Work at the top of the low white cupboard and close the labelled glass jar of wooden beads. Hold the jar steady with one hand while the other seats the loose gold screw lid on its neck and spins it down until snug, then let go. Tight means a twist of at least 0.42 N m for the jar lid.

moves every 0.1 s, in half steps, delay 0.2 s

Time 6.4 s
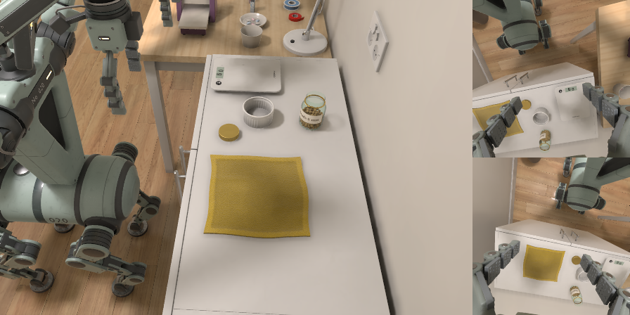C548 R448618394500600500503500600116e384591349 L455631489500600500503500600116e397593547

hold
R505508507499496498500 L512506497498502496500
R514522518499492494500 L531518491497506488500e523520512
R525540528500488489500 L552530484494508481500e529528516
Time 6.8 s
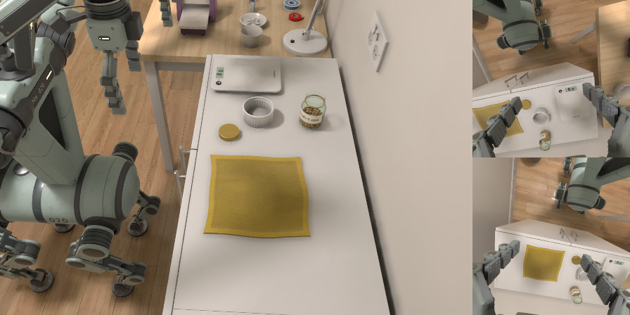C548 R448618394500600500503500600116e384591349 L456631489500600500503500600116e397593547

R533552536500484485500 L570538481492510475500e525524513
R536556543502480484500 L577540478490514472500e520520511
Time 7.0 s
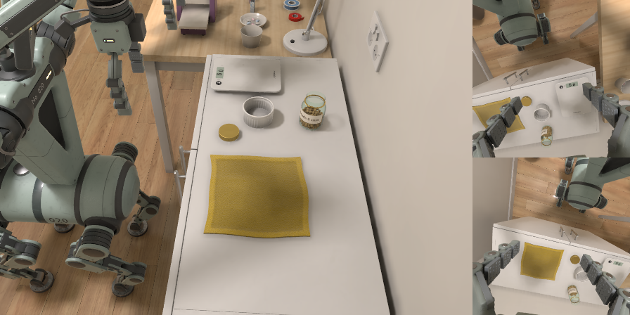C548 R450622397503600500499500600116e385592349 L460633488506600498506502600116e399595548

R535556546504478483462e528522484 L579544477492514471484
R538560547503478481500e533530481 L584546477491514469500
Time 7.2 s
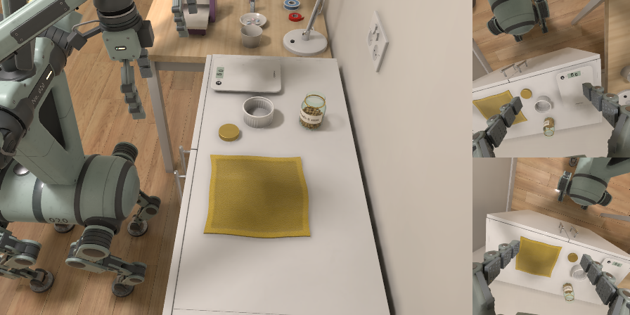C548 R454628401509600500492501600116e386593348 L468638486516599494511504599116e402597549

R539560546505480481500e532528484 L585546475491514469500
R538558547506480482500e539534483 L582544478489514470500
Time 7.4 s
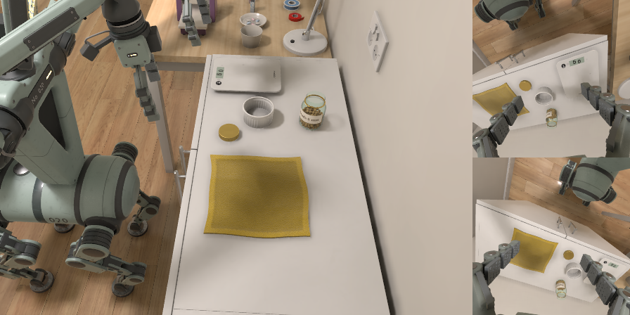C548 R458634406515599502484501599116e389595347 L477643483526596491517505598107e404599550

R536558548506480482500e536532487 L582542478488514468500
R538560547507478482500 L584544477490514467500
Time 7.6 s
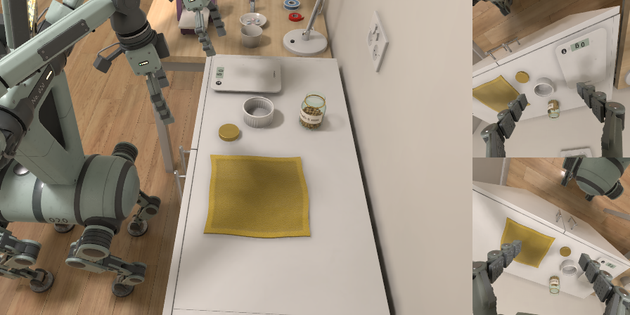C548 R463643413523597506474501597101e395599345 L489649480538591484524507597100e408604552

R538558547508478483500 L581544476491514469500
R537558545508480483500 L581542476489514470500
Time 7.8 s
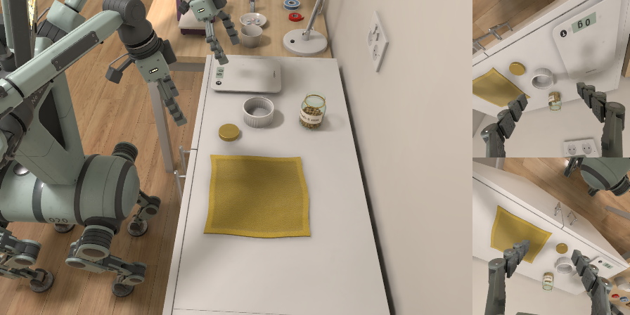C548 R466648417528596509468501595080e397601344 L496653478545587480529507596100e410605552

R538560547508480483500 L584542477488514468500e529534503
R538560547508480483500 L584544477490514467500e530532498
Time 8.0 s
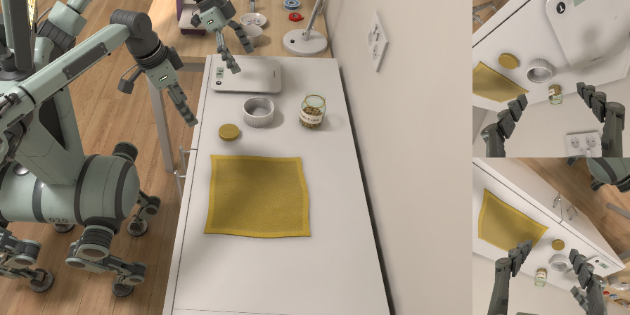C548 R470654422533594514461500592078e400603344 L505657475554581475534506594100e413609553

R537560545509478485500 L581544476491514469500e534536494
R533556542509480485500 L575540477490512472500e534538492
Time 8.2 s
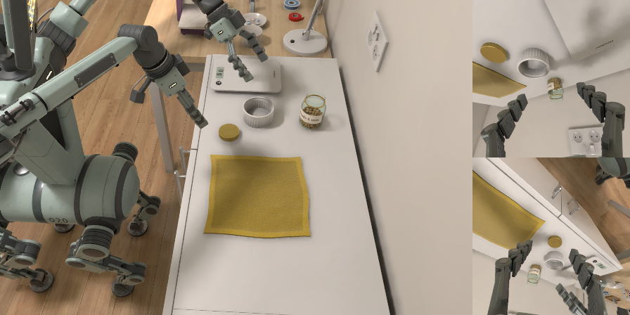C548 R474661428537591519454500589078e404605345 L514662473561573469540506591100e417613553

R531550537510484487500 L566536481491512473500e531534491
R525540528509486490500 L553528482492510477500
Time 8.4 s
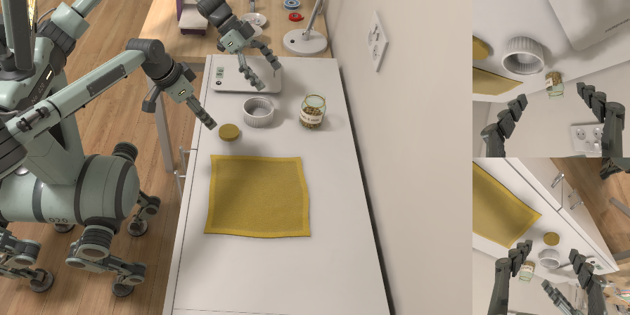C548 R478668433540588525447500584078e407608345 L523667470567565463545504589100e421617552

R521534519505488491500 L543522484495508483500
R515524511504492494500 L529518487497504488500
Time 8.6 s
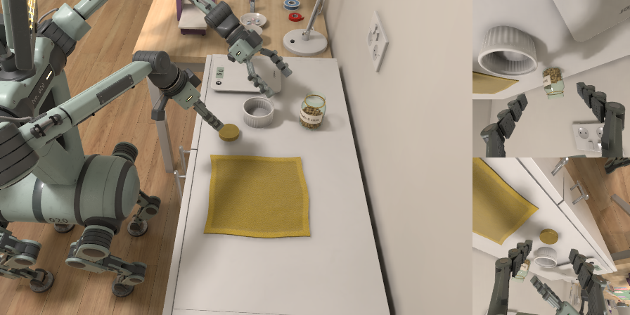C548 R481673437542585531442500581078e411611345 L530671468571557458550502587100e424621551

R509514505503496497500 L518510492499502492500
R504508500501498497500 L507504495
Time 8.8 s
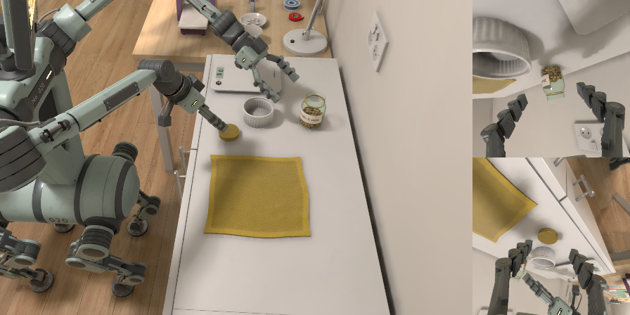C548 R484677439543583534438500578078e413614346 L534674466573552455552501585100e428625549

L502502499499500498500
hold
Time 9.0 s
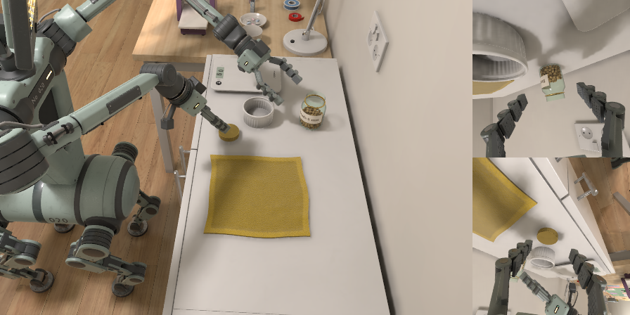C548 R484678439544583535437500578078e413614345 L535674465574551455553500585100e428625549

L501500502
hold
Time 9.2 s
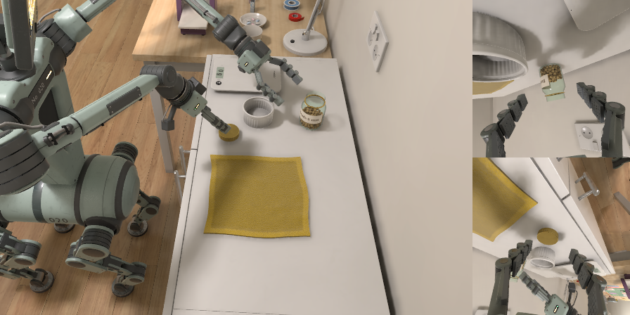C548 R484678439544583535437501578078e414614345 L535674465574550455553500585100e429626549

R507506501 L511506495
R518516506e516514506 L527516486
R525530507 L543526477
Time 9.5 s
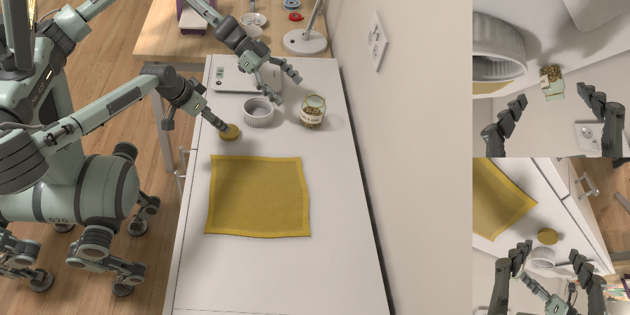C548 R484678439544583535437501578078e414614345 L535674465574550455552500585100e429626549

R527538508500500500491 L551532472e537522454
R525536507502500499500 L548530471e534522453
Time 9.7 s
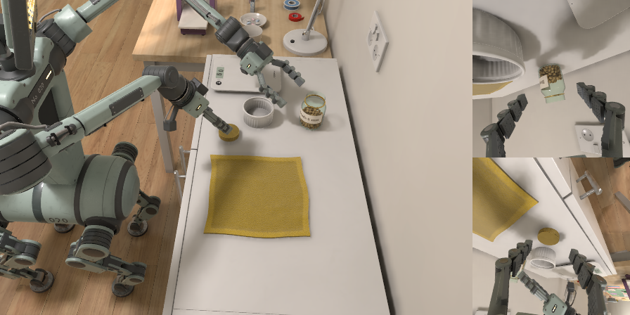C548 R486679439544583535437501578078e415616346 L538676464574550455552500585100e431627547

R515534504 L542526476500500500480e528524460
R507526501500500500500 L533520480e522522469
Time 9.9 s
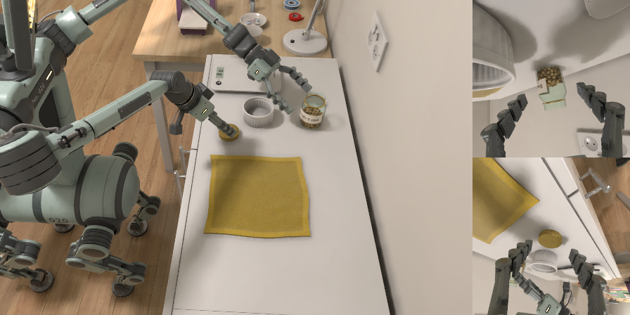C548 R489683440544583535437501578078e418617348 L544679461574550455553500585100e435629542

R503518501 L522514486
R500510500 L512508493499500498500
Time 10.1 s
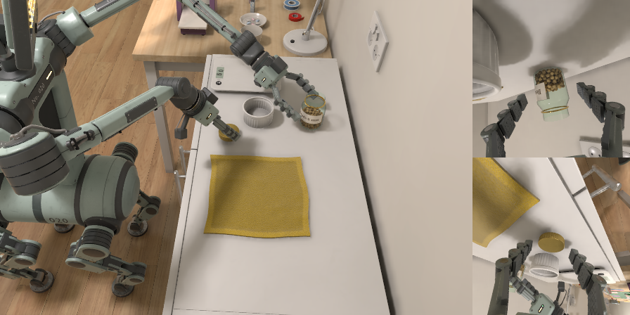C548 R491688441544582536437500578075e420619348 L548683458573551455553500585100e438632537

hold
hold
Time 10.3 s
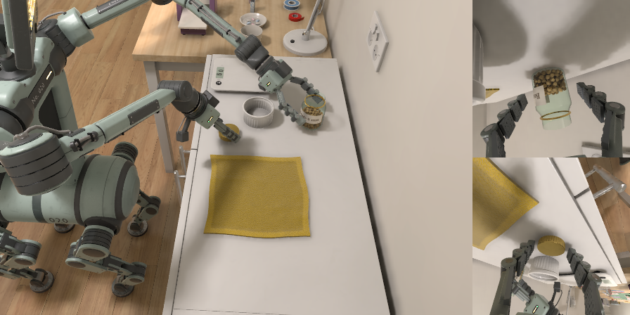C548 R491690441544583535437500578069e420619349 L551684457573551455553500585100e440634534

R500498500500500500474 L500500500500500500466
hold
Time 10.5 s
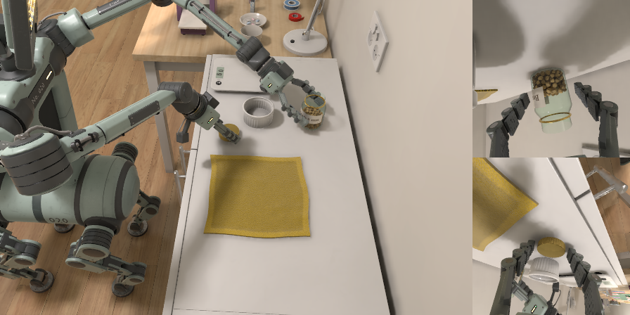C548 R491690441544583535437500578069e420620349 L552685456574550454553500585087e440635534

hold
hold
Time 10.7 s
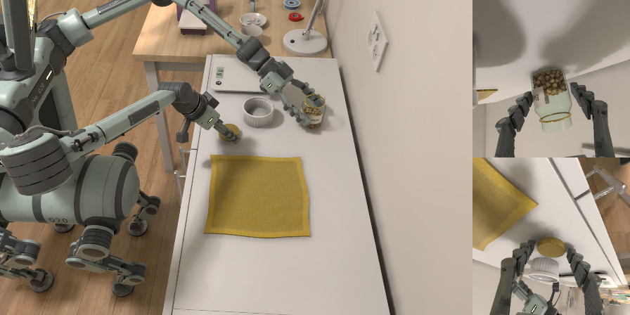C548 R491690441544583535437500578069e420619349 L552685456574550454553500585075e440635534

hold
hold
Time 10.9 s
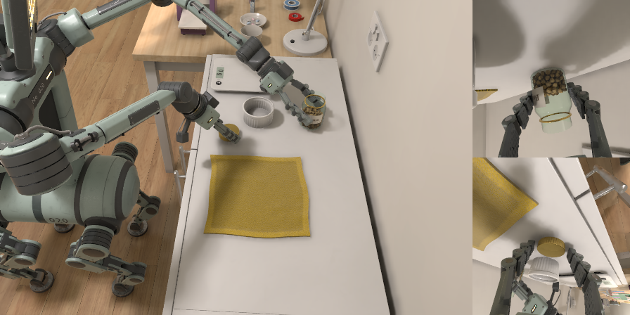C548 R491690441544583535437500578069e420619349 L552685456574550454553500585067e440635534

hold
hold
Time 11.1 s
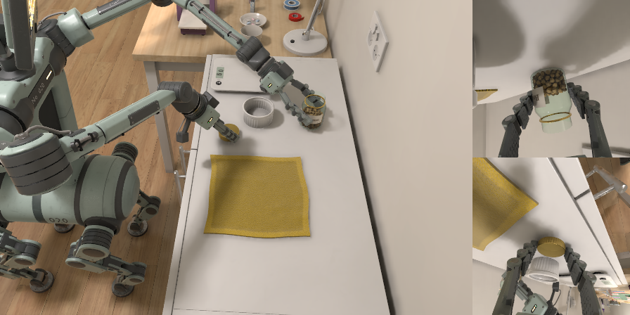C548 R491690441544583535437500578056e420619349 L552685456574550454553500585067e440635534

hold
hold
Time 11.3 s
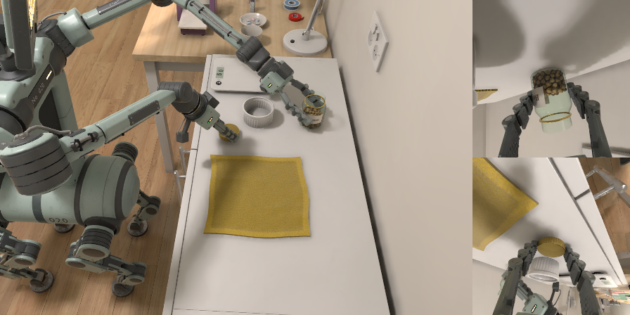C548 R491690441544583535437500578056e420619349 L552685456574550454553500585067e440635534

R496494486 L500484500
R491486469 L499464498
R487476454 L497436493
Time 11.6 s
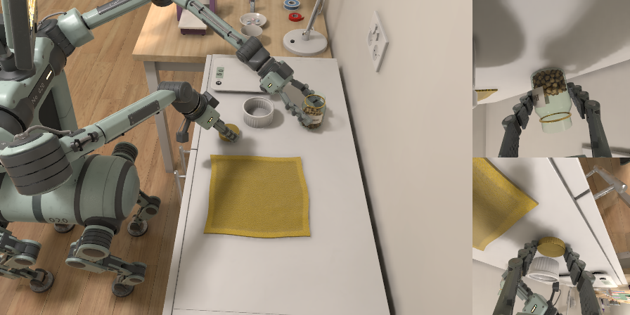C548 R491690441544583535437500578056e420619349 L552685456574550454553500585067e440635534

R482468442500504500500 L490424482e491470495
R483462429502512499500 L478426459500504500500e491462484
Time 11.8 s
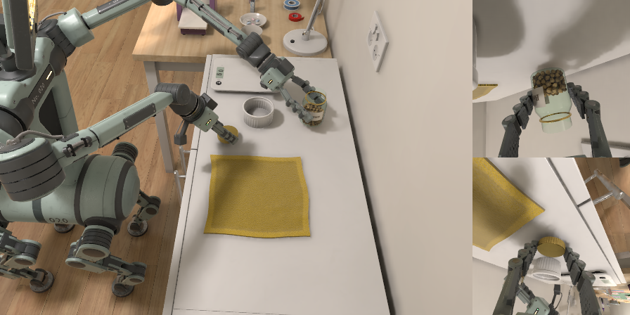C548 R490688436544582536437500578056e418619346 L552680456573550454553500585067e440634534

R484458422502518499500 L465436434500506500500e493460473
R486458421503520501500 L458454418499506498500e496462465
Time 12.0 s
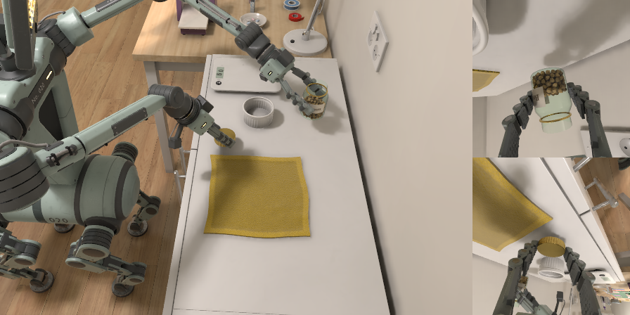C548 R488683427546582534440500580056e410619338 L549669451573550453554500584067e439629533

R488456420503520501500 L453472409499508498500e498466460
R490456420502520499500 L451486406500508500500e499470452
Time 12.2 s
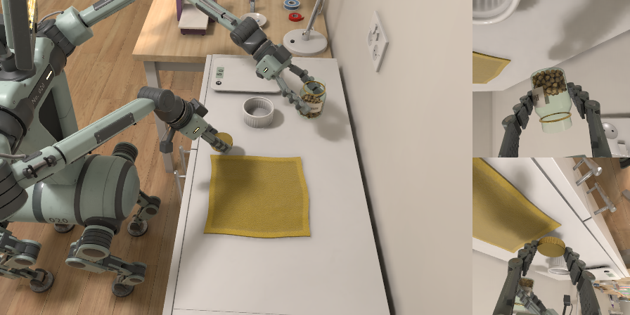C548 R486679420548582532445499584056e407620335 L546665445572550452555500583067e438627531

R491456419502522499500 L451490406500508500500e500472448
R493456418502522499500 L451494406500506500500
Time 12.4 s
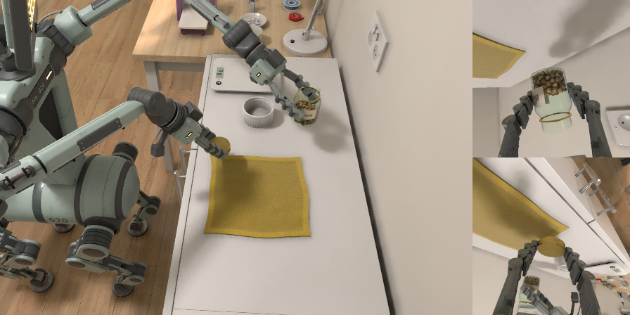C548 R485674412550581530451498587056e400621330 L541663435571550450558500582067e438623526

R496456419501522497500 L451496406500506500500
R496454419501520497500e460518473 L451498406500508500500e498486444
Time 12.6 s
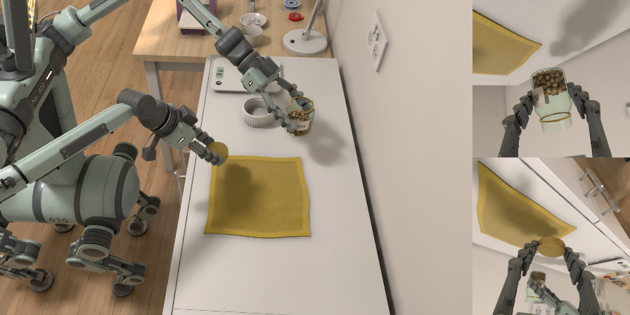C548 R484669402553581526459497591056e394622326 L535662424570550448560500580067e438619521

R498454418502520499500e465520478 L451496406497508499500e499486442
R500456419502522499500e469516483 L451496406497508499500e496488439
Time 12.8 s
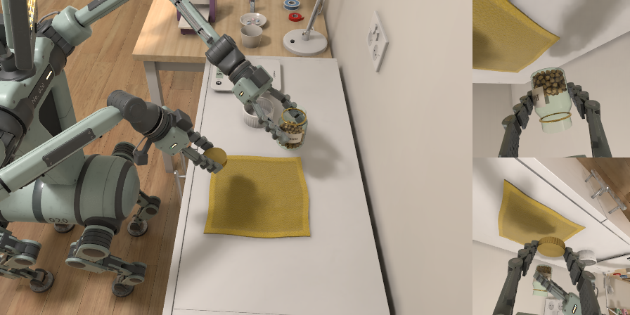C548 R484664394556580523466497594056e389623322 L530662413568550447562500579067e438617514

R500456419501522497500 L451500406500508500500e497492436
R502454419501522497500 L451502406500508500500e496498434
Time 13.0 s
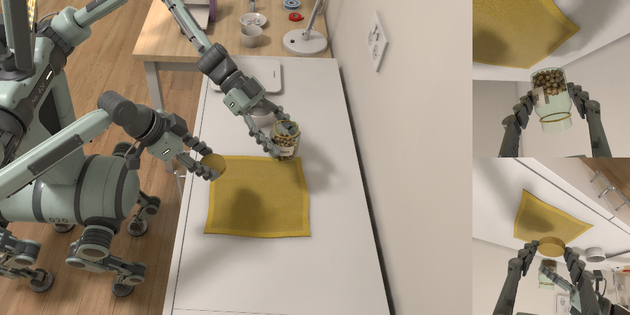C548 R483659384558579519473496596056e384626319 L525661402567550445564500577067e438616508

R504456418501520497500 L451502406500508500500e493500433
R505458420501520497500 L451502406500506500500
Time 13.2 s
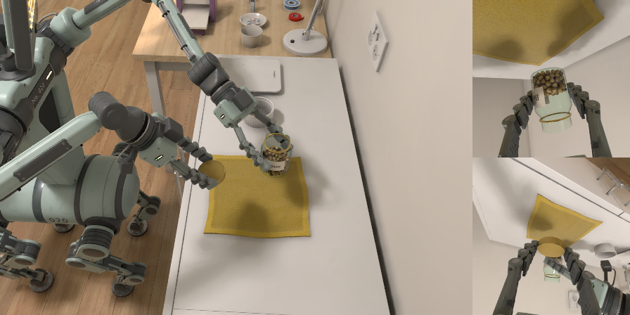C548 R483654375560579515481495598056e381628318 L519662392565550443566500575067e437615500

R507458419501522497500 L451504406500506500500
R510460417501522497500 L449510406499508498500
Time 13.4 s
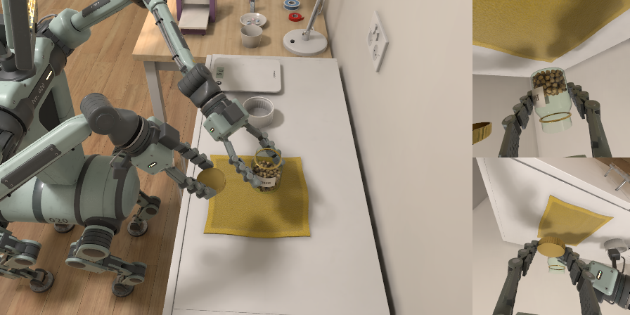C548 R484650366562578511489495599056e378629317 L514662381563550441568500573067e436615493

R517466417501522497500 L453516409499508498500e489516429
R525484422501522497500 L454530413498508501500
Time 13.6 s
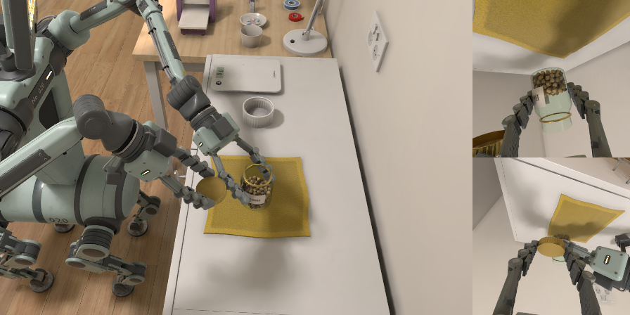C548 R485645357563577506497494600056e377629316 L508663370562550440570500572067e436616485

R534504433500520496500 L460546421498508501500e502544443
R535538470500520496500 L473560446e510552463
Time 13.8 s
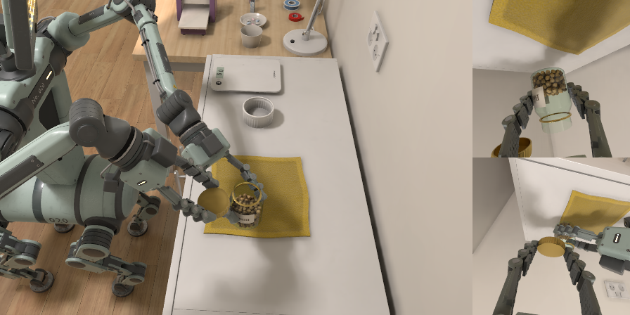C548 R487642348564577502505493600056e376629316 L503665360560550438572500570067e434618477

R527568508499520498500 L485564470e518556481
R519570529499514498500 L493556488e518548492
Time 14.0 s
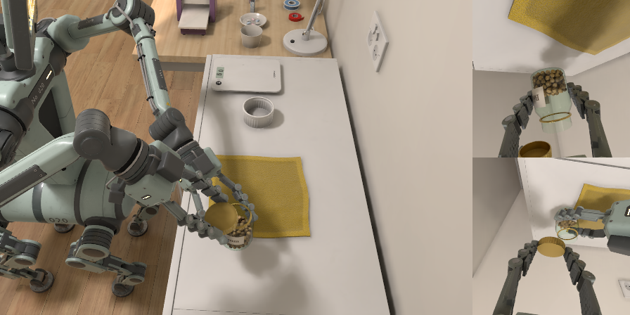C548 R491643341565576497513492599056e377629316 L499671352558550436574500568067e434623470

R511562530501506497500 L497546497500502500500e515538500
R504548524 L497530499e512530503
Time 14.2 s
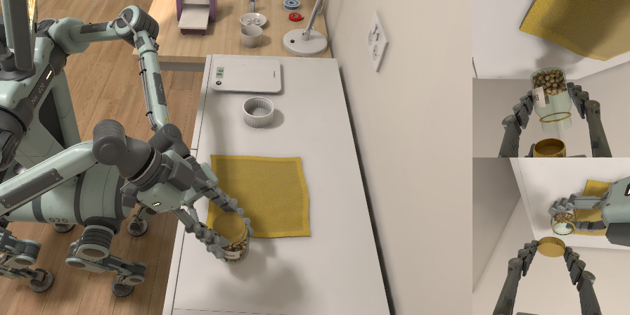C548 R494652343565576492520493598056e378629316 L498679349558550436574500568066e436629468

R502536519500500500500 L500516500e511522504
R500524511
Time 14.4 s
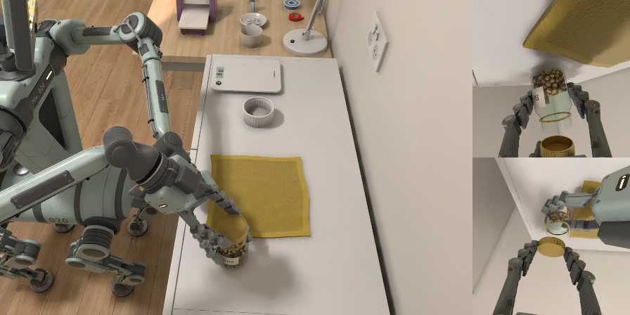C548 R495658346566575491522492597056e379630316 L497683349558550436574500567066e438633468

R500514504 L499500503
R499508503
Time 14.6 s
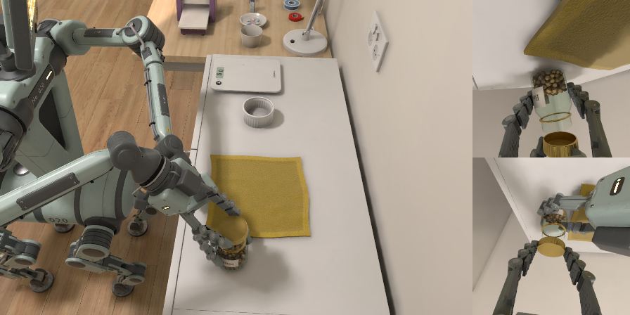C548 R495662348566575491522493597056e380631316 L498684349558550436574500567066e439636468

R499504503
hold
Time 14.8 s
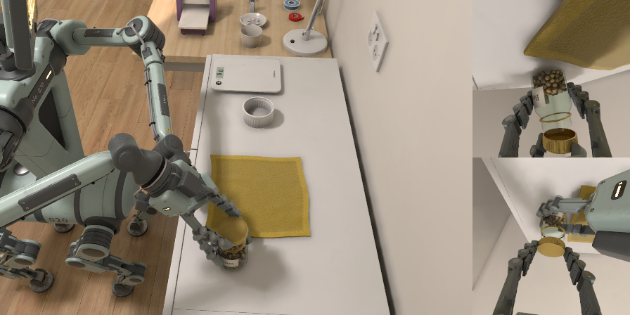C548 R495663348566575491522492597056e380631316 L497684349558550436574500567066e439636468

hold
hold
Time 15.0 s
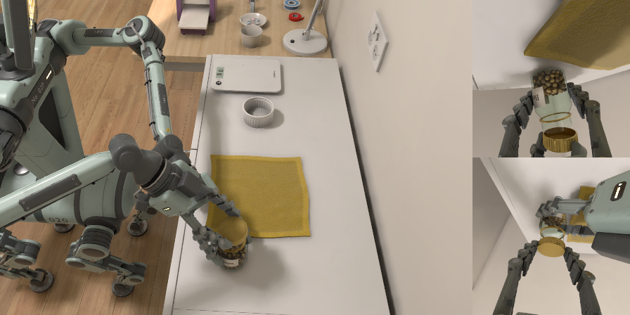C548 R495663349566575491522492597056e380631316 L497684349558550436574500567066e439636468

R496502500
R491504499
R494504501
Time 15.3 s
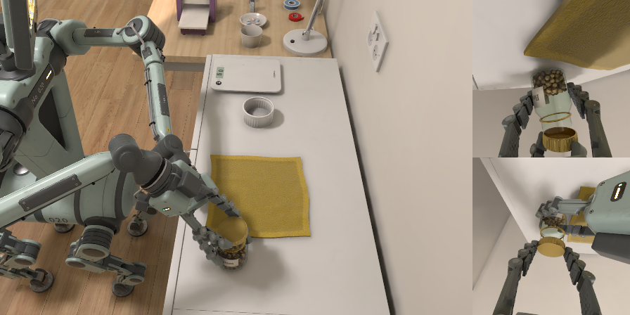C548 R495663349565575491522492597056e380631316 L497684349558550436574500567067e439636468

R498506501e501510497
R500508500
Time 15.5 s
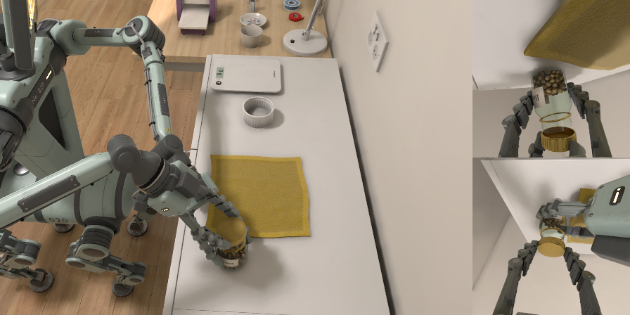C548 R494664349566575491521492597056e379632315 L497684349558550436574500567067e439636468

R500508500
R503504501
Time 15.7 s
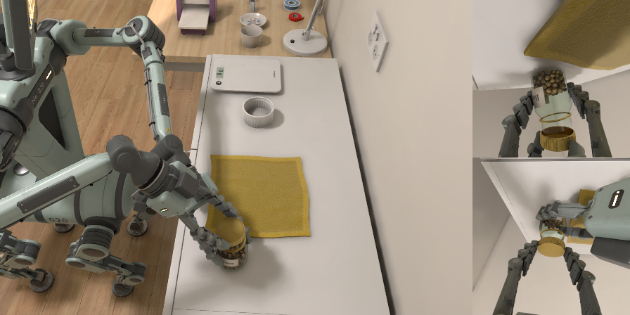C548 R494664349566575491522492597056e379633315 L497684349558550436574500567067e439636468

R505504502499500503500
R505504502496500511500
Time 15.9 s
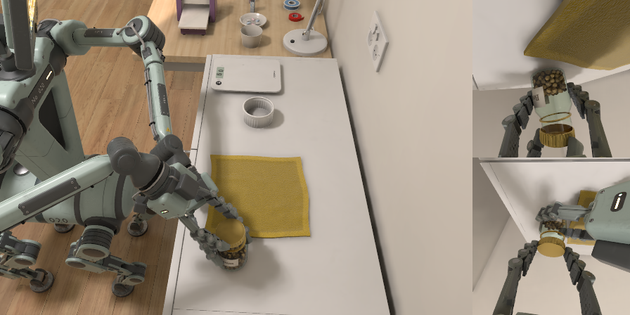C548 R494665349565575491522492597056e379633315 L497684349558550436574500567067e439636468

R503506503493500518500
R503506501494500518500
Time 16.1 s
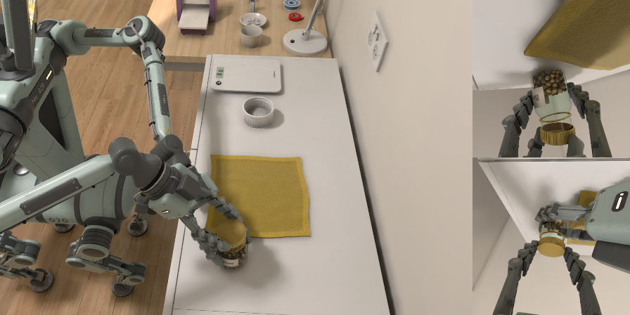C548 R494666349565576491522493597056e380633315 L497684349558550436574500567067e439636468

R500506500497500512507 L500500500
R500508500498500505500
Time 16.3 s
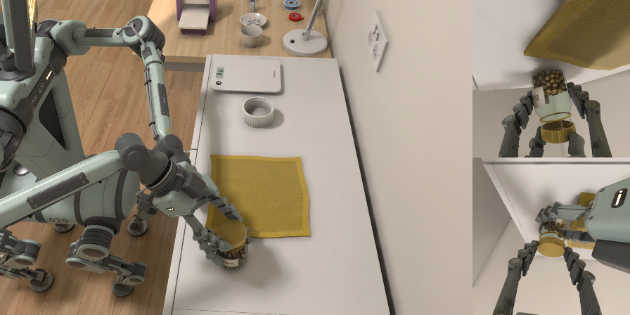C548 R495666349560580489522497598056e383629318 L497684349558550436574500567067e439636468

R500508500499500503500
R502506499503500512500
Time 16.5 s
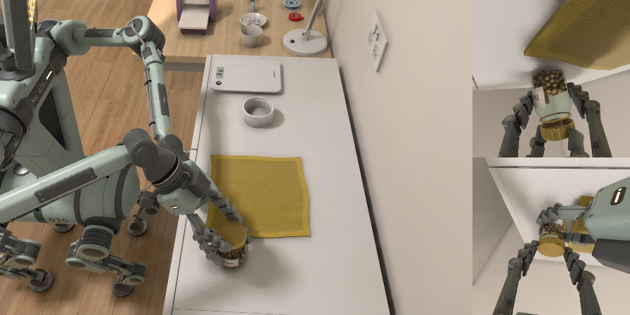C548 R495667349555582488522499598056e385627319 L497684349558550436574500567067e439636468

R504506498507500525500
R504506498507500532500
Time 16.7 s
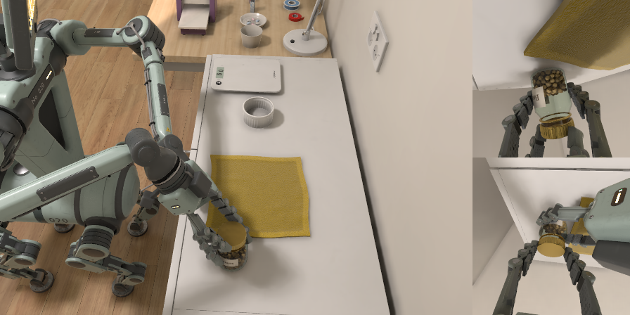C548 R495667349555583487522500598056e385627319 L497685349558550436574500567067e439636468

R504508498506500530500
R506510498504502531500
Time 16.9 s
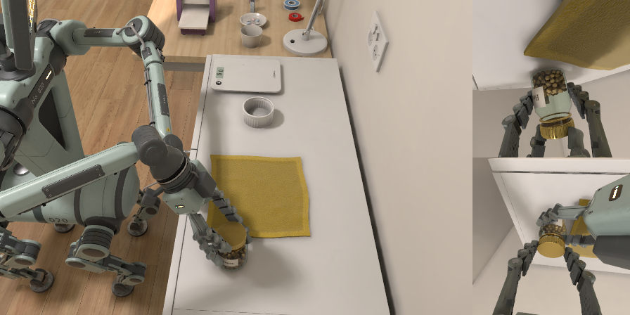C548 R495667349547588490522500598057e389625322 L497685349558550436574500567067e439636468

R506512498504502531500
R506512498506500530500
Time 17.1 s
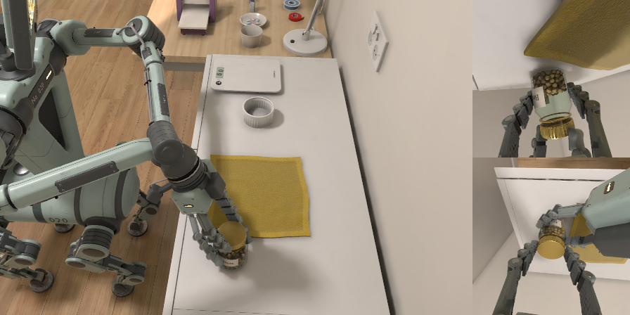C548 R495667349537593492522499598057e394622325 L497685349558550436574500567067e439636468

R504514498507500532500
R504514498507500532500
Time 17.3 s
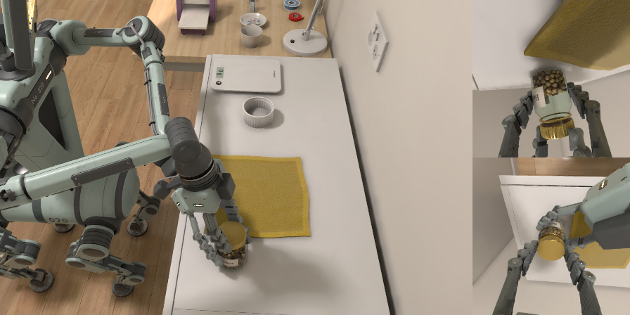C548 R496667349525597494522500598057e399620330 L497684349558550436574500567067e439636468

R504514498505500528500
R502512499503500516500
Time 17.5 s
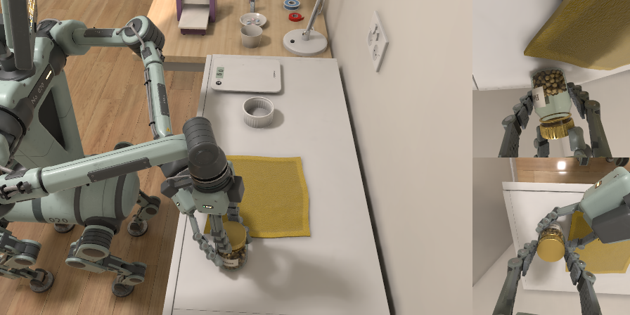C548 R496667349511599498522500598057e408619337 L497685349558550436574500567067e439636468

hold
hold
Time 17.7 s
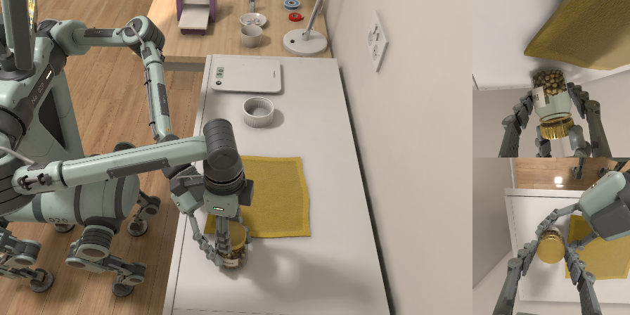C548 R497667349503600500522500598057e411619339 L497685349558550436574500567067e439636468

R500512500501528502490e503508497
R500512500501558502500
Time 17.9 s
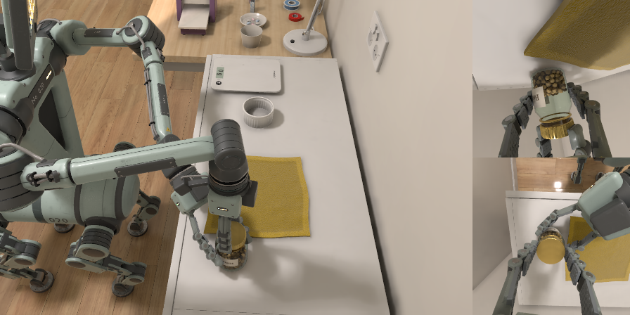C548 R497668349501600500522500598057e412619340 L497684349558550436574500567067e439636468

R499510498501582502500
R499510498501596502500
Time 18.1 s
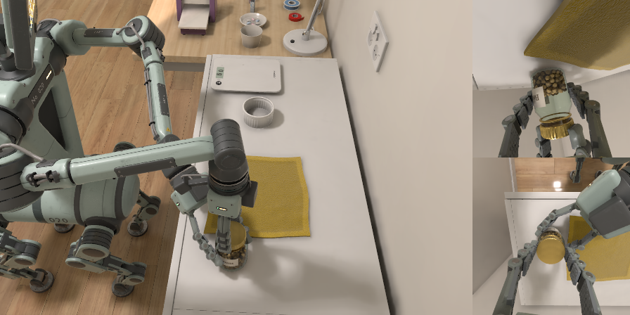C548 R497668349501600500530500595057e413619340 L497684349558550436574500567067e439636468

R499510498500602500500
R498510496500604500500e498496501
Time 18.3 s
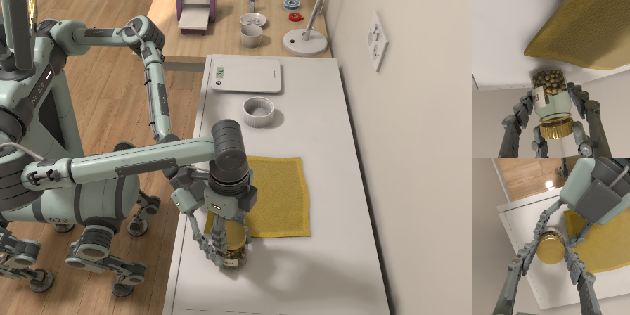C548 R497668349500600500556500583056e413619341 L497684349558550436574500567067e439636468

R498510496503604501500 L503500501498498501500
R498510496501606502500
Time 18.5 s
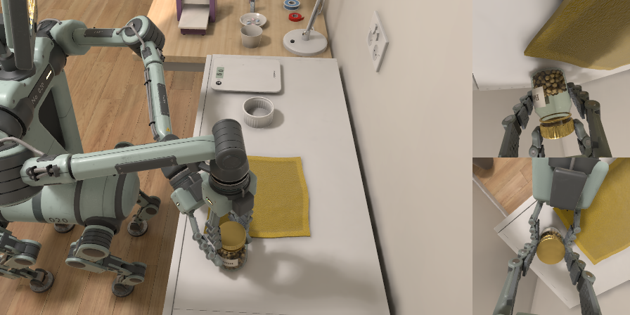C548 R497668349500600500583500555056e412617342 L497684349558550436575500567067e439636468

R498510496500604500500
R498510494500604500500
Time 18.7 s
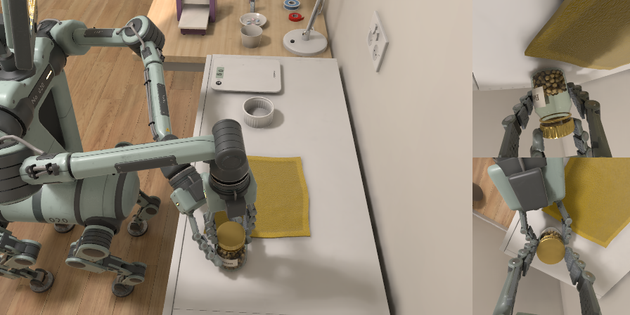C548 R497668349500600500598500519056e412617342 L497684349558550436574499567067e439636468

R496510495501604502500
R496510495501604502500e500494504
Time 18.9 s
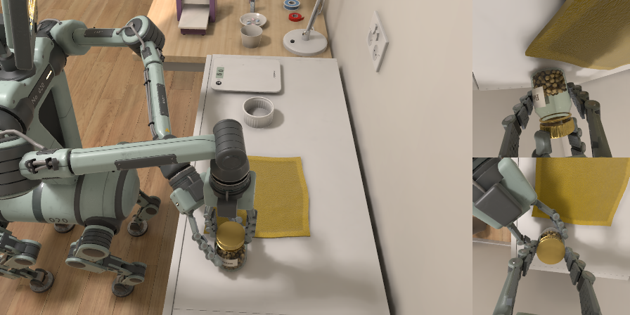C548 R497668349501600500598499480056e412615343 L497684349558550436574499567067e439636468

R497510497501606502500e500504496
R495510498501604502500e500504496
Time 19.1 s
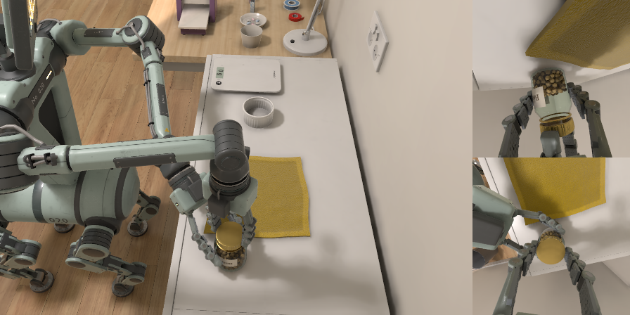C548 R497668349501600500583499444056e412613345 L497684349558550436574499567067e439636468

R495510498501604502500e499500498
R495510498502604504500e500504496
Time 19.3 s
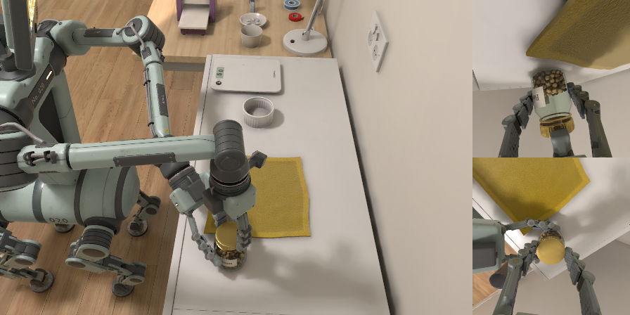C548 R497668349501600500555499416056e412613345 L497684349558550436574499567067e439636468

R495510498503604503500e501502497
R494510501503604503500e498504496
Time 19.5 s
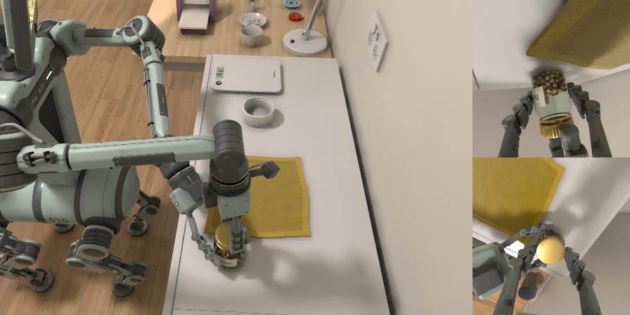C548 R497668349501600499519499402056e412613345 L497684349558550435574499567067e439636468

R494510502502604504500e501506497
R496510502503604503500
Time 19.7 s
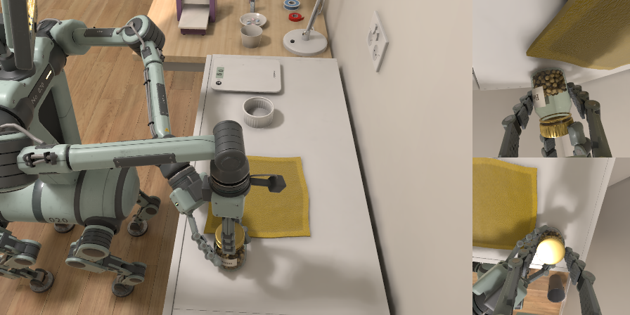C548 R497668348501600500480500402056e412613344 L497684349558550436574499567067e439636468

R496510502503604501500e500504496
R497510503503602501500e499506494
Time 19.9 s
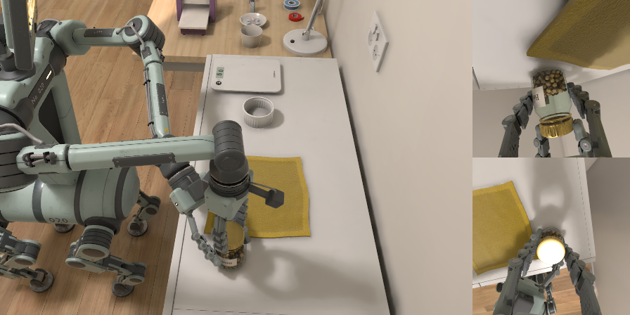C548 R497668348501600499444500417056e412613344 L497684349558550436574500567067e439636469

R497510503503596501500e500504496
R497510503503588501500e500506496
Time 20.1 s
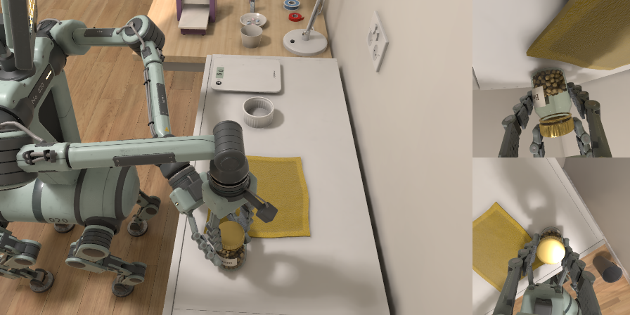C548 R497668348501600499416500446056e412613345 L497684349558550436574500567067e439636469

R499510503503578501500e501504497
R499510503503568501500
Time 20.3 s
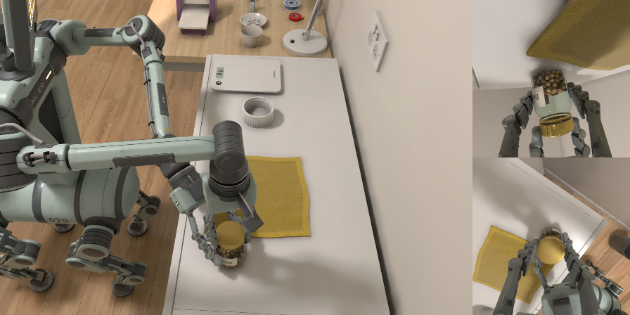C548 R497668348501600499402501479056e412613344 L497684349558550436574500567067e439636469

R500510500501558502500
R499508498501550502500e502504499
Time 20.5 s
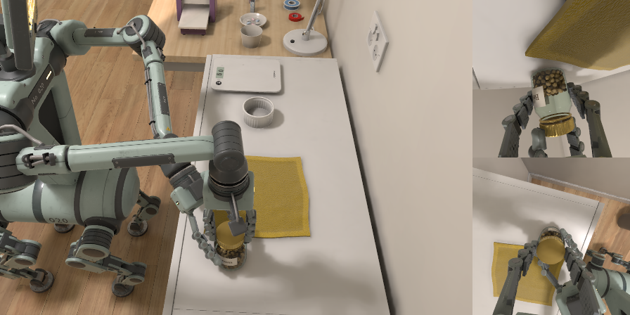C548 R497668349501600499400501508056e411613344 L497684349557550435575501566067e439636469

R501508497500540500500e501512491
R501508497500530500500e501508493
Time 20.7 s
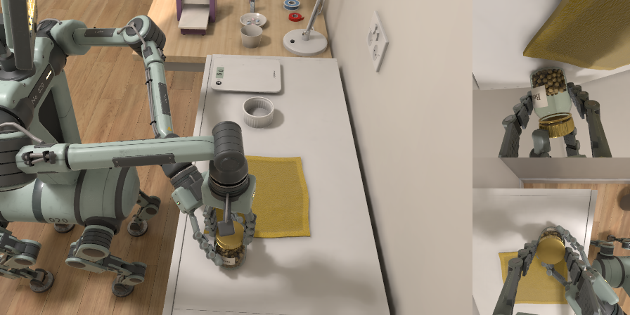C548 R497669349500600500404500528056e412613345 L497684349557550435575500566066e440636469

R501508497500520500500
R501508497500512500500 L499500498500494500500
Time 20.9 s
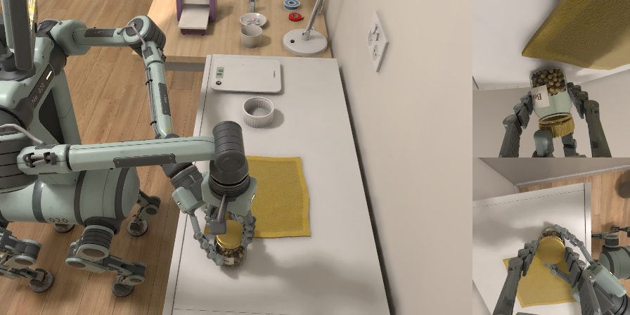C548 R497669349500600500409500541056e412614344 L498684349557550435575500566065e440637469

hold
hold
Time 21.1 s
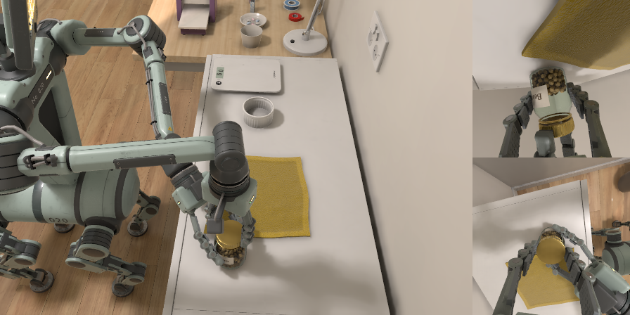C548 R497669349500600500411500546056e412614344 L498684349557550435575500566065e440636469

R501508497500506500516
hold
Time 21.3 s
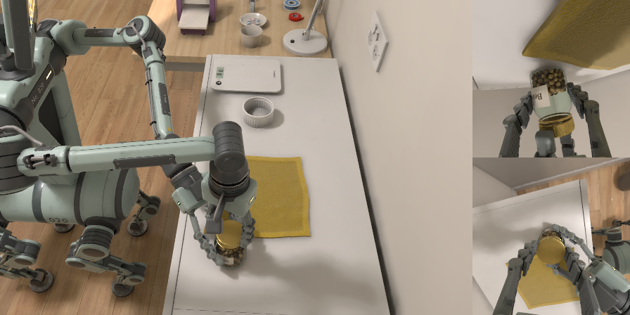C548 R497669349500600500411500546056e412614344 L498684349557550435575500566065e439636469

hold
hold
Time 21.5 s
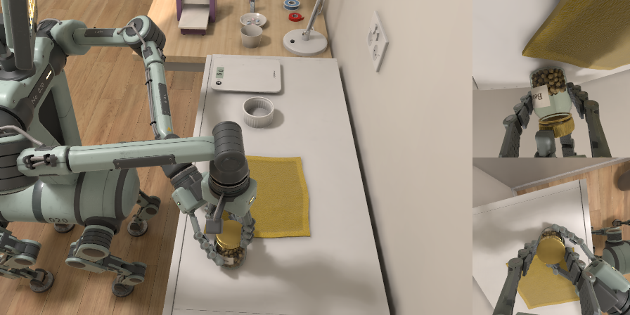C548 R497669349500600500411500546056e412614344 L498684349557550435575500566065e439636469

hold
hold
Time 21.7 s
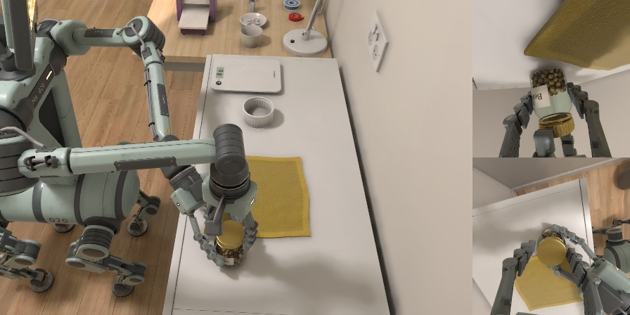C548 R497670349500600500412500548071e412614344 L497684349559550436574500568065e439636468

R500498500
R497488499
R493474499
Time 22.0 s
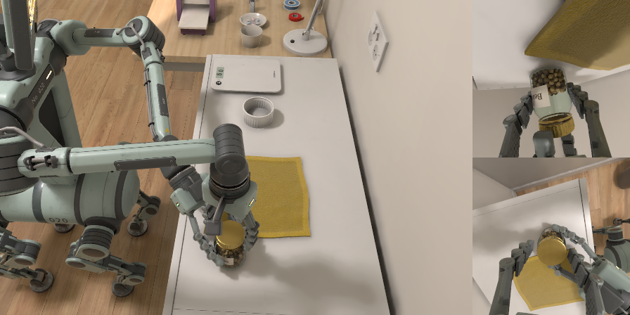C548 R497670349500600500413500548072e412614344 L497684349559550436574500568065e439636468

R478462494
R460458489
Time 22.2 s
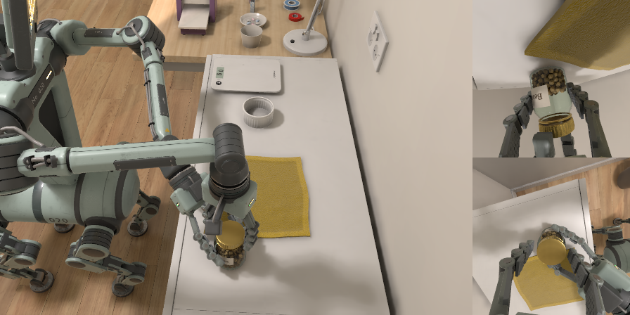C548 R496669349500600500413500549072e411614344 L497684349559550436574500568065e439636468

R438466483
R425474478e431492456 L500498500
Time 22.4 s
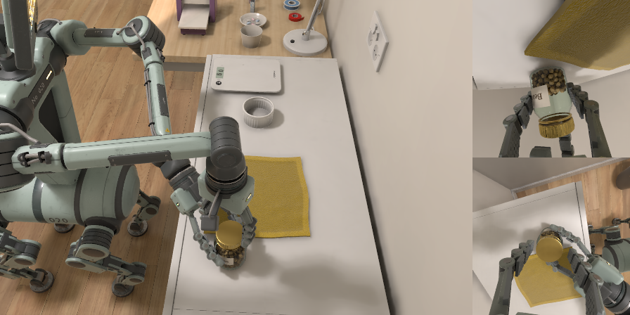C548 R494664348500600500413500549072e409612343 L497684349559550436574500568065e439636468

R418480476e427502451 L501484502
R416484477e426506453 L502468506
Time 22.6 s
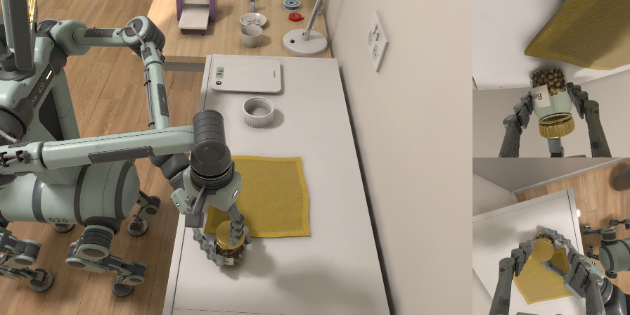C548 R488660346501600500413501549072e403610340 L497684349559550436574500568065e439636468

R419486478e429510456 L511452521
R421490479 L522448541
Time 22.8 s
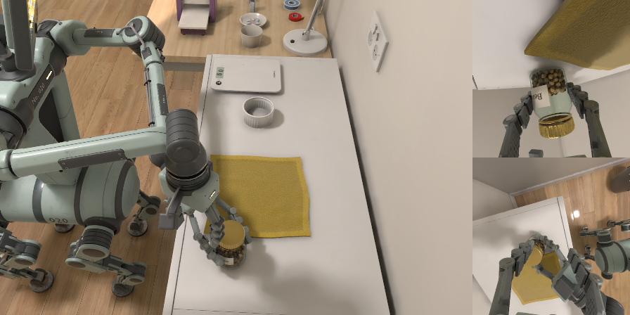C548 R479658343501600500413501549072e395610334 L498684349559550436574500568065e439636468

R431492482 L535458568500496500500
R441492484 L542472584500494500500e512474569
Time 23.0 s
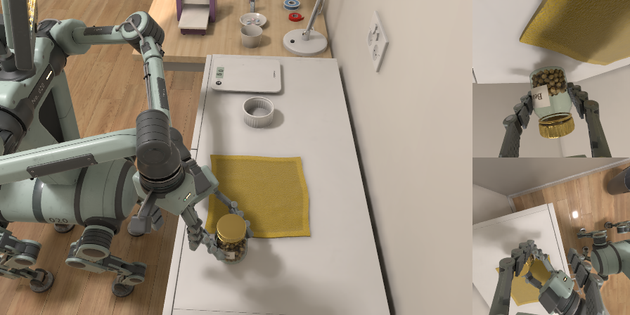C548 R468656340501600500413501549072e382612327 L499677352559550436574500568065e440631473

R456494488 L548484592500492500500e511480571
R469498489 L551490594500492500500e511488571
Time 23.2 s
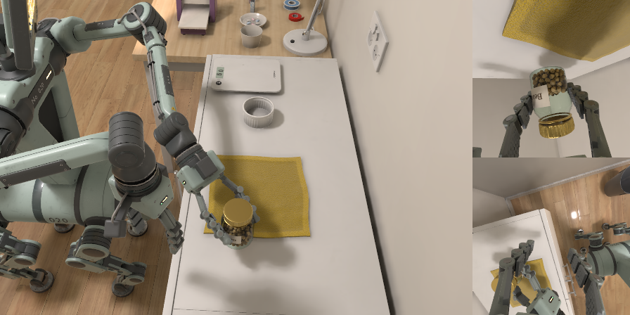C548 R462656339501600500413501549072e379613325 L502674358560550437573500569065e440630477

R484498494 L551496594500492500500e510492570
L548496592500492500500e508496569
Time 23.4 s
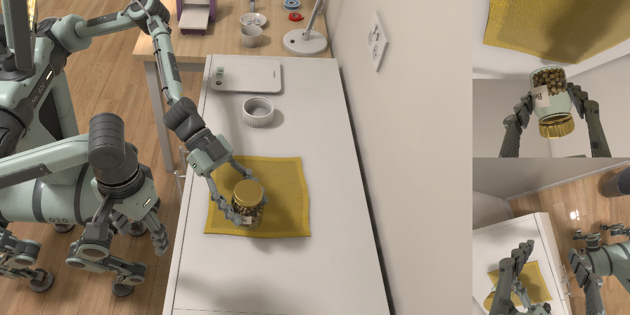C548 R457655337501600500413501549072e375615323 L507672368561550439571500571065e442628485

R499500503 L548498592500492500500e504498566
L551500594503492501500e502500565
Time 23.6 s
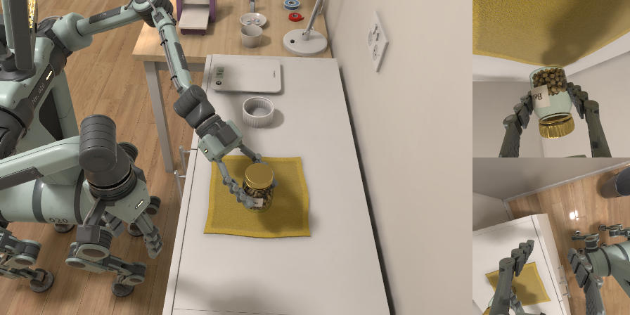C548 R455655336501600500413501549072e373616322 L513671379563550440569500573065e443627493

R500500500 L548498592500492500500e500500561
L548498592500492500500e497502560
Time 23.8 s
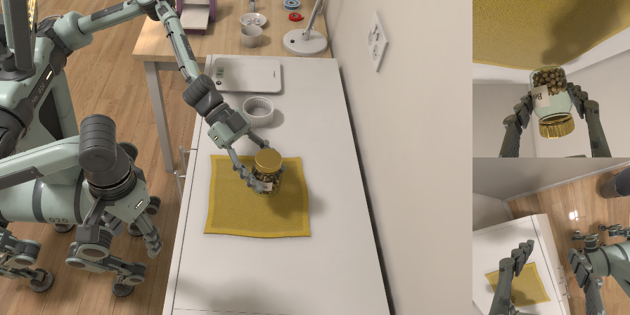C548 R455655337500600500413500549072e373616322 L518671389565549442566500575065e443627501

L549500594500492500500e496504556
L549500594500492500500e495506554
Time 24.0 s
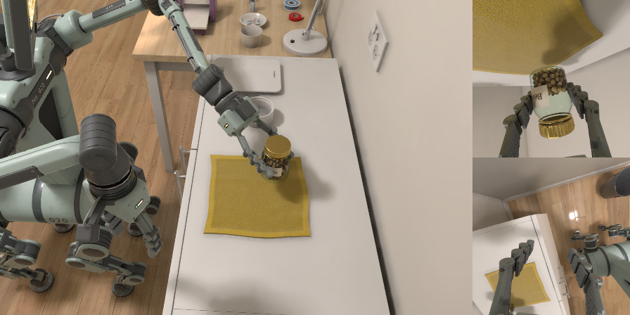C548 R455655337500600500413500549072e373616322 L524671400566550444564500577065e443627508

L548498592500492500500e495508550
L548500592500492500500e494510548
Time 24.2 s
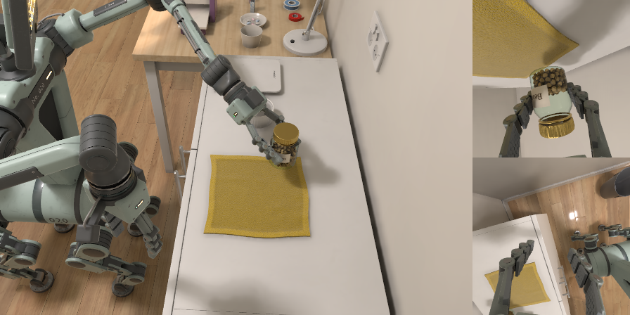C548 R455655337500600500413500549072e373616322 L529671410568550446562500578065e443627514

L548504592500492500500e494514546
L549506594502492499500e494514542
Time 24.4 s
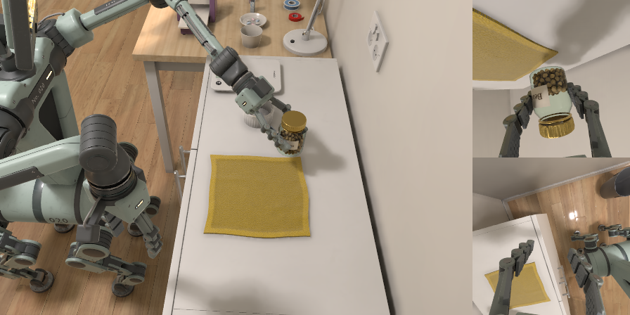C548 R455655337500600500413500549072e373616322 L535671421569550448560500580065e442628520

L551508594502492499500e495520539
L547514589500492500500e496524536
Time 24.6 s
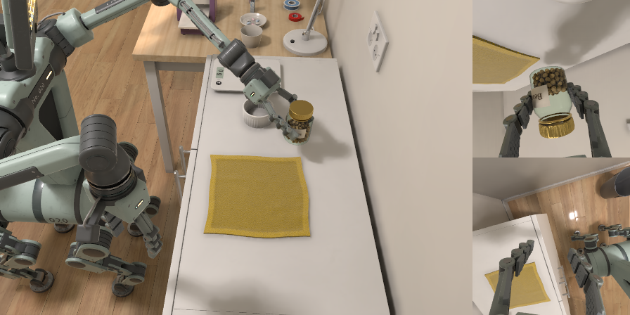C548 R455655337500600500413500549072e373616322 L540672431571550450557500582065e441630526

L539526575500494500500e499528529
L531534556499496498500e501528522
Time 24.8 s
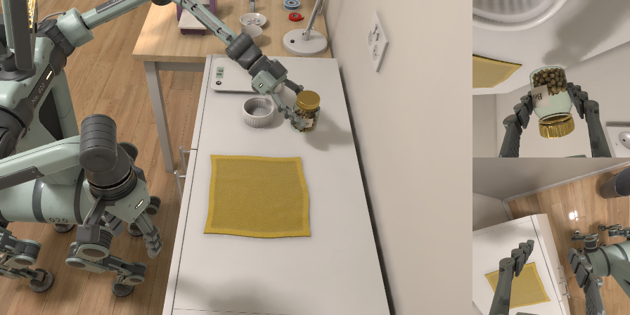C548 R455655337500600500413500549072e373616322 L546673442572550452555500583065e441632530

L519540533e503524512
L509538516e504518505
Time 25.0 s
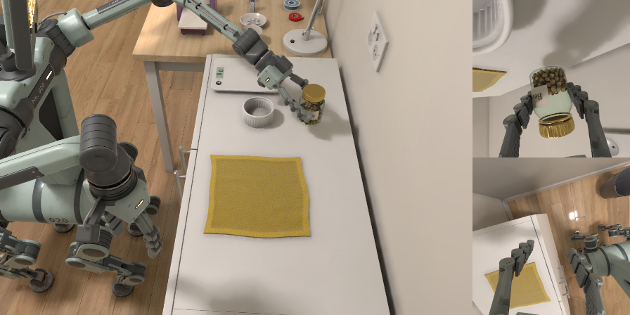C548 R455655337500600500413500549072e373616322 L550676451573550454553500585065e441635534

L502528506e503510501
L499514503
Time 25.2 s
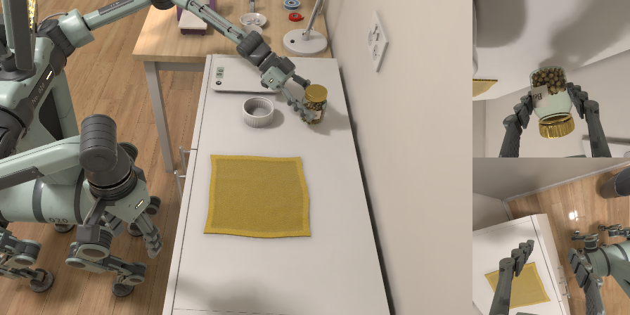C548 R455655337500600500413500549072e373616322 L552680455574550454553500585065e441638535

L498504501
L500500500501500502500
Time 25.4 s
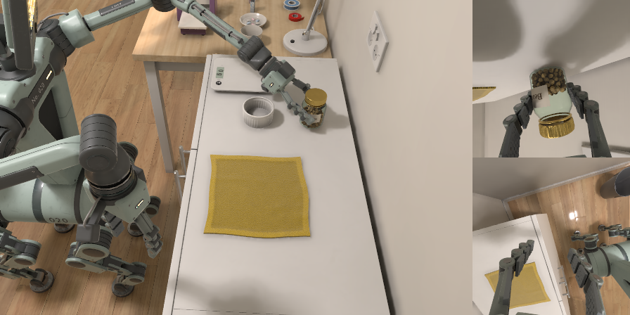C548 R455655337500600500413500549072e373616322 L553684456574549455552500585065e441640535

L500500500
hold
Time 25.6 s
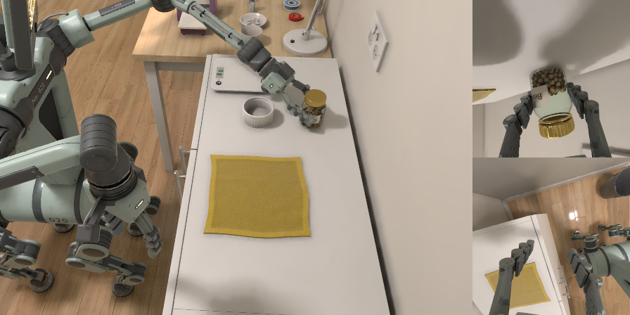C548 R455655337500600500413500549072e373616322 L553684456574549455552500585065e441640535

L499502498500500500527
hold
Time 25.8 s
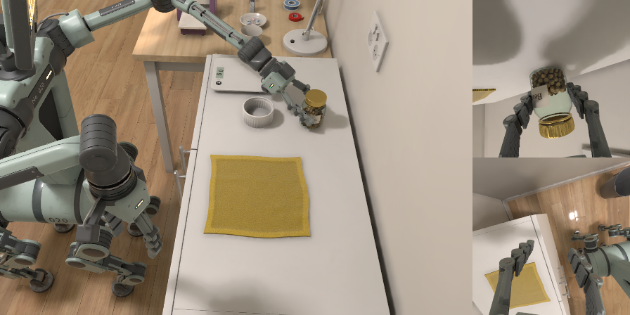C548 R455655337500600500413500549072e373616322 L553684456574550455552500585065e442640535

hold
hold
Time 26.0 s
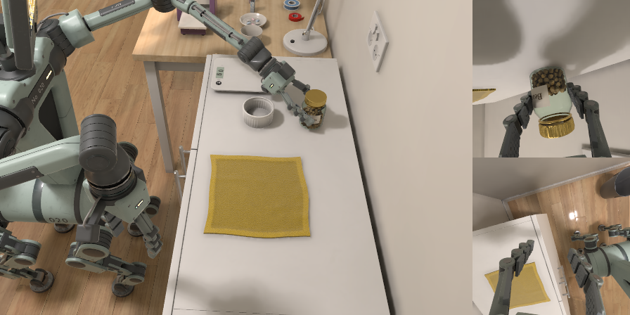C548 R455655337500600500413500549072e373616322 L553684456574550455552500585065e442640535

hold
hold
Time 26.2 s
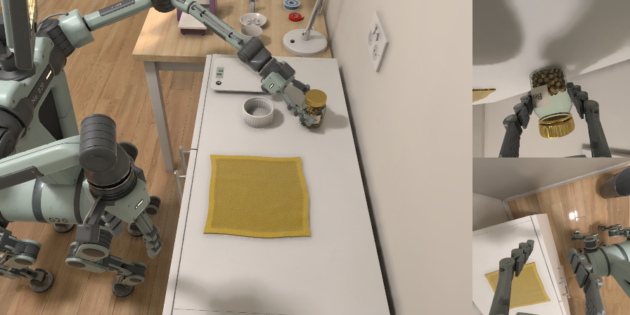C548 R455655337500600500413500549072e373616322 L553684456574550455552500585065e442640535

hold
hold
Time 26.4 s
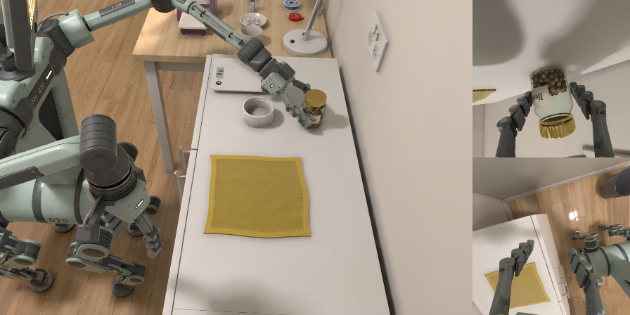C548 R455655337500600500413500549072e373616322 L553685455574550455552500585082e442640535

L497498503
L483488512
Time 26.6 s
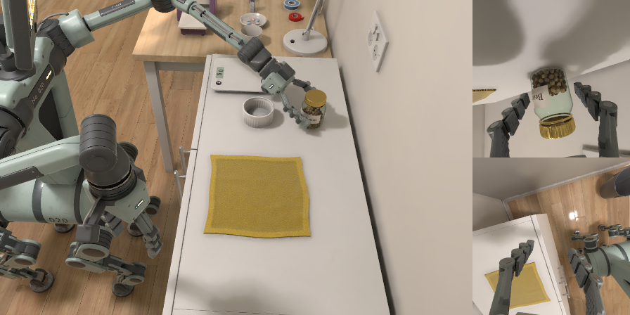C548 R455655337500600500413500549072e373616322 L553685455574550455552500585092e442640535

L466476521
L451462532
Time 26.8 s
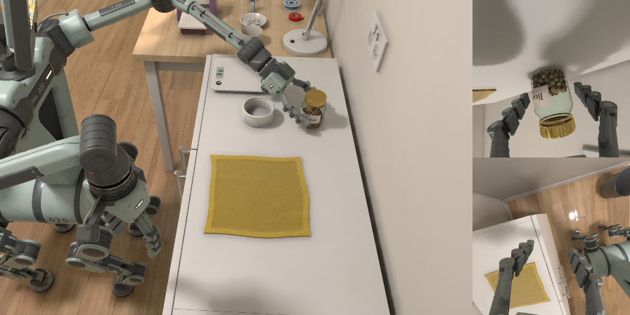C548 R455655337500600500413500549072e373616322 L552685456574550455552500585092e441640535

L440452539e457464557
L443452535e456466554
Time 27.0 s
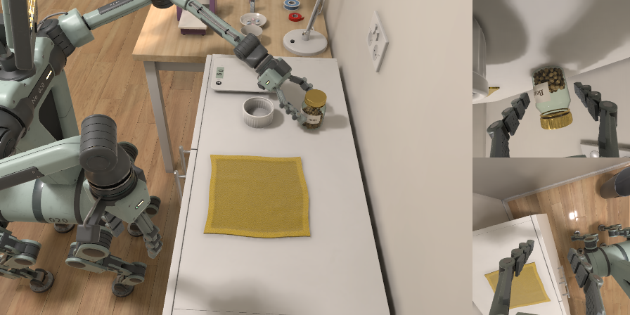C548 R455655337500600500413500549072e374616322 L549682458574550455552500585092e439638539

L452458529e462474543
L464468522
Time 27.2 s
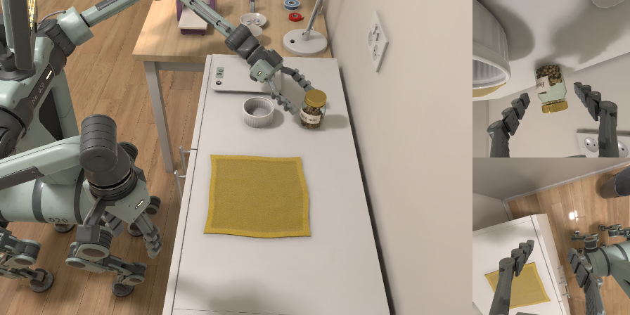C548 R455655337500600500413500549072e374616322 L542677462574550455552500585092e434634546

L474476515
L488486507
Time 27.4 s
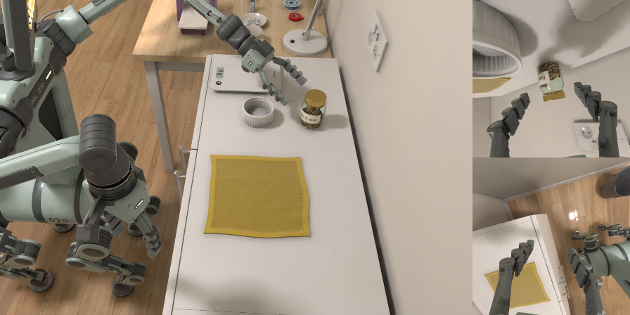C548 R455655337500600500413500549072e374616322 L537672465574550455552500585092e430631551

L496496502
hold
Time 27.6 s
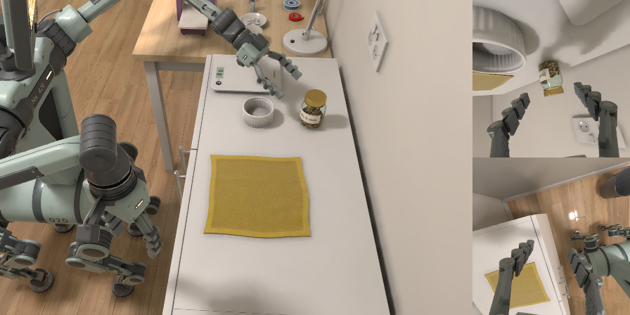C548 R455655337500600500413500549072e374616322 L534669467574550455552500585092e427630553

hold
hold
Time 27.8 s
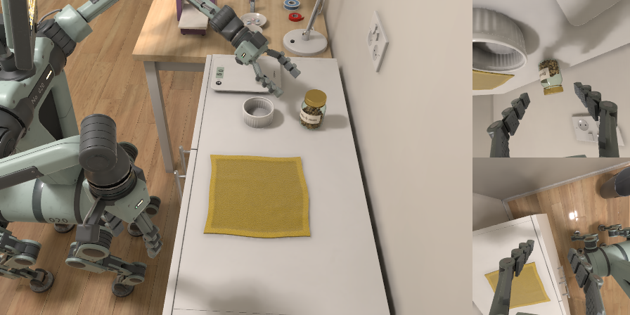C548 R455655337500600500413500549072e374616322 L533669468574550455552500585092e427630554

hold
hold
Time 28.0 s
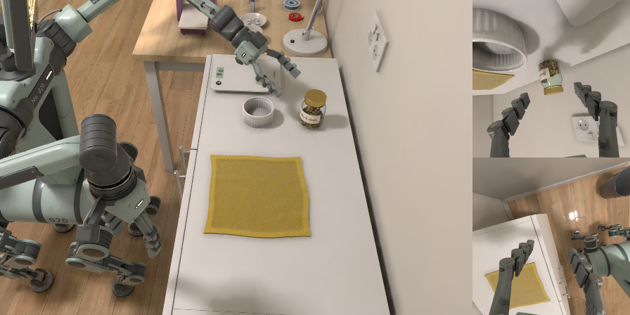C548 R455655337500600500413500549072e374616322 L533668468574550455552500585092e427630554

hold
hold
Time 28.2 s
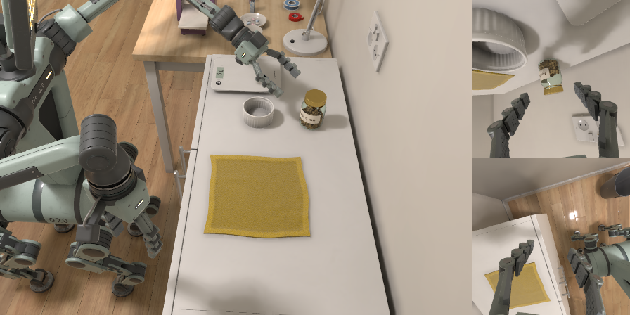C548 R455655337500600500413500549072e374616322 L533668467574550455552500585092e427630554

hold
hold
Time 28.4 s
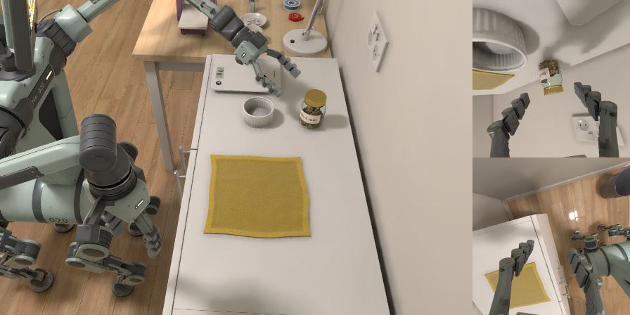C548 R455655337500600500413500549072e373616322 L533668467574550455552500585092e427630554

done
